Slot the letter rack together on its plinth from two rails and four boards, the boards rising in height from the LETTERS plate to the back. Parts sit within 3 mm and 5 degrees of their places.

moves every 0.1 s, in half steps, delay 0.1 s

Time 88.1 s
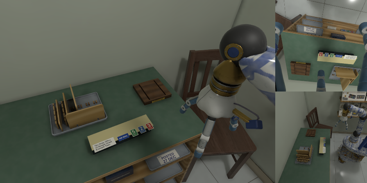C543 R550603327501600499400501493142t500418647i571541647m429541647e598582276

hold
R500496500
R500490500e500490500
R500480500e500478498
R500470500e500468498
R500462500e500462500
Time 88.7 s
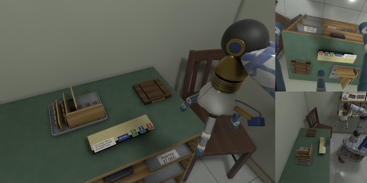C543 R550599327501600499400501493142t500418647i571541647m429541647e598578276

R500454500e500458502
R500444500e497456506
R500446500e497456506
R500454500e500456502
R502458500e500458498
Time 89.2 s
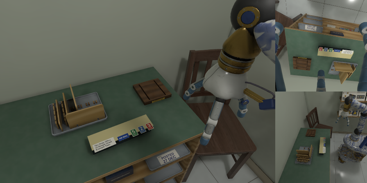C543 R550586327501600499400501493142t500418647i571541647m429541647e597567277

R500456500e500458500
R500458500e500458498
R502458500e500458500
R500458500e500458500
R500456500e500458500
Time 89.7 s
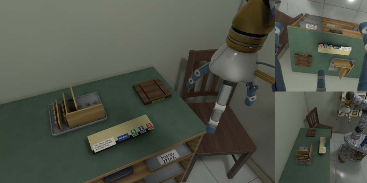C543 R550575327501600499400501493142t500418647i571541647m429541647e597556277

R500458500e500456498
R500458500e500456500
R500456500e500456500
R500454500e500456500
R500456500e500456500
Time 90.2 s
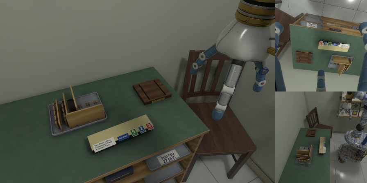C543 R550564327501600499400501493142t500418647i571541647m429541647e597544277

R500458500e500456500
R500460500e502456498
R500456500e500456500
R500456500e500456500
R500456500e500456500
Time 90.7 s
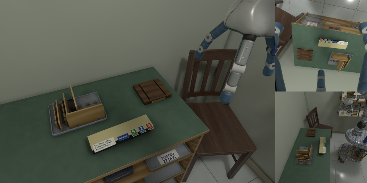C543 R550552327501600499400501493142t500418647i571541647m429541647e597533277

R502456500e500456500
R500460500e502456498
R500470500e505456493
R500480500e505468493
hold
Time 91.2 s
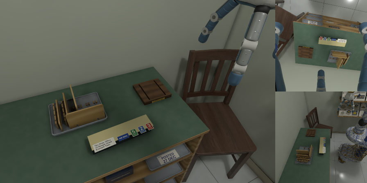C543 R550544327501600499400501493142t500418647i571541647m429541647e598522276

R500496500
hold
hold
hold
B501501501
B505507506
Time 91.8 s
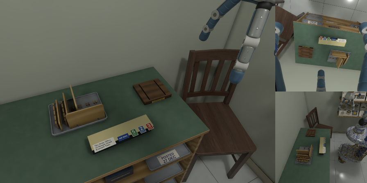C543 R550543327501600499400500493142t500418647i571541647m429541647e598522276

B511517514
B517528523
B523538531
B528545538
B531551543
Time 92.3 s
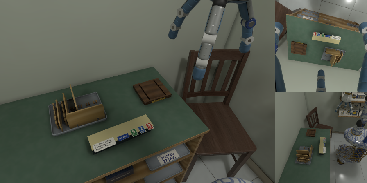C543 R527543330500600499401500484142t500418647i571541647m429541647e579522284

B533555546
B534558547
B535558547
B533555545
B530550541
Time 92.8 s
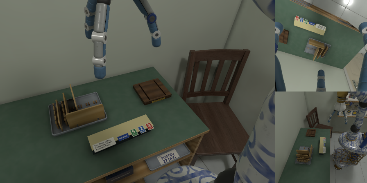C543 R484543330501600499405501467142t500418647i571541647m429541647e544522293

B527543536
B523535530
B516526522
B509516513
hold
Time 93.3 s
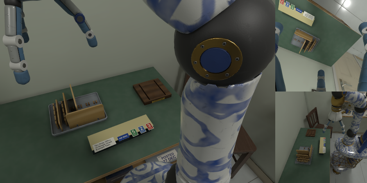C543 R460543326501600500409501458142t500418647i571541647m429541647e523522295

hold
hold
hold
R495500505500506500500t500502500i499499500m501499500
R494500513500514500500t500507500i494497500m506497500
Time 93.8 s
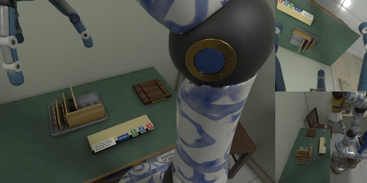C543 R459543326501600500408501460142t500418647i571541647m429541647e522522295

R486510520498524500500t500512500i490494500m510494500
R481520525498532500500t500511500i490495500m510495500
R481528529498538500500t500509500i491495500m509495500
R480532531498538500500t500506500i491495500m509495500
R480534531498538500500t500505500i491494500m509494500
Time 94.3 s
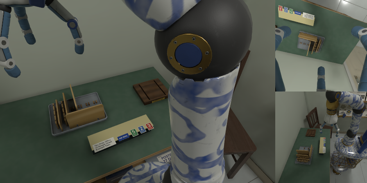C543 R455549332501600498401501487116t500434647i557533647m443533647e518523299

R478534531500538502500t500505500i491494500m509495500
R479534529500540502500t500506500i491495500m509495500
R481536529498540502500t500507500i491495500m509495500
R480536531498538502500t500508500i490495500m510494500
R480536531500538502500t500508500i490494500m510494500
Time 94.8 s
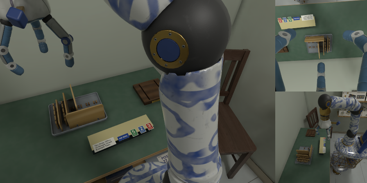C543 R450558340500600496403501523089t500443647i543525647m457525647e515524303

R480538531500538500500t500508500i490494500m510494500
R478538531500538500500t500508500i490494500m510494500
R478538531500538502500t500508500i489494500m511494500
R481538529500538502500t500511500i489494500m511493500
R481536529500538502500t500512500i489493500m511493500
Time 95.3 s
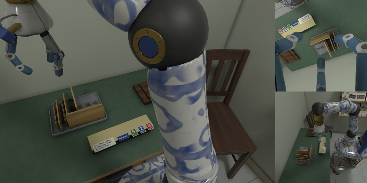C543 R444568348498600496416501555058t500456647i529517647m471517647e511525306

R478538531498538502500t500513499i489493499m511493499
R480538531497538504500t500513499i494497499m506497499
R480540531499538504500t500513500i495497500m505497500
R481538529502538502500t500512500i497499500
R479538529500538502500t500502499i494496498m506497498
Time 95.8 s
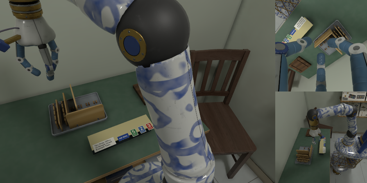C543 R439579356495600496440501580029t500475647i518511647m481510647e506528311

R480538531500540502500t500512494i481489490m519490490
R480540531500538502500t500501500i499499500m501500500
R479540529500538502500t500510498i492496496m508495496
R479540529500538502500t500513495i489494492m512493492
R481540529502538502500t500499502i507504503m493504503
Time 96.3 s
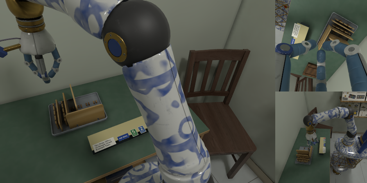C543 R433590364493600497472501596004t500486643i507504641m493504642e501531315

R481540529501538504500
R479540529501538504500
R478540531500538502500
R480542531500538502500
R480542531502540502500t500499500
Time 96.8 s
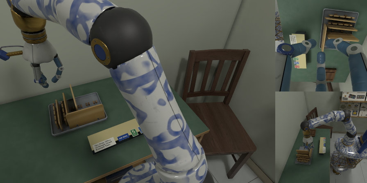C543 R427600372491600500507501600023t500481647i517509646m483510647e495535319

R481542529502540502500
R479542529502538502500
R479544529502538502500
R479544529502538502500
R481546529502538502500
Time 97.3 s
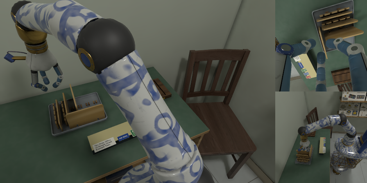C543 R422612379491599504541500591024t500480647i517509646m483510647e488541323

R480546531502538502500
R479548529502538502500
R479550529502538502500
R479550529502538502500
R478552531502538502500
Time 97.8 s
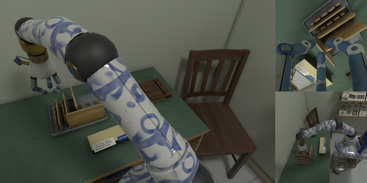C543 R416625387492599508570500571024t500480647i517509646m483510647e480550327

R479556529502538502500
R479560529504538503500
R481566529504536501500
R481572525502534500500
R487564518502522502500
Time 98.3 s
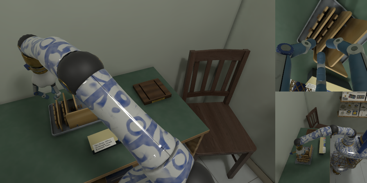C543 R411642395495599512590500544024t500480647i517509646m483510647e472563332

R494548509502510502500
R502524502
hold
R500500500
hold
R500502500
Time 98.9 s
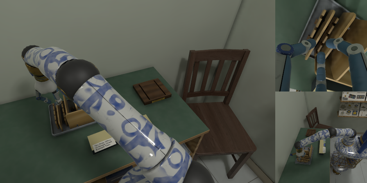C543 R410648396494599513592500540024t500480647i517509646m483510647e470566332

R505516495500502500500
R508532491
R505546495
R502550498
R500546500
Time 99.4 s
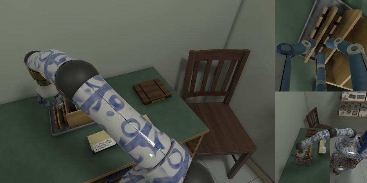C543 R411656395495599513592500539024t500480647i517509646m483510647e469568332

R500534500
R500524500
R500516498
R500508498
hold
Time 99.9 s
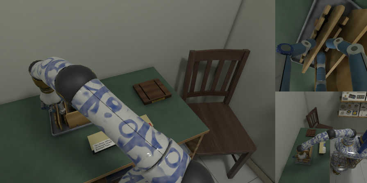C543 R411663395495599513592500539024t500480647i517509646m483510647e468570333

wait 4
R500498500
hold
hold
hold
R500500500t500505500i496498500m504497500
hold
R500502500t500505500i496498500m505497500
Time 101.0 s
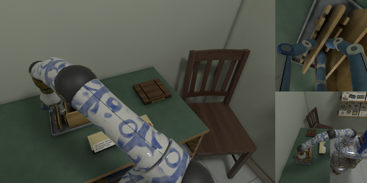C543 R411663395495599513592500539018t500483647i515508647m485508647e468570333

Rt500505500i495498500m505497500
Rt500505500i496498500m505497500
Rt500505500i496497500m505497500
Rt500500499i495497500m501500500
Rt500499499i495497499m500500499
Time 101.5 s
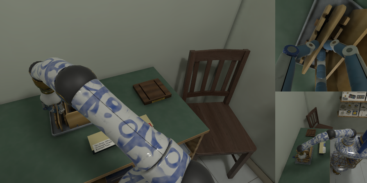C543 R411663395494599513592500539009t500487648i510507647m490507648e468571333

Ri494496499
R500496500t500503499i498498499m503498499
R500480500t500516492i485490489m518489489
R500458500t500527484i472483475m531481475
R501428496500496500500t500533476i465478462m536478463
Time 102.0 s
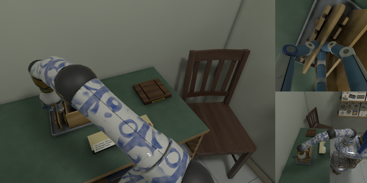C543 R411659395494599513592500539002t500488646i505504646m494505645e469569332

R503408492500492500500
R505418481500480500500
R507442471500468498500
R508468467500460498500t500531478
R508484467500460500500
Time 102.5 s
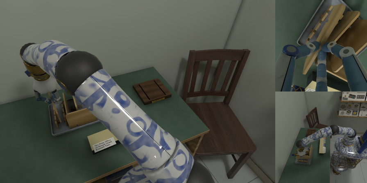C543 R412642389492599512582500558000t500489645i505504645m495505645e474557328

R510494467498460500500
R508498467498462500500
R508502467500462500500
R508502469500462500500
R510504467500460498500
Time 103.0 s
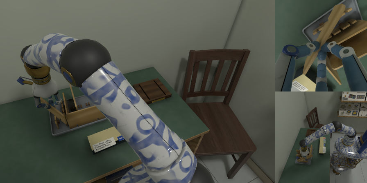C543 R414642381488599508556500583000t500489646i505504645m495505645e479550326

R508504467500460498500
R508504467500462500500
R508502467498462500500
R510504467498460500500
R508506469500460500500
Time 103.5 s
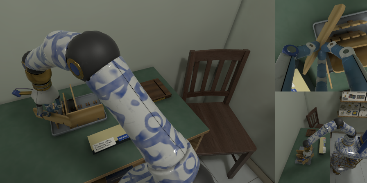C543 R417643372486599503523500597000t500489646i505504645m495505645e484546325

R508508469500462500500
R508508467500462500500
R508512467500460500500
R508516467500460498500
R508520467498462498500
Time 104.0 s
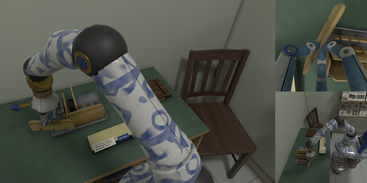C543 R419646363486599499487499599000t500489646i505504645m495505645e487543325

R506526467498462500500
R508542469500464500500
R507556473500468500500
R505556485500478500500
R501546494
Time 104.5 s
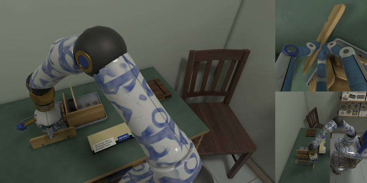C543 R420658356488599495459500591000t500489646i505504645m495505645e485546328

R500526498
hold
hold
R500500500
hold
hold
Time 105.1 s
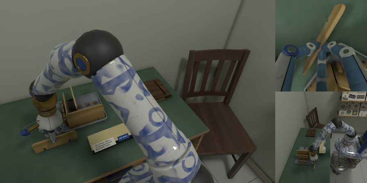C543 R420661356487599494459500591000t500489646i505504645m495505645e484548329

R500502500
R500506500500502498500
R500510500502504498500
R500510500502504498500
R500508500
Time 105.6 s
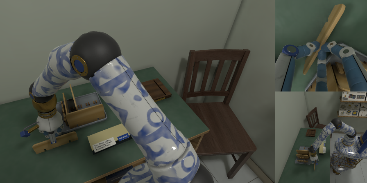C543 R420663356488599496460499592000t500489646i505504645m495505645e483548328

R500506500
R500506500
R502506498
R500504500
R500504500
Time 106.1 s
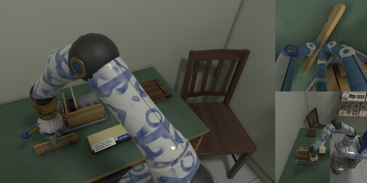C543 R420665356489599496461499592000t500489646i505504645m495505645e482549329

R500506500
R500506500
R500498500
hold
hold
hold
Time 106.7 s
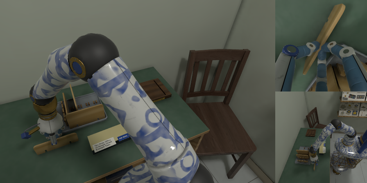C543 R420665356489599496461499592000t500489646i505504645m495505645e482549329

R500500500
hold
Rt500518489i478486482m521486483
R500502500t500502499i498498499m502498499
Rt500499500i501500500m499500500
Rt500499500i501501500m499501500
Rt500499499i501501499m499501499
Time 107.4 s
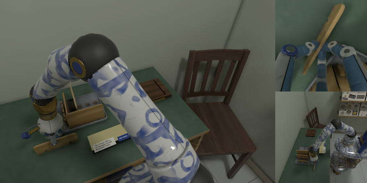C543 R420665356488599496461499592005t500487646i507506646m493506646e482549329

Rt500498499i501501499m498501499
Rt500492500i508504500m492503500
Rt500491501i509504501m491503501
R500498500t500494501
R500494500t500500501m495502501
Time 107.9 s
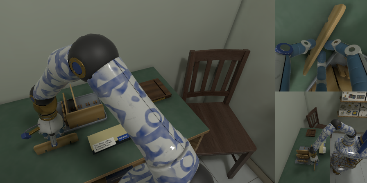C543 R420665356489599496461499592022t500478646i515510646m485509646e482549329

R500488500t500502500i502500500
R500482498
R500480498i501500500
R500478500
R500474500
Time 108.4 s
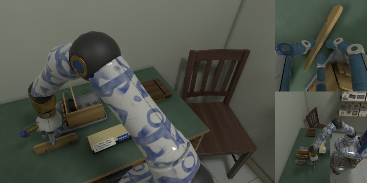C543 R420661355488599496461499592024t500480646i517510647m483510646e483547328

R500464502500502500500
R499454506500508500500
R495446517498520500500
R491448527498532500500
R490460533500538500500
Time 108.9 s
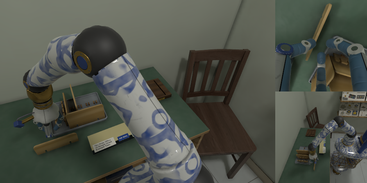C543 R419649359488599497473500596024t500480646i517510647m483510646e486544325

R490474533500538500500
R490484533500538500500
R488488532500538500500
R488490532500538502500
R490492533500538502500
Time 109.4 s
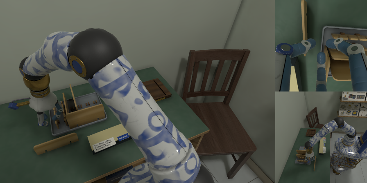C543 R416644367487599501508500600024t500480646i517510647m483510646e483545325

R490496533500540500500
R488498532500540500500
R488498532502538500500
R490500535502538502500
R488500532500538502500
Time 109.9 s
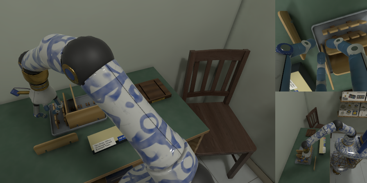C543 R413644376488599506542500591024t500480646i517510647m483510646e479550326

R488502532500540500500
R488504532502540500500
R488506532502538500500
R488510532500538502500
R488514532500538502500
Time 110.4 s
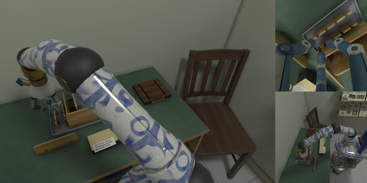C543 R410645385491599509571500570024t500480646i517510647m483510646e473557328

R488518532502538500500
R488526532502538500500
R489542530500536500500
R493550527500530500500
R495550515502516502500
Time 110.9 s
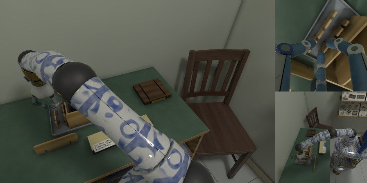C543 R407654393495599512590500543024t500480646i517510647m483510646e467570332

R499536506502506502500
R500518500
hold
hold
hold
hold
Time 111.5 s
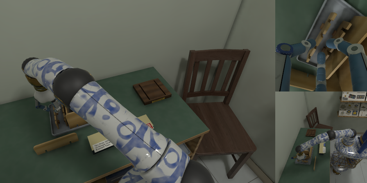C543 R407659394494599513591500541024t500480646i517510647m483510646e467572332

R500512500
R500524500
R500534500
R500538500
R500534500
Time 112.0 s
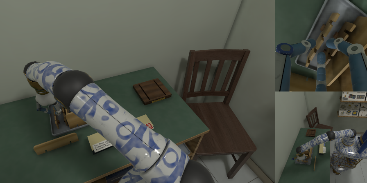C543 R407666394494599512591500541024t500480646i517510647m483510646e466575333

R500522500
R500510500
hold
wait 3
Rt500502500i498499500m502498500
R500502500t500505500i496497500m504497500
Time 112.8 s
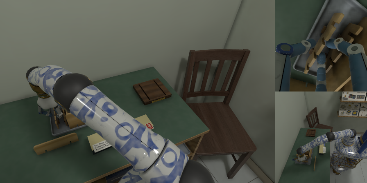C543 R407669394494599513591500541024t500480646i517510647m483510646e465577333

hold
Rt500505500i496497500m504498500
Rt500505500i495498500m504498500
Rt500505500i495498500m504498500
Rt500503500i495497500m504497500
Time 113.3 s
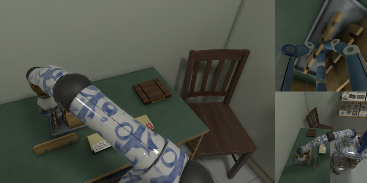C543 R407669394494599513591500541011t500487647i511507647m488507647e465577333

Rt500499500i500499500m504497500
Rm505496499
R502496500m505496499
R502480500m505496499
R502460500t500509496i490494495m508494495
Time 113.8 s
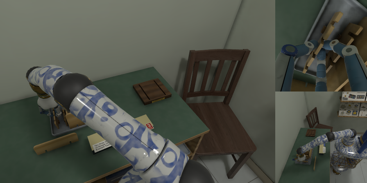C543 R407667394494599513591500541008t500485647i511506647m493505647e465576333

R506432501t500521488i475486482m523486481
R515410505t500532479i465480467m533480466
R530402511t500533476i465479463m534479462
R546404518t500532477
R562416527i466479465
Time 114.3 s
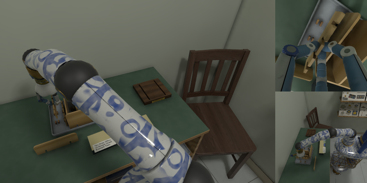C543 R412646396494599513591500541000t500489646i506504645m496504645e471563331

R579432534
R591452538
R599470540
R602484542500500498500
R602494544
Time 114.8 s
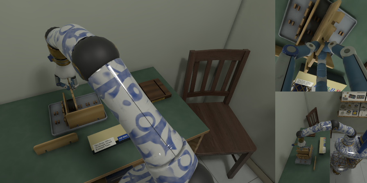C543 R436634406494599513591501541000t500489646i506504645m496504645e484551333

R602502542
R602508542
R602514542
R602520544
R602522542
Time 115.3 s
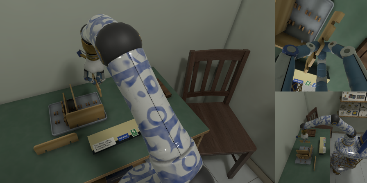C543 R462637418494599513591500541000t500489646i506504645m496504645e495547339

R602522542500502498500
R600522542
R598526542
R600528542
R600528542
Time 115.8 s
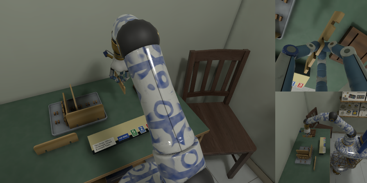C543 R489644429495599512591500540000t500489646i506504645m496504645e505549347

R598532542
R597536539
R591544536
R578550532
R549550521
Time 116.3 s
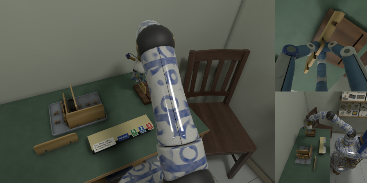C543 R513654439495599512592500540000t500489646i506504645m496504645e516557358

R521542510
R504522503
R500506500
R500500498
hold
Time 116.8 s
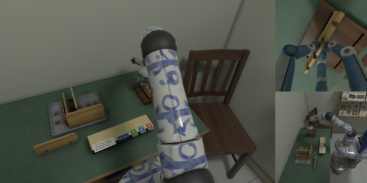C543 R515660440495599513592500540000t500489646i506504645m496504645e517560360

hold
R500504500498500498500
R500508498496502497500
R500512498494502497500
R500510498494502497500
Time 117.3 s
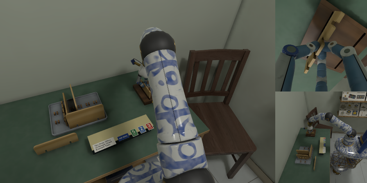C543 R515662440496599510592499540000t500489646i506504645m496504645e516562361

R500510500
R500510500
R500510500
R500512500
R500512502
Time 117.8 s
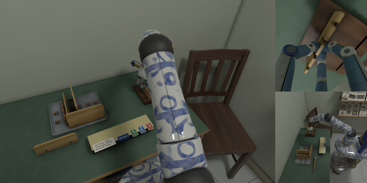C543 R515665440497600509592499539000t500489646i506504645m496504645e516564362

R500510500
R500510500
R500508500
R500504500
hold
hold
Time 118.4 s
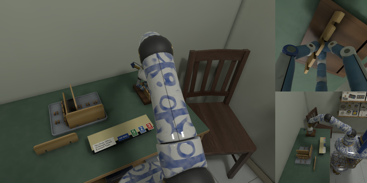C543 R515667440497600509592499539000t500489646i506504645m496504645e516565363

R500504500t500517490i480488485m520487484
Rt500499500i499500500m501500500
R500506500i501500500m499500500
Rt500499500i501501500m499501500
Rt500499499i501500499m499500499
Rt500498499i501501499m498501499
R500494500t500492500i507503500m490505500
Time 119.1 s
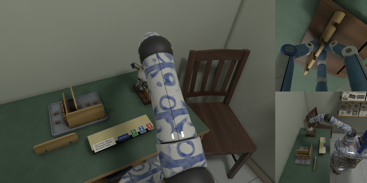C543 R515667440497600509592499539007t500486646i508506645m494506646e516566363

R500488500t500491500i508504501m487505500
R500472498t500494501m490504501
R498456498t500500501m495501501
R492430497i502501501m499500501
R479410492502500502500
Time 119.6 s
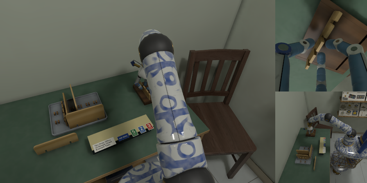C543 R515660440497600509592499539025t500478647i516510646m482510646e515561360

R452412482504500503500t500501500
R426428471506500503500i501500500
R407450463508500503500
R399464460508500503500
R396474457508500503500
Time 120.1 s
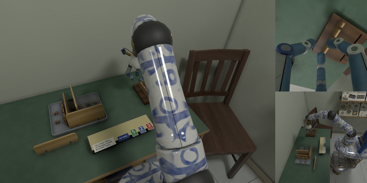C543 R498642433495599515592499539025t500480647i517510647m482510647e508548348

R393478459507500505500
R394480457509500506500
R394482457510500504500
R394482457510500504500
R393484459507500505500
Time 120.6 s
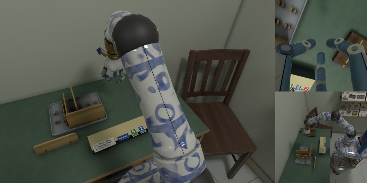C543 R471636422491597523592499539025t500480647i517510647m482510647e498543336

R393484459509500506500
R392488457510500504500
R392494457510500504500
R393500459509500506500
R395510459509498506500
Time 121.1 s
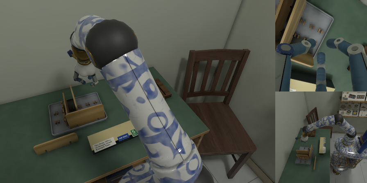C543 R443634411488594531592500539025t500480647i517510647m482510647e487543326

R397522460510498504500
R411546464508500503500
R430564471506500503500
R460562485504500503500
R485548493
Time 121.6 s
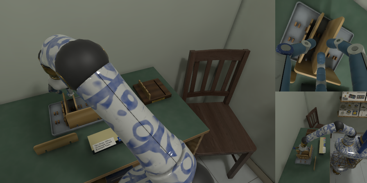C543 R420644402485592537592499539025t500480647i517510647m482510647e475552322

R498528498
hold
hold
hold
hold
hold
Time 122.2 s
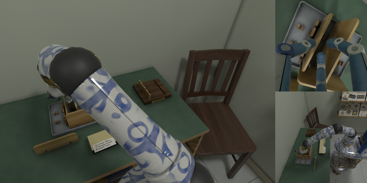C543 R419649402484592537592500539025t500480647i517510647m482510647e474553323

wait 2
R500512500
R500526502
R500540502
R500544500
R502538498
R502526500
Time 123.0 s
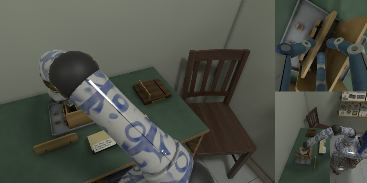C543 R419657402485592537592500539025t500480647i517510647m482510647e471557324

hold
R500504500
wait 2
Rt500503500i498498500m502499500
R500500500t500505500i496497500m504497500
R500502500t500505500m504497500
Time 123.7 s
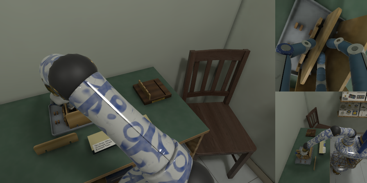C543 R419660402484591537592500539023t500481647i517510647m483510647e471558325

Rt500505500i495498500m505497500
Rt500505500i495498500m505498500
Rt500505500i495498500m505498500
Rt500501500i495497500m505497500
Ri500499499m505496499
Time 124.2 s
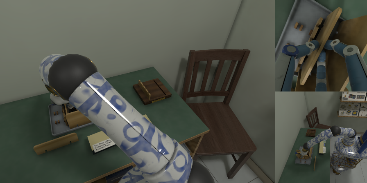C543 R419660402484591537592500539010t500488647i511507647m489507647e471558325

Ri501499499m505496499
R500496500m506496499
R502478500t500515492i483490490m516490489
R502454500t500527483i469482476m528483474
R502428500t500535475i462478463m534478461
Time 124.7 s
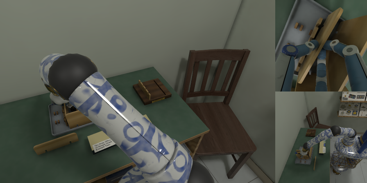C543 R419657402484591537592500539003t500487647i507505645m496504646e472556324

R500406500t500533476
R500394500i466479465
R504392499500502500500
R528404501500510500500
R558424504500520500500
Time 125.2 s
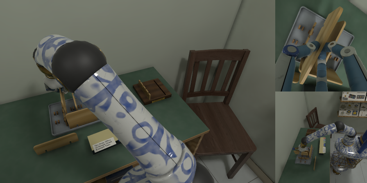C543 R420632402484591538592500538000t500489646i505504644m496504645e479546319

R586454509500530500500
R600478509500536498500
R606496510498538498500
R606506508498538500500
R608514509498538500500
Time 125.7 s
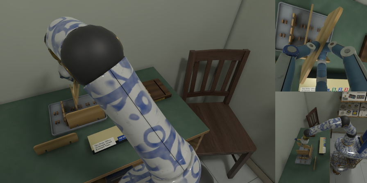C543 R444624405495591540599501510000t500489646i505504644m496504645e487538314

R608516509500538498500
R608518511500540498500
R606520510500540498500
R606524510498538498500
R606524510498538498500
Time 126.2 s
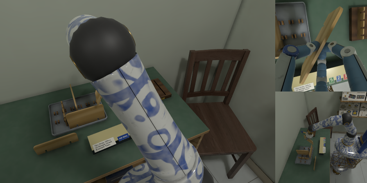C543 R472628407509591540597501476000t500489646i505504644m496504645e490536313

R606524510500538498500
R606526510500538500500e508504522
R606528508500538500500
R606526510500536498500
R604526510500536498500
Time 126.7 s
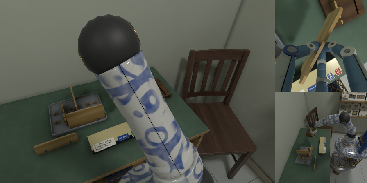C543 R500635410522592534583501445000t500489646i505504644m496504645e492537319

R604530510500538500500
R606532510500538500500
R604532510500536500500
R602534510500536500500
R600538509500536500500
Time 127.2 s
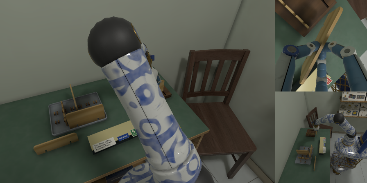C543 R528643413532592525560501420000t500489646i505504644m496504645e493543332

R592546510500532498500
R580550508500528498500
R552548505500518500500
R522540502
R504524499
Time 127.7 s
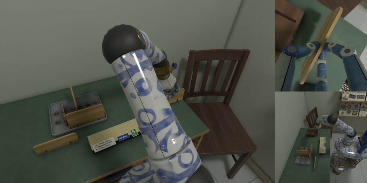C543 R547656415537592516540500408000t500489646i505504644m496504645e496552345

hold
hold
hold
R498502502
R498506502498498502500
R500508500497496504500
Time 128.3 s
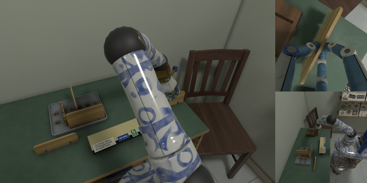C543 R548658415537592516540500408000t500489646i505504644m496504645e496553346

R500510500497496504500
R502508500
R500506500
R500504500
R500506500
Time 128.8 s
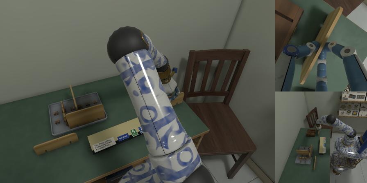C543 R548660415535593515542499409000t500489646i505504644m496504645e497553347

R500506500
R500506500
R500500500m533479463
R500498500
hold
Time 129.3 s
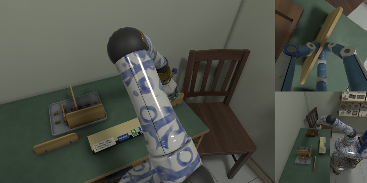C543 R547661415535593515542499409000t500489646i505505644m496504645e497553347

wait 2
R500500500
Rt500528481i470481472m530481470
Rt500512494i486491491m514491490
R500502500t500499500i500500501m500500501
Rt500499500i501500500m499500500
Rt500499499i501501499m499501499
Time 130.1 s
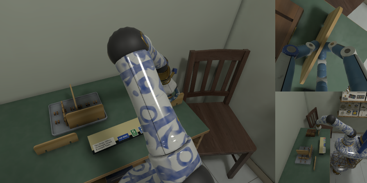C543 R547661415535592515542499409005t500487647i507506646m494506647e497553347

Rt500499500i501501499m499501499
Rt500496499i503502499m496502499
Rt500492500i507503501m491504500
Rt500492500i508503501m491503500
R500496500t500497501m492503501
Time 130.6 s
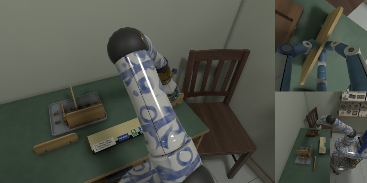C543 R547662415535593515542499409019t500479646i513509645m487509646e497554347

R500490500i504501501
R500482498t500502500
R500472498
R500466500
R500466500
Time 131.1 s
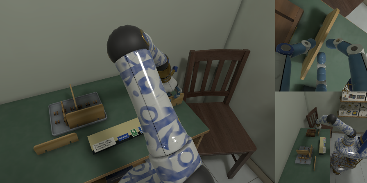C543 R547656414535593515542499409023t500480646i516509646m483510646e498551345

R498464500
R490460498498496500500
R462456495498486500500
R428454491500476502500
R403458487500468502500
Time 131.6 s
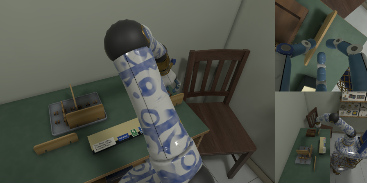C543 R539646414532593518550499414024t500480646i516509646m483510646e496545337

R395464486498464502500
R391472485498462502500
R389474487498462502500
R389476487498462502500
R389478487497462504500
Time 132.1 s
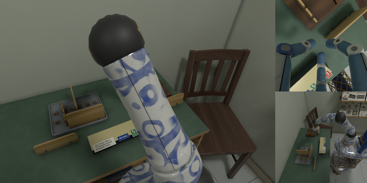C543 R511638410524593527576499435024t500480646i516509646m483510646e493538323

R389482487497462504500
R389482485497462504500
R389484485498462502500
R389484487498462502500
R389486487498462502500
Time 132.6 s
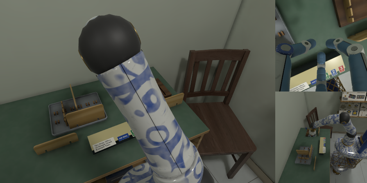C543 R481633406512594531594499465024t500480646i516509646m483510646e491537317

R387488486498460502500
R387490486497460504500
R387496486495460503500
R389502487496462501500
R389508487498462502500
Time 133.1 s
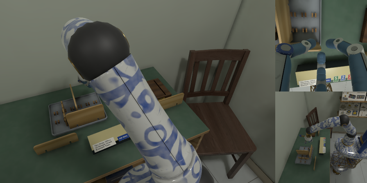C543 R451632402501595530600499500024t500480646i516509646m483510646e486540317

R391516487498462502500
R393526487498462502500
R398542490498464502500
R406558490498466502500
R428576493500474502500
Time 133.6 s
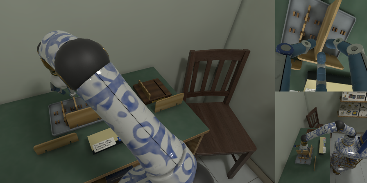C543 R423640398492596526594499533024t500480646i516509646m483510646e476551323

R450590495500482502500
R472582499
R490562500500496502500
R500534500
R502514500
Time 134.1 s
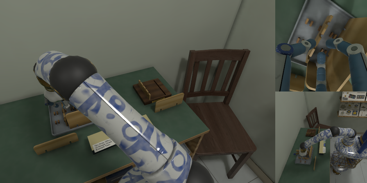C543 R416658398489596525591500541024t500480646i516509646m483510646e470561327

hold
hold
R502512500
R500526500
R500540502
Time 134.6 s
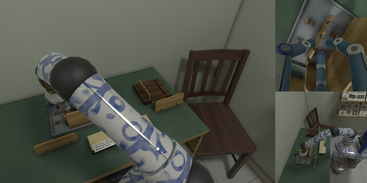C543 R416661398489596525591500541024t500480646i516509646m483510646e470562327

R500542502
R502536500
R502524500
R500512500
hold
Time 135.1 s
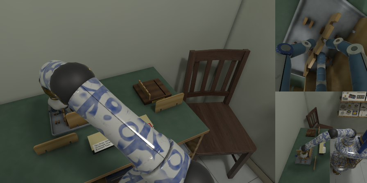C543 R416669398489596525591500541024t500480646i516509646m483510646e468566329

hold
hold
R502500500t500505500i496498500m504497500
R502502500
Ri496498500
Rt500505500i496498500m504497500
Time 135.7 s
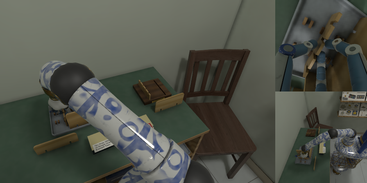C543 R416669398489596525591500541015t500485646i513508646m486508646e468566329

Ri496498500m504498500
Rt500505500i496498500m504498500
Rt500499500i496497500m501500500
Ri495497500m499500500
Ri495496499
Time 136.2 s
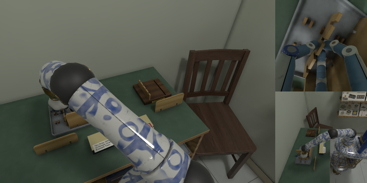C543 R416669398489596525591500541010t500486647i509506647m489507647e468566329

R500496500t500510496i492495495m509494495
R500478500t500523488i479487483m525485483
R500454500t500533478i469480468m535480468
R500424500t500533475i468478464m533479466
R504402501t500532476i467478463m533479465
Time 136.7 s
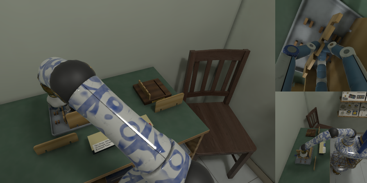C543 R416660398489596525591500541001t500490646i504505645m494505644e470562327

R515392505t500531477i467478464m533479466
R532396512
R559414525
R583436537
R598460542
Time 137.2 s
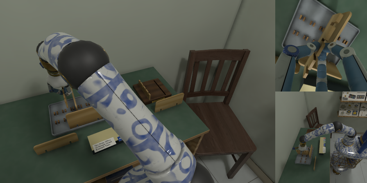C543 R427637403488596525591500541000t500490646i504505645m495505644e480549325

R604478545
R606490545
R608498545
R608506545500502498500
R606510545
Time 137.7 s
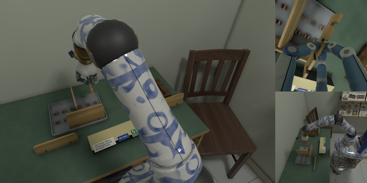C543 R455634415489596525591500541000t500490646i504505645m495505644e493542331

R606514545
R608516545
R606518545
R606522543
R606524543
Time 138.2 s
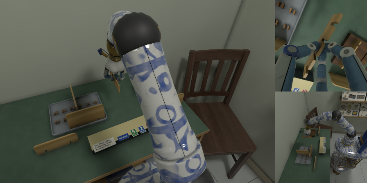C543 R483639426489596525592500540000t500490646i504505645m495505644e504543339

R604522545
R604522545
R606526543502502498500
R604528543
R604528543
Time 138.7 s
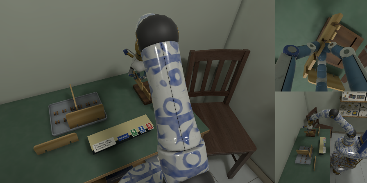C543 R510646438490596525592500540000t500490646i504505645m495505644e516548350

R604532543
R602536542
R594542541
R585548535
R555550522
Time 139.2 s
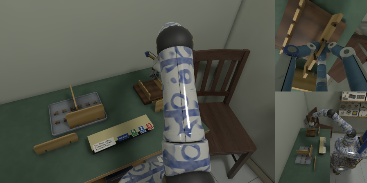C543 R535656449490596525592500540000t500490646i504505645m495505644e529560361

R523542510
R504524503
hold
hold
hold
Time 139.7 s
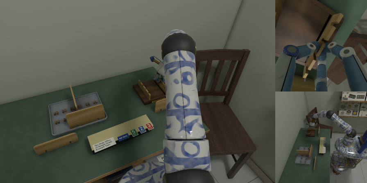C543 R538662450490596525592499540000t500490646i504505645m495505644e531563364

hold
R500504500500498500500
R498508500500496500500
R498512500498496500500
R498510500
R500512500500498500500
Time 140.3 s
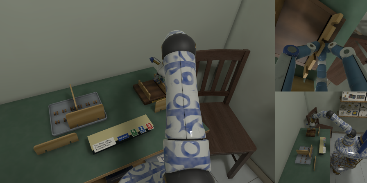C543 R538664450489596525591500542000t500490646i504505645m495505644e532565364

R500512500
R500512500
R500510500
R500508500
hold
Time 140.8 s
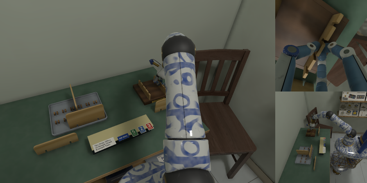C543 R538667450489596525591500542000t500490646i504505645m495505644e532566365

hold
R500502500t500526483i472481473m528482474
R500504500t500510495i488492492m512492492
Rt500499500i500500501m500500501
Rt500499500i501500500m499501500
Rt500499500i501501500m499501500
R500502500t500499500i501501499m499501499
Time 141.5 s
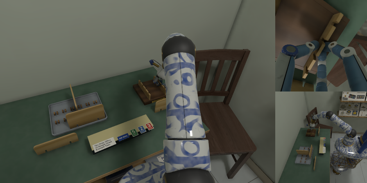C543 R538667450489596525591500542006t500487646i506507646m493507645e532566365

R500496500t500495499i505502499m496502499
R500488500t500492500i509503500m493502501
R500472500t500492500m492502501
R500454498t500497501i507502501
R497428495m496501501
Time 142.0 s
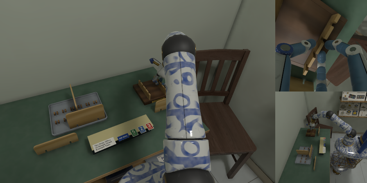C543 R538662450489596525591499542022t500479646i515510646m485509646e532564364

R489408492498496500500
R468408476498488500500
R446422458496480497500
R427444442494472497500
R416464434494468497500
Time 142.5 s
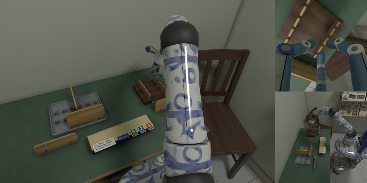C543 R528642442487597522584499554024t500480647i517510646m483510646e527550354

R411482431494466497500
R409490431492466497500
R409496431493466495500
R409500429495464495500
R407502429495464495500
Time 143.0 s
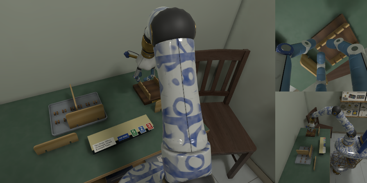C543 R504639424486598514564499577024t500480647i517510646m483510646e520540343

R409502431495466495500
R409504431495466495500
R411504430495466495500
R411502430495466495500
R409502431497466495500
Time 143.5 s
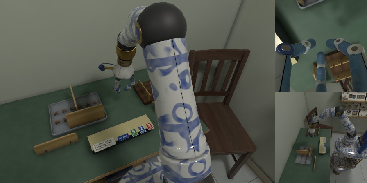C543 R481640405487599506537499593024t500480647i517510646m483510646e512537335

R409502431497466495500
R409504429497466495500
R409506429497466493500
R409506429499466494500
R409508429499466496500e470506489
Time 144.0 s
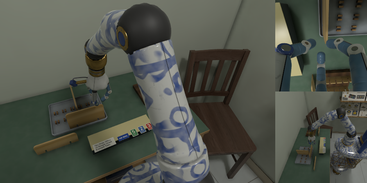C543 R457641386492600501507499600024t500480647i517510646m483510646e503536329

R409510429499466496500
R411512431499466494500
R409514429501468494500
R411518431501468496500
R412526432501468496500
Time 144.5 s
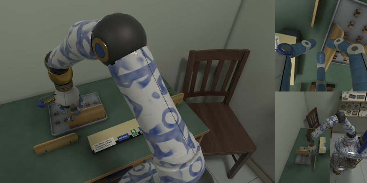C543 R434645368497600499476500597024t500480647i517510646m483510646e492540326

R420538437501470496500
R428546445501472496500
R454546463500482498500
R478540484502492500500
R496524497
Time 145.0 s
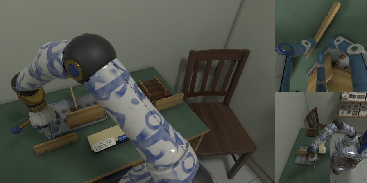C543 R419656356501600500458500591024t500480647i517510646m483510646e480549325

R500508500
hold
hold
R504512499
R506526499
R504536499
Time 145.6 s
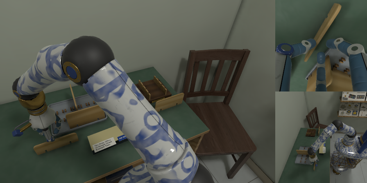C543 R420658356500600500458500591024t500480647i517510646m483510646e479550326

R500536500
R500530500
R500520500
hold
hold
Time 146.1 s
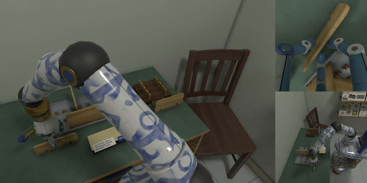C543 R420666356500600500458500591024t500480647i517510646m483510646e477553327

hold
R500500500t500505500i496497500m504498500
R500502500
Rt500505500m504498500
Rt500505500i496497500m504497500
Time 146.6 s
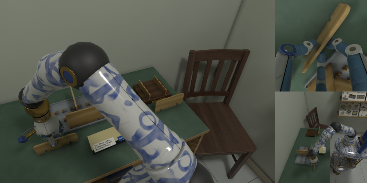C543 R420666356500600500458500591015t500485647i513508646m487508646e477553327

Rt500505500i496498500m504498500
Rt500505500i496498500m504497500
Rt500500499i495497500m500499500
Rt500499499
Ri495496499m499500499
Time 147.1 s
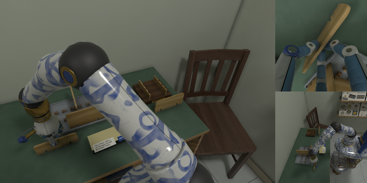C543 R420666356500600500458500591010t500486647i509506647m489507647e477553327

R500498500i494496499
R502482500t500514493i485490489m516491490
R506460503t500526484i473483475m530483477
R522436514t500534475i467479462m536479464
R542424530i468479464m534480466
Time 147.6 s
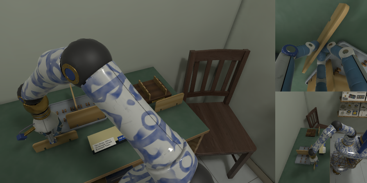C543 R422659357500600500458500591000t500488646i504504645m494504644e481549326

R563428546t500531478i467479464m533480467
R576442554
R587456560
R591464563500502498500
R592470565
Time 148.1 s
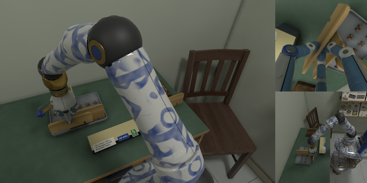C543 R441644371500600500458499591000t500489645i504504645m494504644e496539327

R592476565
R594480565
R594484565
R594486567
R596488568
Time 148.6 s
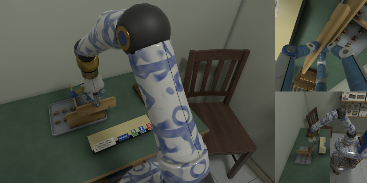C543 R465639388500600500458500591000t500489645i504504645m494504644e507536331

R596490568
R594490565
R594492565
R594494565502502498500
R596496568
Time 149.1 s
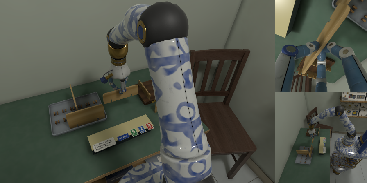C543 R490637406500600500459500591000t500489645i504504645m494504644e516537338

R594498565
R594500565
R594504565
R594510565500502500500
R594516565
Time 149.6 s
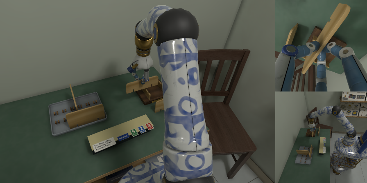C543 R515638423500600500460500591000t500489645i504504645m494504644e525545348

R587530560
R572544551
R543548532
R518544513
R504526503
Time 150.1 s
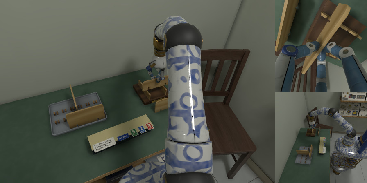C543 R530648434500600500460500592000t500489645i504504645m494504644e531556358

hold
hold
hold
R498500500
R500504498
R500508498500498500500
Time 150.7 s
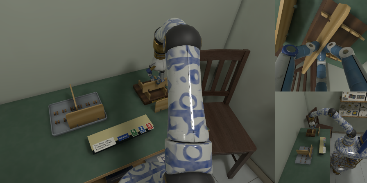C543 R530650434500600500460500592000t500489645i504504645m494504644e531556359

R500510498
R500512498
R500512498
R500510500
R500510502
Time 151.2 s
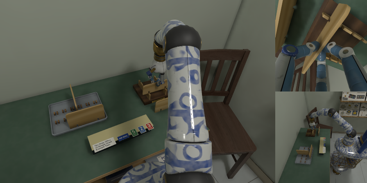C543 R530653434500600500459500591000t500489645i504504645m494504644e531557359

R500510500
R500510500
R500510500
R500510500
R500510500
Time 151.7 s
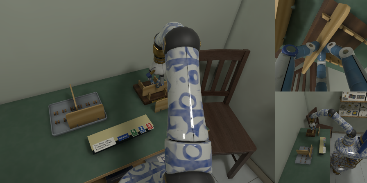C543 R530656434500600500459500591000t500489645i504504645m494504644e531558360

R500510500
R500510500
R500510500
R500510500
R500510500
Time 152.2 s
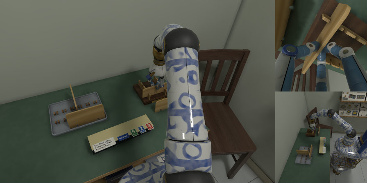C543 R530658434500600500459500591000t500489645i504504645m494504644e531559361

R500510500
R500510500
R500512500
hold
hold
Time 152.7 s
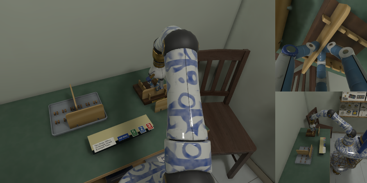C543 R530661434500600500459500591000t500489645i504504645m494504644e531560362

hold
R500504500t500523486i475484477m525485479
R500506500t500507497i492495495m508495496
Rt500499500i501500500m499500500
Rt500499500i501500500m499501500
Rt500498499i501500499m499500499
R500502498t500498499i501500499m499500499
R500496498t500494500i507504500m495502500
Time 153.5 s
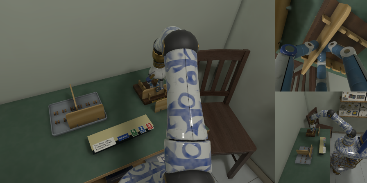C543 R530662434500600500459500591006t500486646i506506646m492506644e531561362

R500488500t500492501i510505501m493503502
R500474500t500494501i510504501m493503502
R502458498t500499501m495502502
R508430491
R516414480
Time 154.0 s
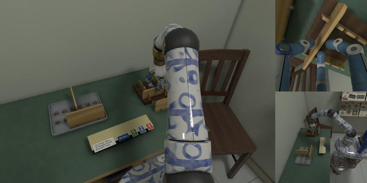C543 R530655434500600500459500591023t500479646i516510646m485509646e532556359

R536426460m499501500
R555458439m499501500
R565500430498498500500
R562532434
R540546456
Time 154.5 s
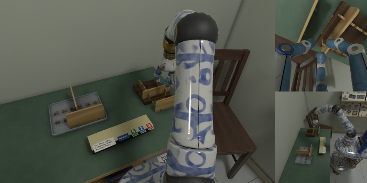C543 R542644421500600501458499591024t500480647i517510646m483510646e538544347

R520542479
R505524495
hold
R500500500
hold
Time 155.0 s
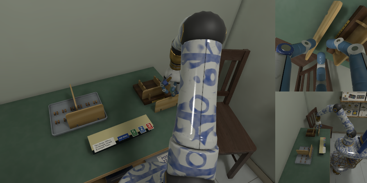C543 R546651416500600500458500591024t500480647i517510646m483510646e539544348

R500502500
R498514498
R497528495
R497536495
R498536498
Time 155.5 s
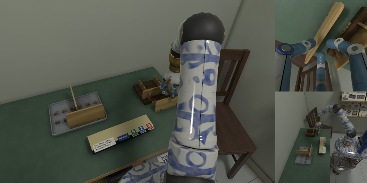C543 R546656416500600500458500591024t500480647i517510646m483510646e539546350

R500530500
R500520500
R500510500
hold
hold
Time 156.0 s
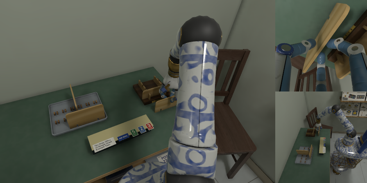C543 R546661416500600500458500591024t500480647i517510646m483510646e539548352

hold
Rt500505500i497498500m504498500
R500502500
Rt500505500i497498500m504498500
Rt500505500i496498500m504497500
Rt500505500i496498500m504497500
Rt500505500i496498500m504497500
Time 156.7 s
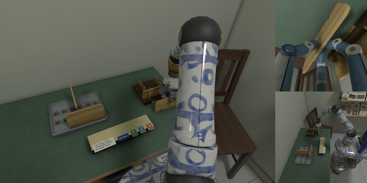C543 R546661416500600500458500591013t500486647i513508646m488507647e539548352

Rt500500499i496497500m504497500
Rt500500499i500499500m505497499
Rm505496499
R500496500m505496500
R500482500t500507497i492495496m507495496
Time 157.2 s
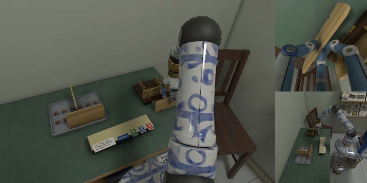C543 R546661416500600500458500591009t500486647i511507647m492506647e539548352

R497464504t500520489i477486484m522486483
R484444520t500530479i466480469m532480466
R471428540t500532476i466480465m534479462
R458424556t500532477
R454428563
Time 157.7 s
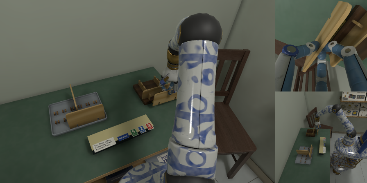C543 R542648421500600500458500591000t500489645i506505644m496504645e536546350

R449436570500502500500
R447448572
R449486568
R459524558502500502500
R478544535
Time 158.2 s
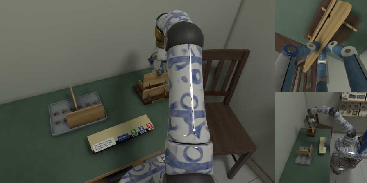C543 R529638439500600500459500591000t500489645i506505644m496505645e530559361

R492542513
R498526502
hold
hold
hold
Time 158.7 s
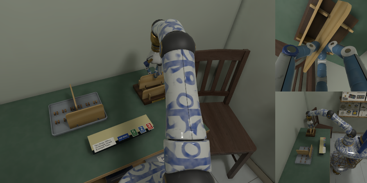C543 R527645442499600500459499591000t500489645i506505644m496505645e530562363

R500502500500500498500
R500506500503502494500
R500510498503504492500
R500510498503504494500
R500510500
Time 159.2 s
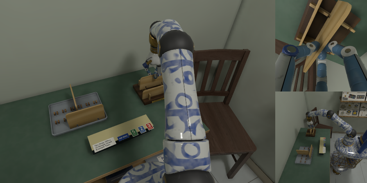C543 R527646442503600502461499592000t500489645i506505644m496505645e528561362

R500512500500500498500
R500512500
R500512500
R500510500
R500510500
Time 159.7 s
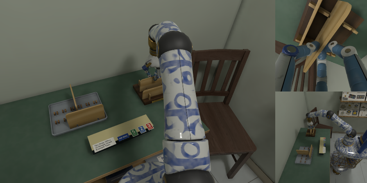C543 R527650442504600503461499592000t500489645i506505644m496505645e528562363

R500510500
R500512500
R500512500
R500512500
R500510500
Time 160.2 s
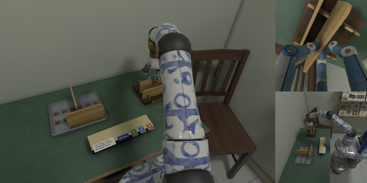C543 R527653442504600502461499592000t500489645i506505644m496505645e528563363

R500510500
R500510500
R500512500
R500512500
R500508500
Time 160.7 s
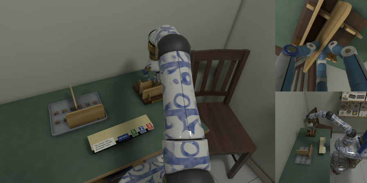C543 R527656442504600502461499592000t500489645i506505644m496505645e528565364

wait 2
R500504500t500523486i475484479m526483477
Rt500507496i492495495m509494494
R500506500t500499500i501500500m499500500
Rt500499500i501501500m499501500
Rt500499500i501501500m499501500
R500502498t500498499i501501499m499500499
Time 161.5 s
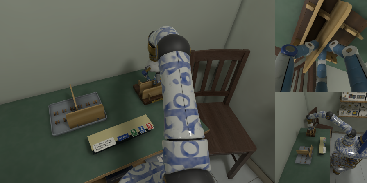C543 R527657442504600502461499592006t500487646i508506645m494507646e528565364

R500496498t500494500i505502500m493503499
R500488500t500492500i507503501m490504500
R500474500i507503502m490504501
R496458499500498500500t500498501i505502502m493502501
R485434493502492500500t500501501i503501501
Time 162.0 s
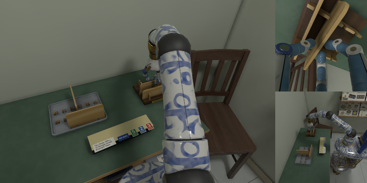C543 R527652442504600503460499592023t500479646i515509646m484510646e528563363

R470416489502486500500i502500501
R451416479502476500500
R433428474504468501500i501500500
R424444470504462501500
R422458468504460501500
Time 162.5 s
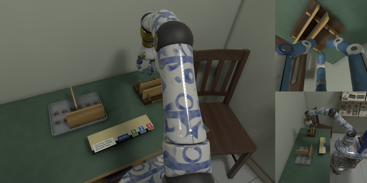C543 R513633436502600507440496580024t500480647i517510646m483510646e524551354

R422472470504462501500
R420478470504462503500
R420482470504462503500
R422486470504462503500
R422492470504460503500
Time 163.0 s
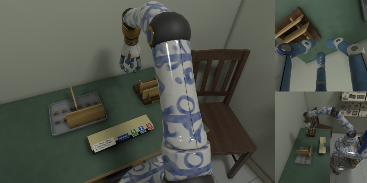C543 R492627428498599511416492554024t500480647i517510646m483510646e519544347

R422494468503460505500
R422496468503462505500
R422496470503462505500
R422500470503462505500
R422500472503462505500
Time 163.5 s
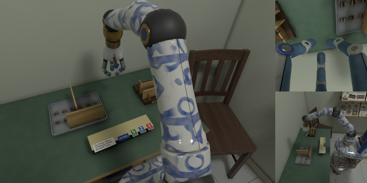C543 R471626420490599512403488522024t500480647i517510646m483510646e515542344

R422502470501462504500
R422504470501462506500
R422506470501462506500
R422510470501460506500
R422516470501460506500
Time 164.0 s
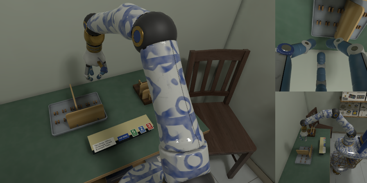C543 R451628412482598508402483486024t500480647i517510646m483510646e511545345

R424520472501462506500
R428534473501464504500
R433546476501468504500
R456550484501480504500
R481542493501490504500
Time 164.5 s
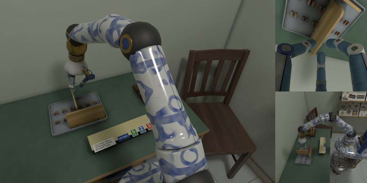C543 R433637405477597503411480459024t500480647i517510646m483510646e504552349

R496524499
hold
hold
hold
Rt500517497i512507501m487507501
Ri514508502m486508502
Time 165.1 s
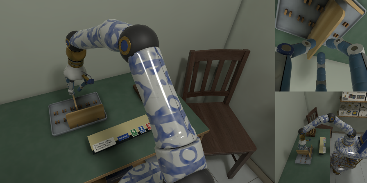C543 R433640405476597503412479457024t500480647i517510646m482510646e504553350

Ri514508501m485508501
Ri515508500m485509500
Ri514508499m486508499
Ri514508499m488507499
hold
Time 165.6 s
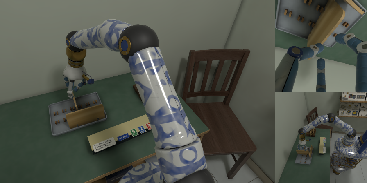C543 R433640405476597503412479457046t500497644i539522647m460523647e504553350

hold
hold
Rm499501500
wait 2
R500514500
R500530500
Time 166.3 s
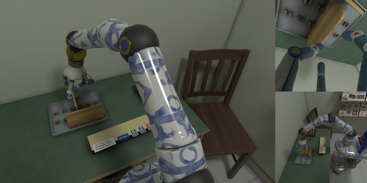C543 R433641405476597503412479457056t500497644i545526647m455526647e504553351

R500544500
R500548500
R500544500
R500532500
R500516500
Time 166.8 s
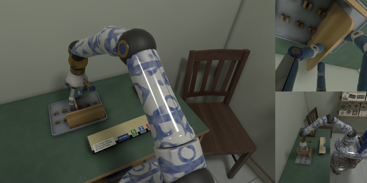C543 R433652405476597502412479457056t500497644i545526647m455526647e502558353

hold
hold
hold
Rt500513490i484491500m516490500
Ri485491501m515491501
Rt500511491i485491500m515491500
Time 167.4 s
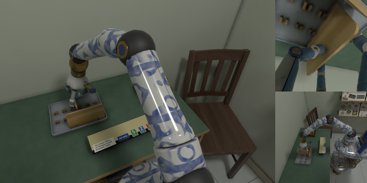C543 R433653405476597503412479457044t500505638i536522647m464522647e502558353

Rt500508493i486491499m514491499
Rt500510492i486489498m514489498
Rt500513488i486488497m512489498
Rt500515487i487485496
Rt500515488i488482495
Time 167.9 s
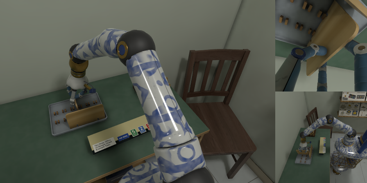C543 R433653405476597503412479457031t500504638i526519648m473520648e502558353

Rt500514489
hold
hold
R502480500
R508460503500504500500
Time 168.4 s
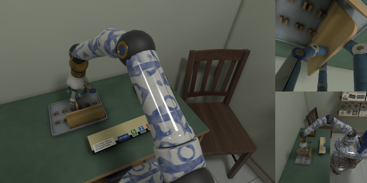C543 R433652405476597503412479457031t500504639i526518648m474521648e503557353

R528440513500514500500
R550430525500526500500
R567438534498534500500
R573452537498538500500
R576466540500538500500
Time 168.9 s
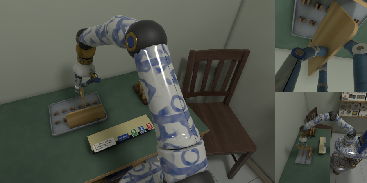C543 R446637412477597508404479479031t500505639i526518648m474522649e510549349

R576470540500540500500
R576474540500540500500
R576478540500540498500
R576482540500540498500
R576482540500540500500
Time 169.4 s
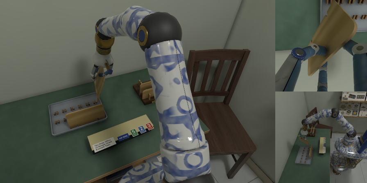C543 R466631423482597516403479515030t500504639i526518648m474521649e516544346

R576484540500540500500
R576486540500540500500
R576486540500540500500
R576488540500540500500
R576490540500540498500
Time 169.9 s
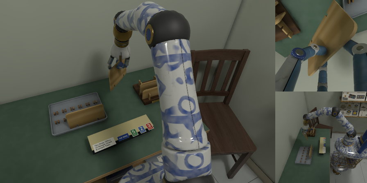C543 R486627434488597521415479549031t500504639i526518648m474521649e520544347

R574492539500540498500
R574494539500540500500
R576496540500540500500
R578502542500540500500
R574510539500538500500
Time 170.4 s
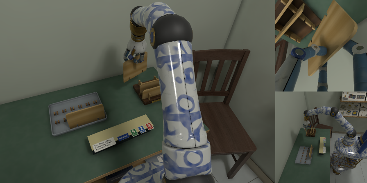C543 R506626445497597523438480576031t500505639i526518648m474522649e523549352

R570528539502536498500
R565542534502534498500
R541548521500522500500
R517542509500510500500
R502524502
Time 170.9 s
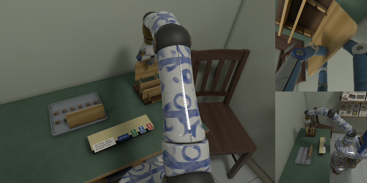C543 R519636452502597523458480588030t500504639i526518648m474521649e525556358

hold
R500500498
hold
hold
R500500500
R500504502502504498500
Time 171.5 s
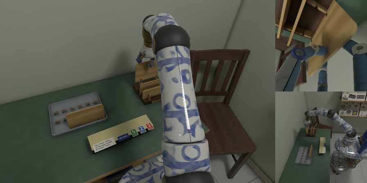C543 R519637452503597524458480588031t500504639i526518648m474521649e524556358

R500508502502508498500
R498510502502510498500
R500510500
R500510500
R500510500
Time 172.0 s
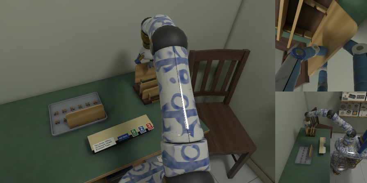C543 R519639452505597525462479590031t500505639i526518648m474522649e523557359

R500510500
R500510498
R500510498
R500508500
R500508500
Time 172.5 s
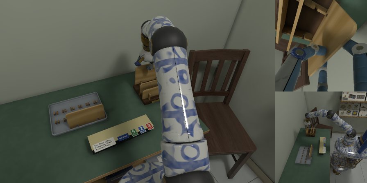C543 R519642452505597525462479590030t500504639i526518648m474521649e523558359

R500510500
R500510500
R500510500
R500510500
R500510498
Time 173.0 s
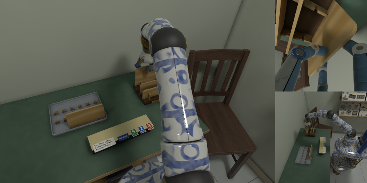C543 R519645452505597525462479590030t500504639i526518648m474521649e523558360

R500510498
R502510500
R500510500
R500508500
R500508498
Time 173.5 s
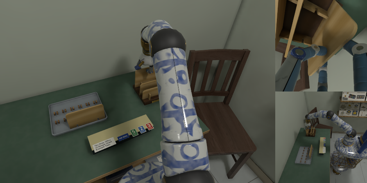C543 R519648452505597525462479590031t500505639i526518648m474522649e523559360

hold
R502502500
hold
hold
Rt500494504i510505500m489507500
Rt500480511i516508500m482507500
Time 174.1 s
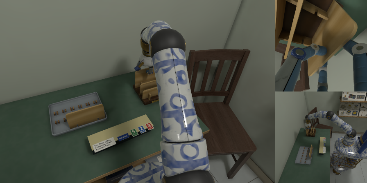C543 R519649452505597525462479590031t500504639i526518649m474522648e522559360

Rt500477510i517506500m481504500
Rt500486505i517507499m482504498
Rt500505496i511505498m492502498
Rt500513494i505503498m498501498
Rt500514493i500500499m502499499
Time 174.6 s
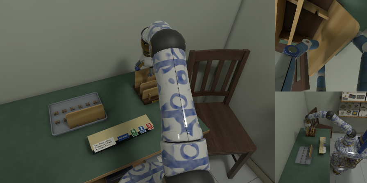C543 R519649452505597525462479590063t500492645i547527647m453528647e523560361

Rt500507497
Rt500501501m501499500
hold
hold
hold
R500482500
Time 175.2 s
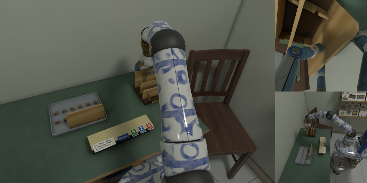C543 R519649452505597525462479590057t500497644i546526647m455527647e523560361

R498462498
R491436492
R481424482500500502500
R458432462
R437454442497498504500
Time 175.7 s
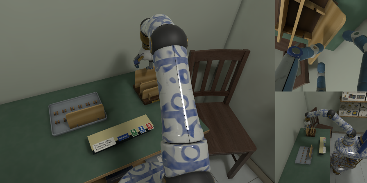C543 R516635450504597525463478590057t500497644i546526647m455527647e521552354

R425474430497498504500
R421486427497498504500
R419494427497498504500
R419498429495498503500
R421502429495498503500
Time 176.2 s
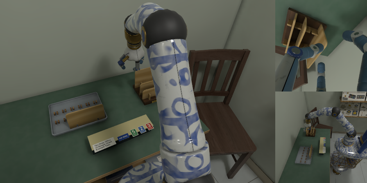C543 R496630432501597524462478590057t500497644i546526647m455527647e515540341

R421506427495498505500
R421508427
R419508427497498504500
R419510429497498504500
R421512427497498506500
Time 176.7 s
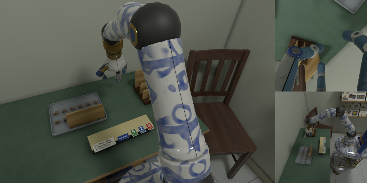C543 R476632412498597522461478590057t500497644i546526647m455527647e509535331

R421514429497498506500
R421514429497498504500
R421520429497498504500
R423524430497498506500
R428532435
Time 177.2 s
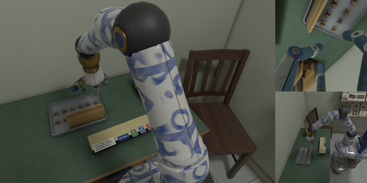C543 R455636394494598521461478589057t500497644i546526647m455527647e502534325

R437538442497498504500
R458542462
R483536483
R495522495
hold
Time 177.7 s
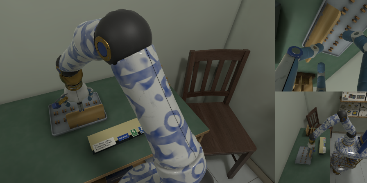C543 R444646383492598519460479589057t500497644i546526647m455527647e496537324

hold
hold
R500512500
R500526498500502500500
R500538500
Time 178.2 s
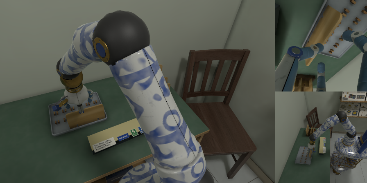C543 R444649383492598519460479589057t500497644i546526647m455527647e495538325

R500540500
R500534500
R500524500
R502512500
R502504500
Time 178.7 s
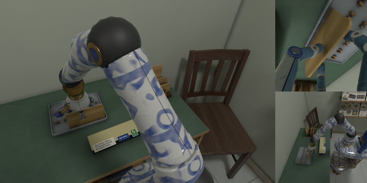C543 R444656383492598519461479590057t500497644i546526647m455527647e492541327

hold
hold
Rt500513490i483490500m516490500
R500500500i484491501m515491501
Ri485491500m515491500
Rt500507494i485491499m514491500
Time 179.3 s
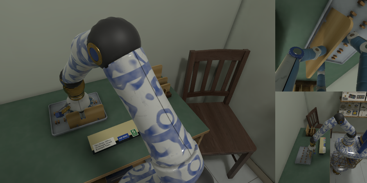C543 R444656383492598519461479590042t500505638i534521648m465522648e492541328

Rt500509494i485488498m513489499
Rt500512490i488489498m510489499
Rt500514488i495490499m505490499
Rt500513489i499490498m501491499
Rt500512490i501490499m499491499
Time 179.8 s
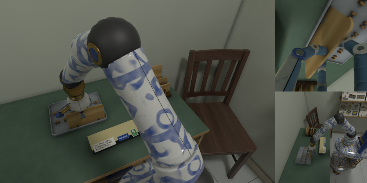C543 R444656383492598519461479590033t500504639i527520649m471520649e492541328

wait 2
R500482500
R504462503
R515438509
R529424521
R549424535
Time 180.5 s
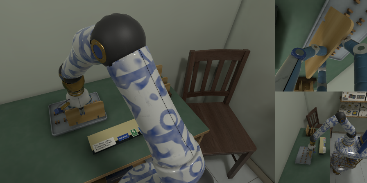C543 R446647384492598520461479590033t500505639i527520649m471520649e498536325

R564436550
R573450558
R578460562
R582470563
R584476564
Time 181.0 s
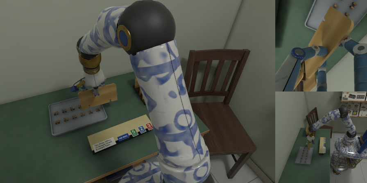C543 R463633398491598519461479590033t500505639i527520649m471520649e509533327

R586482566500502498500
R586484566
R586488566
R586490564
R586494566
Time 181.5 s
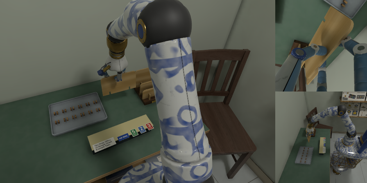C543 R485629415492598519461479590033t500504639i527520649m471520649e517535334

R586494566
R586498566
R586502566
R584510564502502500500
R582518563
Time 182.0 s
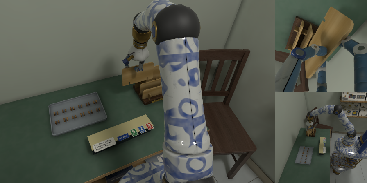C543 R507629433492598519461480590033t500505639i527520649m471520649e524542346

R573534556
R559550545
R534550526
R512540510
R502522500
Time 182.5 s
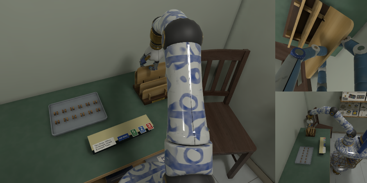C543 R522639444492598519462479590033t500505639i527520649m471520649e530552355

hold
R500500500
hold
hold
R500504500504498501500
R500508502508496501500
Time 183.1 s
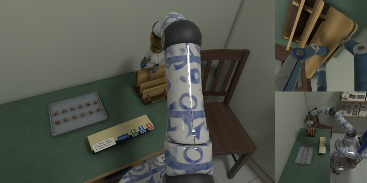C543 R522641444492598520462478590033t500504639i527520649m471520649e530552355

R500510502508496503500
R500510500
R500512500
R500510500
R500510500
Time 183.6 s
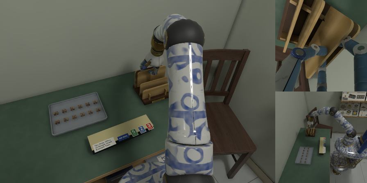C543 R522644445490597523460475588033t500505639i527520649m471520649e531551355

R500510500
R500512500
R500512500
R500512498
R500510498
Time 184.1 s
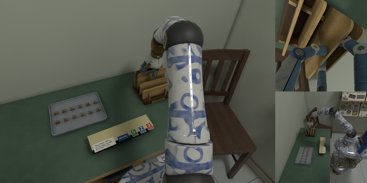C543 R522648445490597523460475588033t500504639i527520649m471520649e531553356

R500510500
R500510500
R500510500
R500512500
R500512500
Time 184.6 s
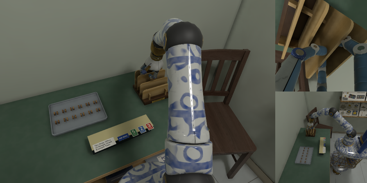C543 R522651445490597523460475588033t500504639i527520649m471520649e531554357

R500512500
R502508500
R502504500
hold
hold
Rt500491506i513508500m487508500
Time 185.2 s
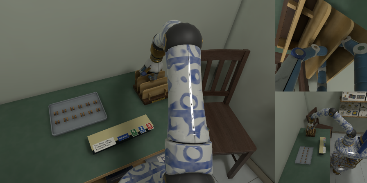C543 R522652445490597523460474588034t500505638i527520649m471520649e531554357

Rt500478512i517508499m483508499
R500502500t500468514i518507499m482507499
Rt500484507i516506497m484506497
Rt500495502i506502499m496502499
Rt500503498i500501500m501500500
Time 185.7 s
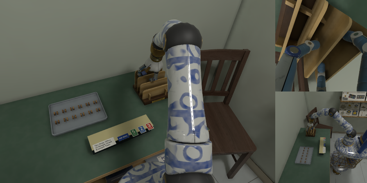C543 R522652445490597523460474588067t500489648i548529647m451529647e531554358

Rt500506497i496499501m505498501
Rt500509496
Ri498499500m502499500
Rt500503499i500499499
Rm500499499
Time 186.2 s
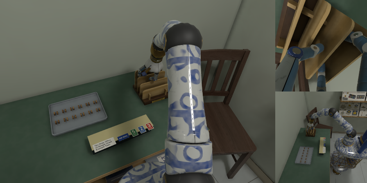C543 R522653445490597523460475588055t500498644i544527647m456527648e531554358

Rt500499500i501499499
R500498500
R500488500
R500476500
R500462500m499500500
R500454500
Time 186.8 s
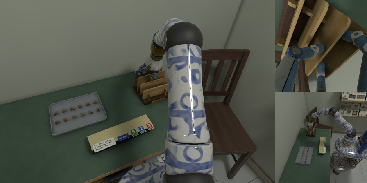C543 R522648445490597523460474588055t500498644i545526647m455526647e531553356

R500458498
R500470498
R500482500
hold
hold
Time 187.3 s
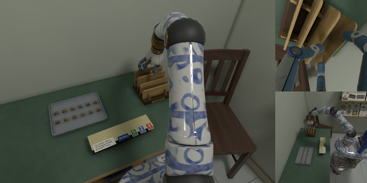C543 R522641445490597523460474588056t500498644i545526647m455526647e531550354

hold
R500494486t500473504i486492500m514492500
R502484466t500461503i491494500m509495500
R504472440i498498499m502499499
R504462419t500470499i509505499m491505499
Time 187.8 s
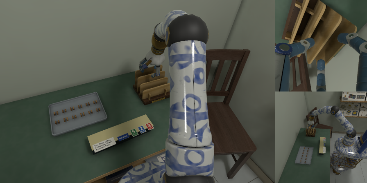C543 R522638438490597524460474588065t500464647i537521647m463521647e531544348

R504456405t500478500i514508500m487508500
R505452401t500484500m490506500
R505454403
R504458409
R504468430
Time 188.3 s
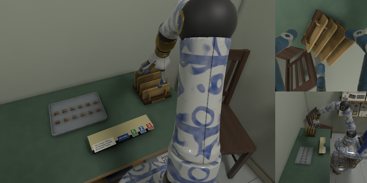C543 R524627414490596525461473588099t500443647i550529647m451529647e532529326

R504478452
R502490476
R499496492
hold
hold
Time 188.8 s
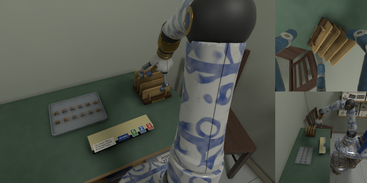C543 R524624407490597524461474588100t500442647i550529647m450529647e532526319

hold
hold
hold
hold
hold
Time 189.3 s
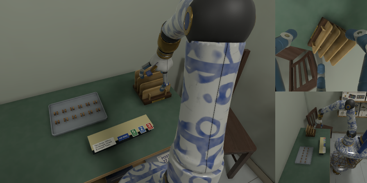C543 R524624407490597523461474588100t500442647i550529647m450529647e532526320

hold
hold
hold
hold
hold
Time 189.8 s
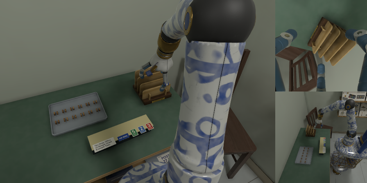C543 R524624407490597523461474588100t500442647i550529647m450529647e532526320

done
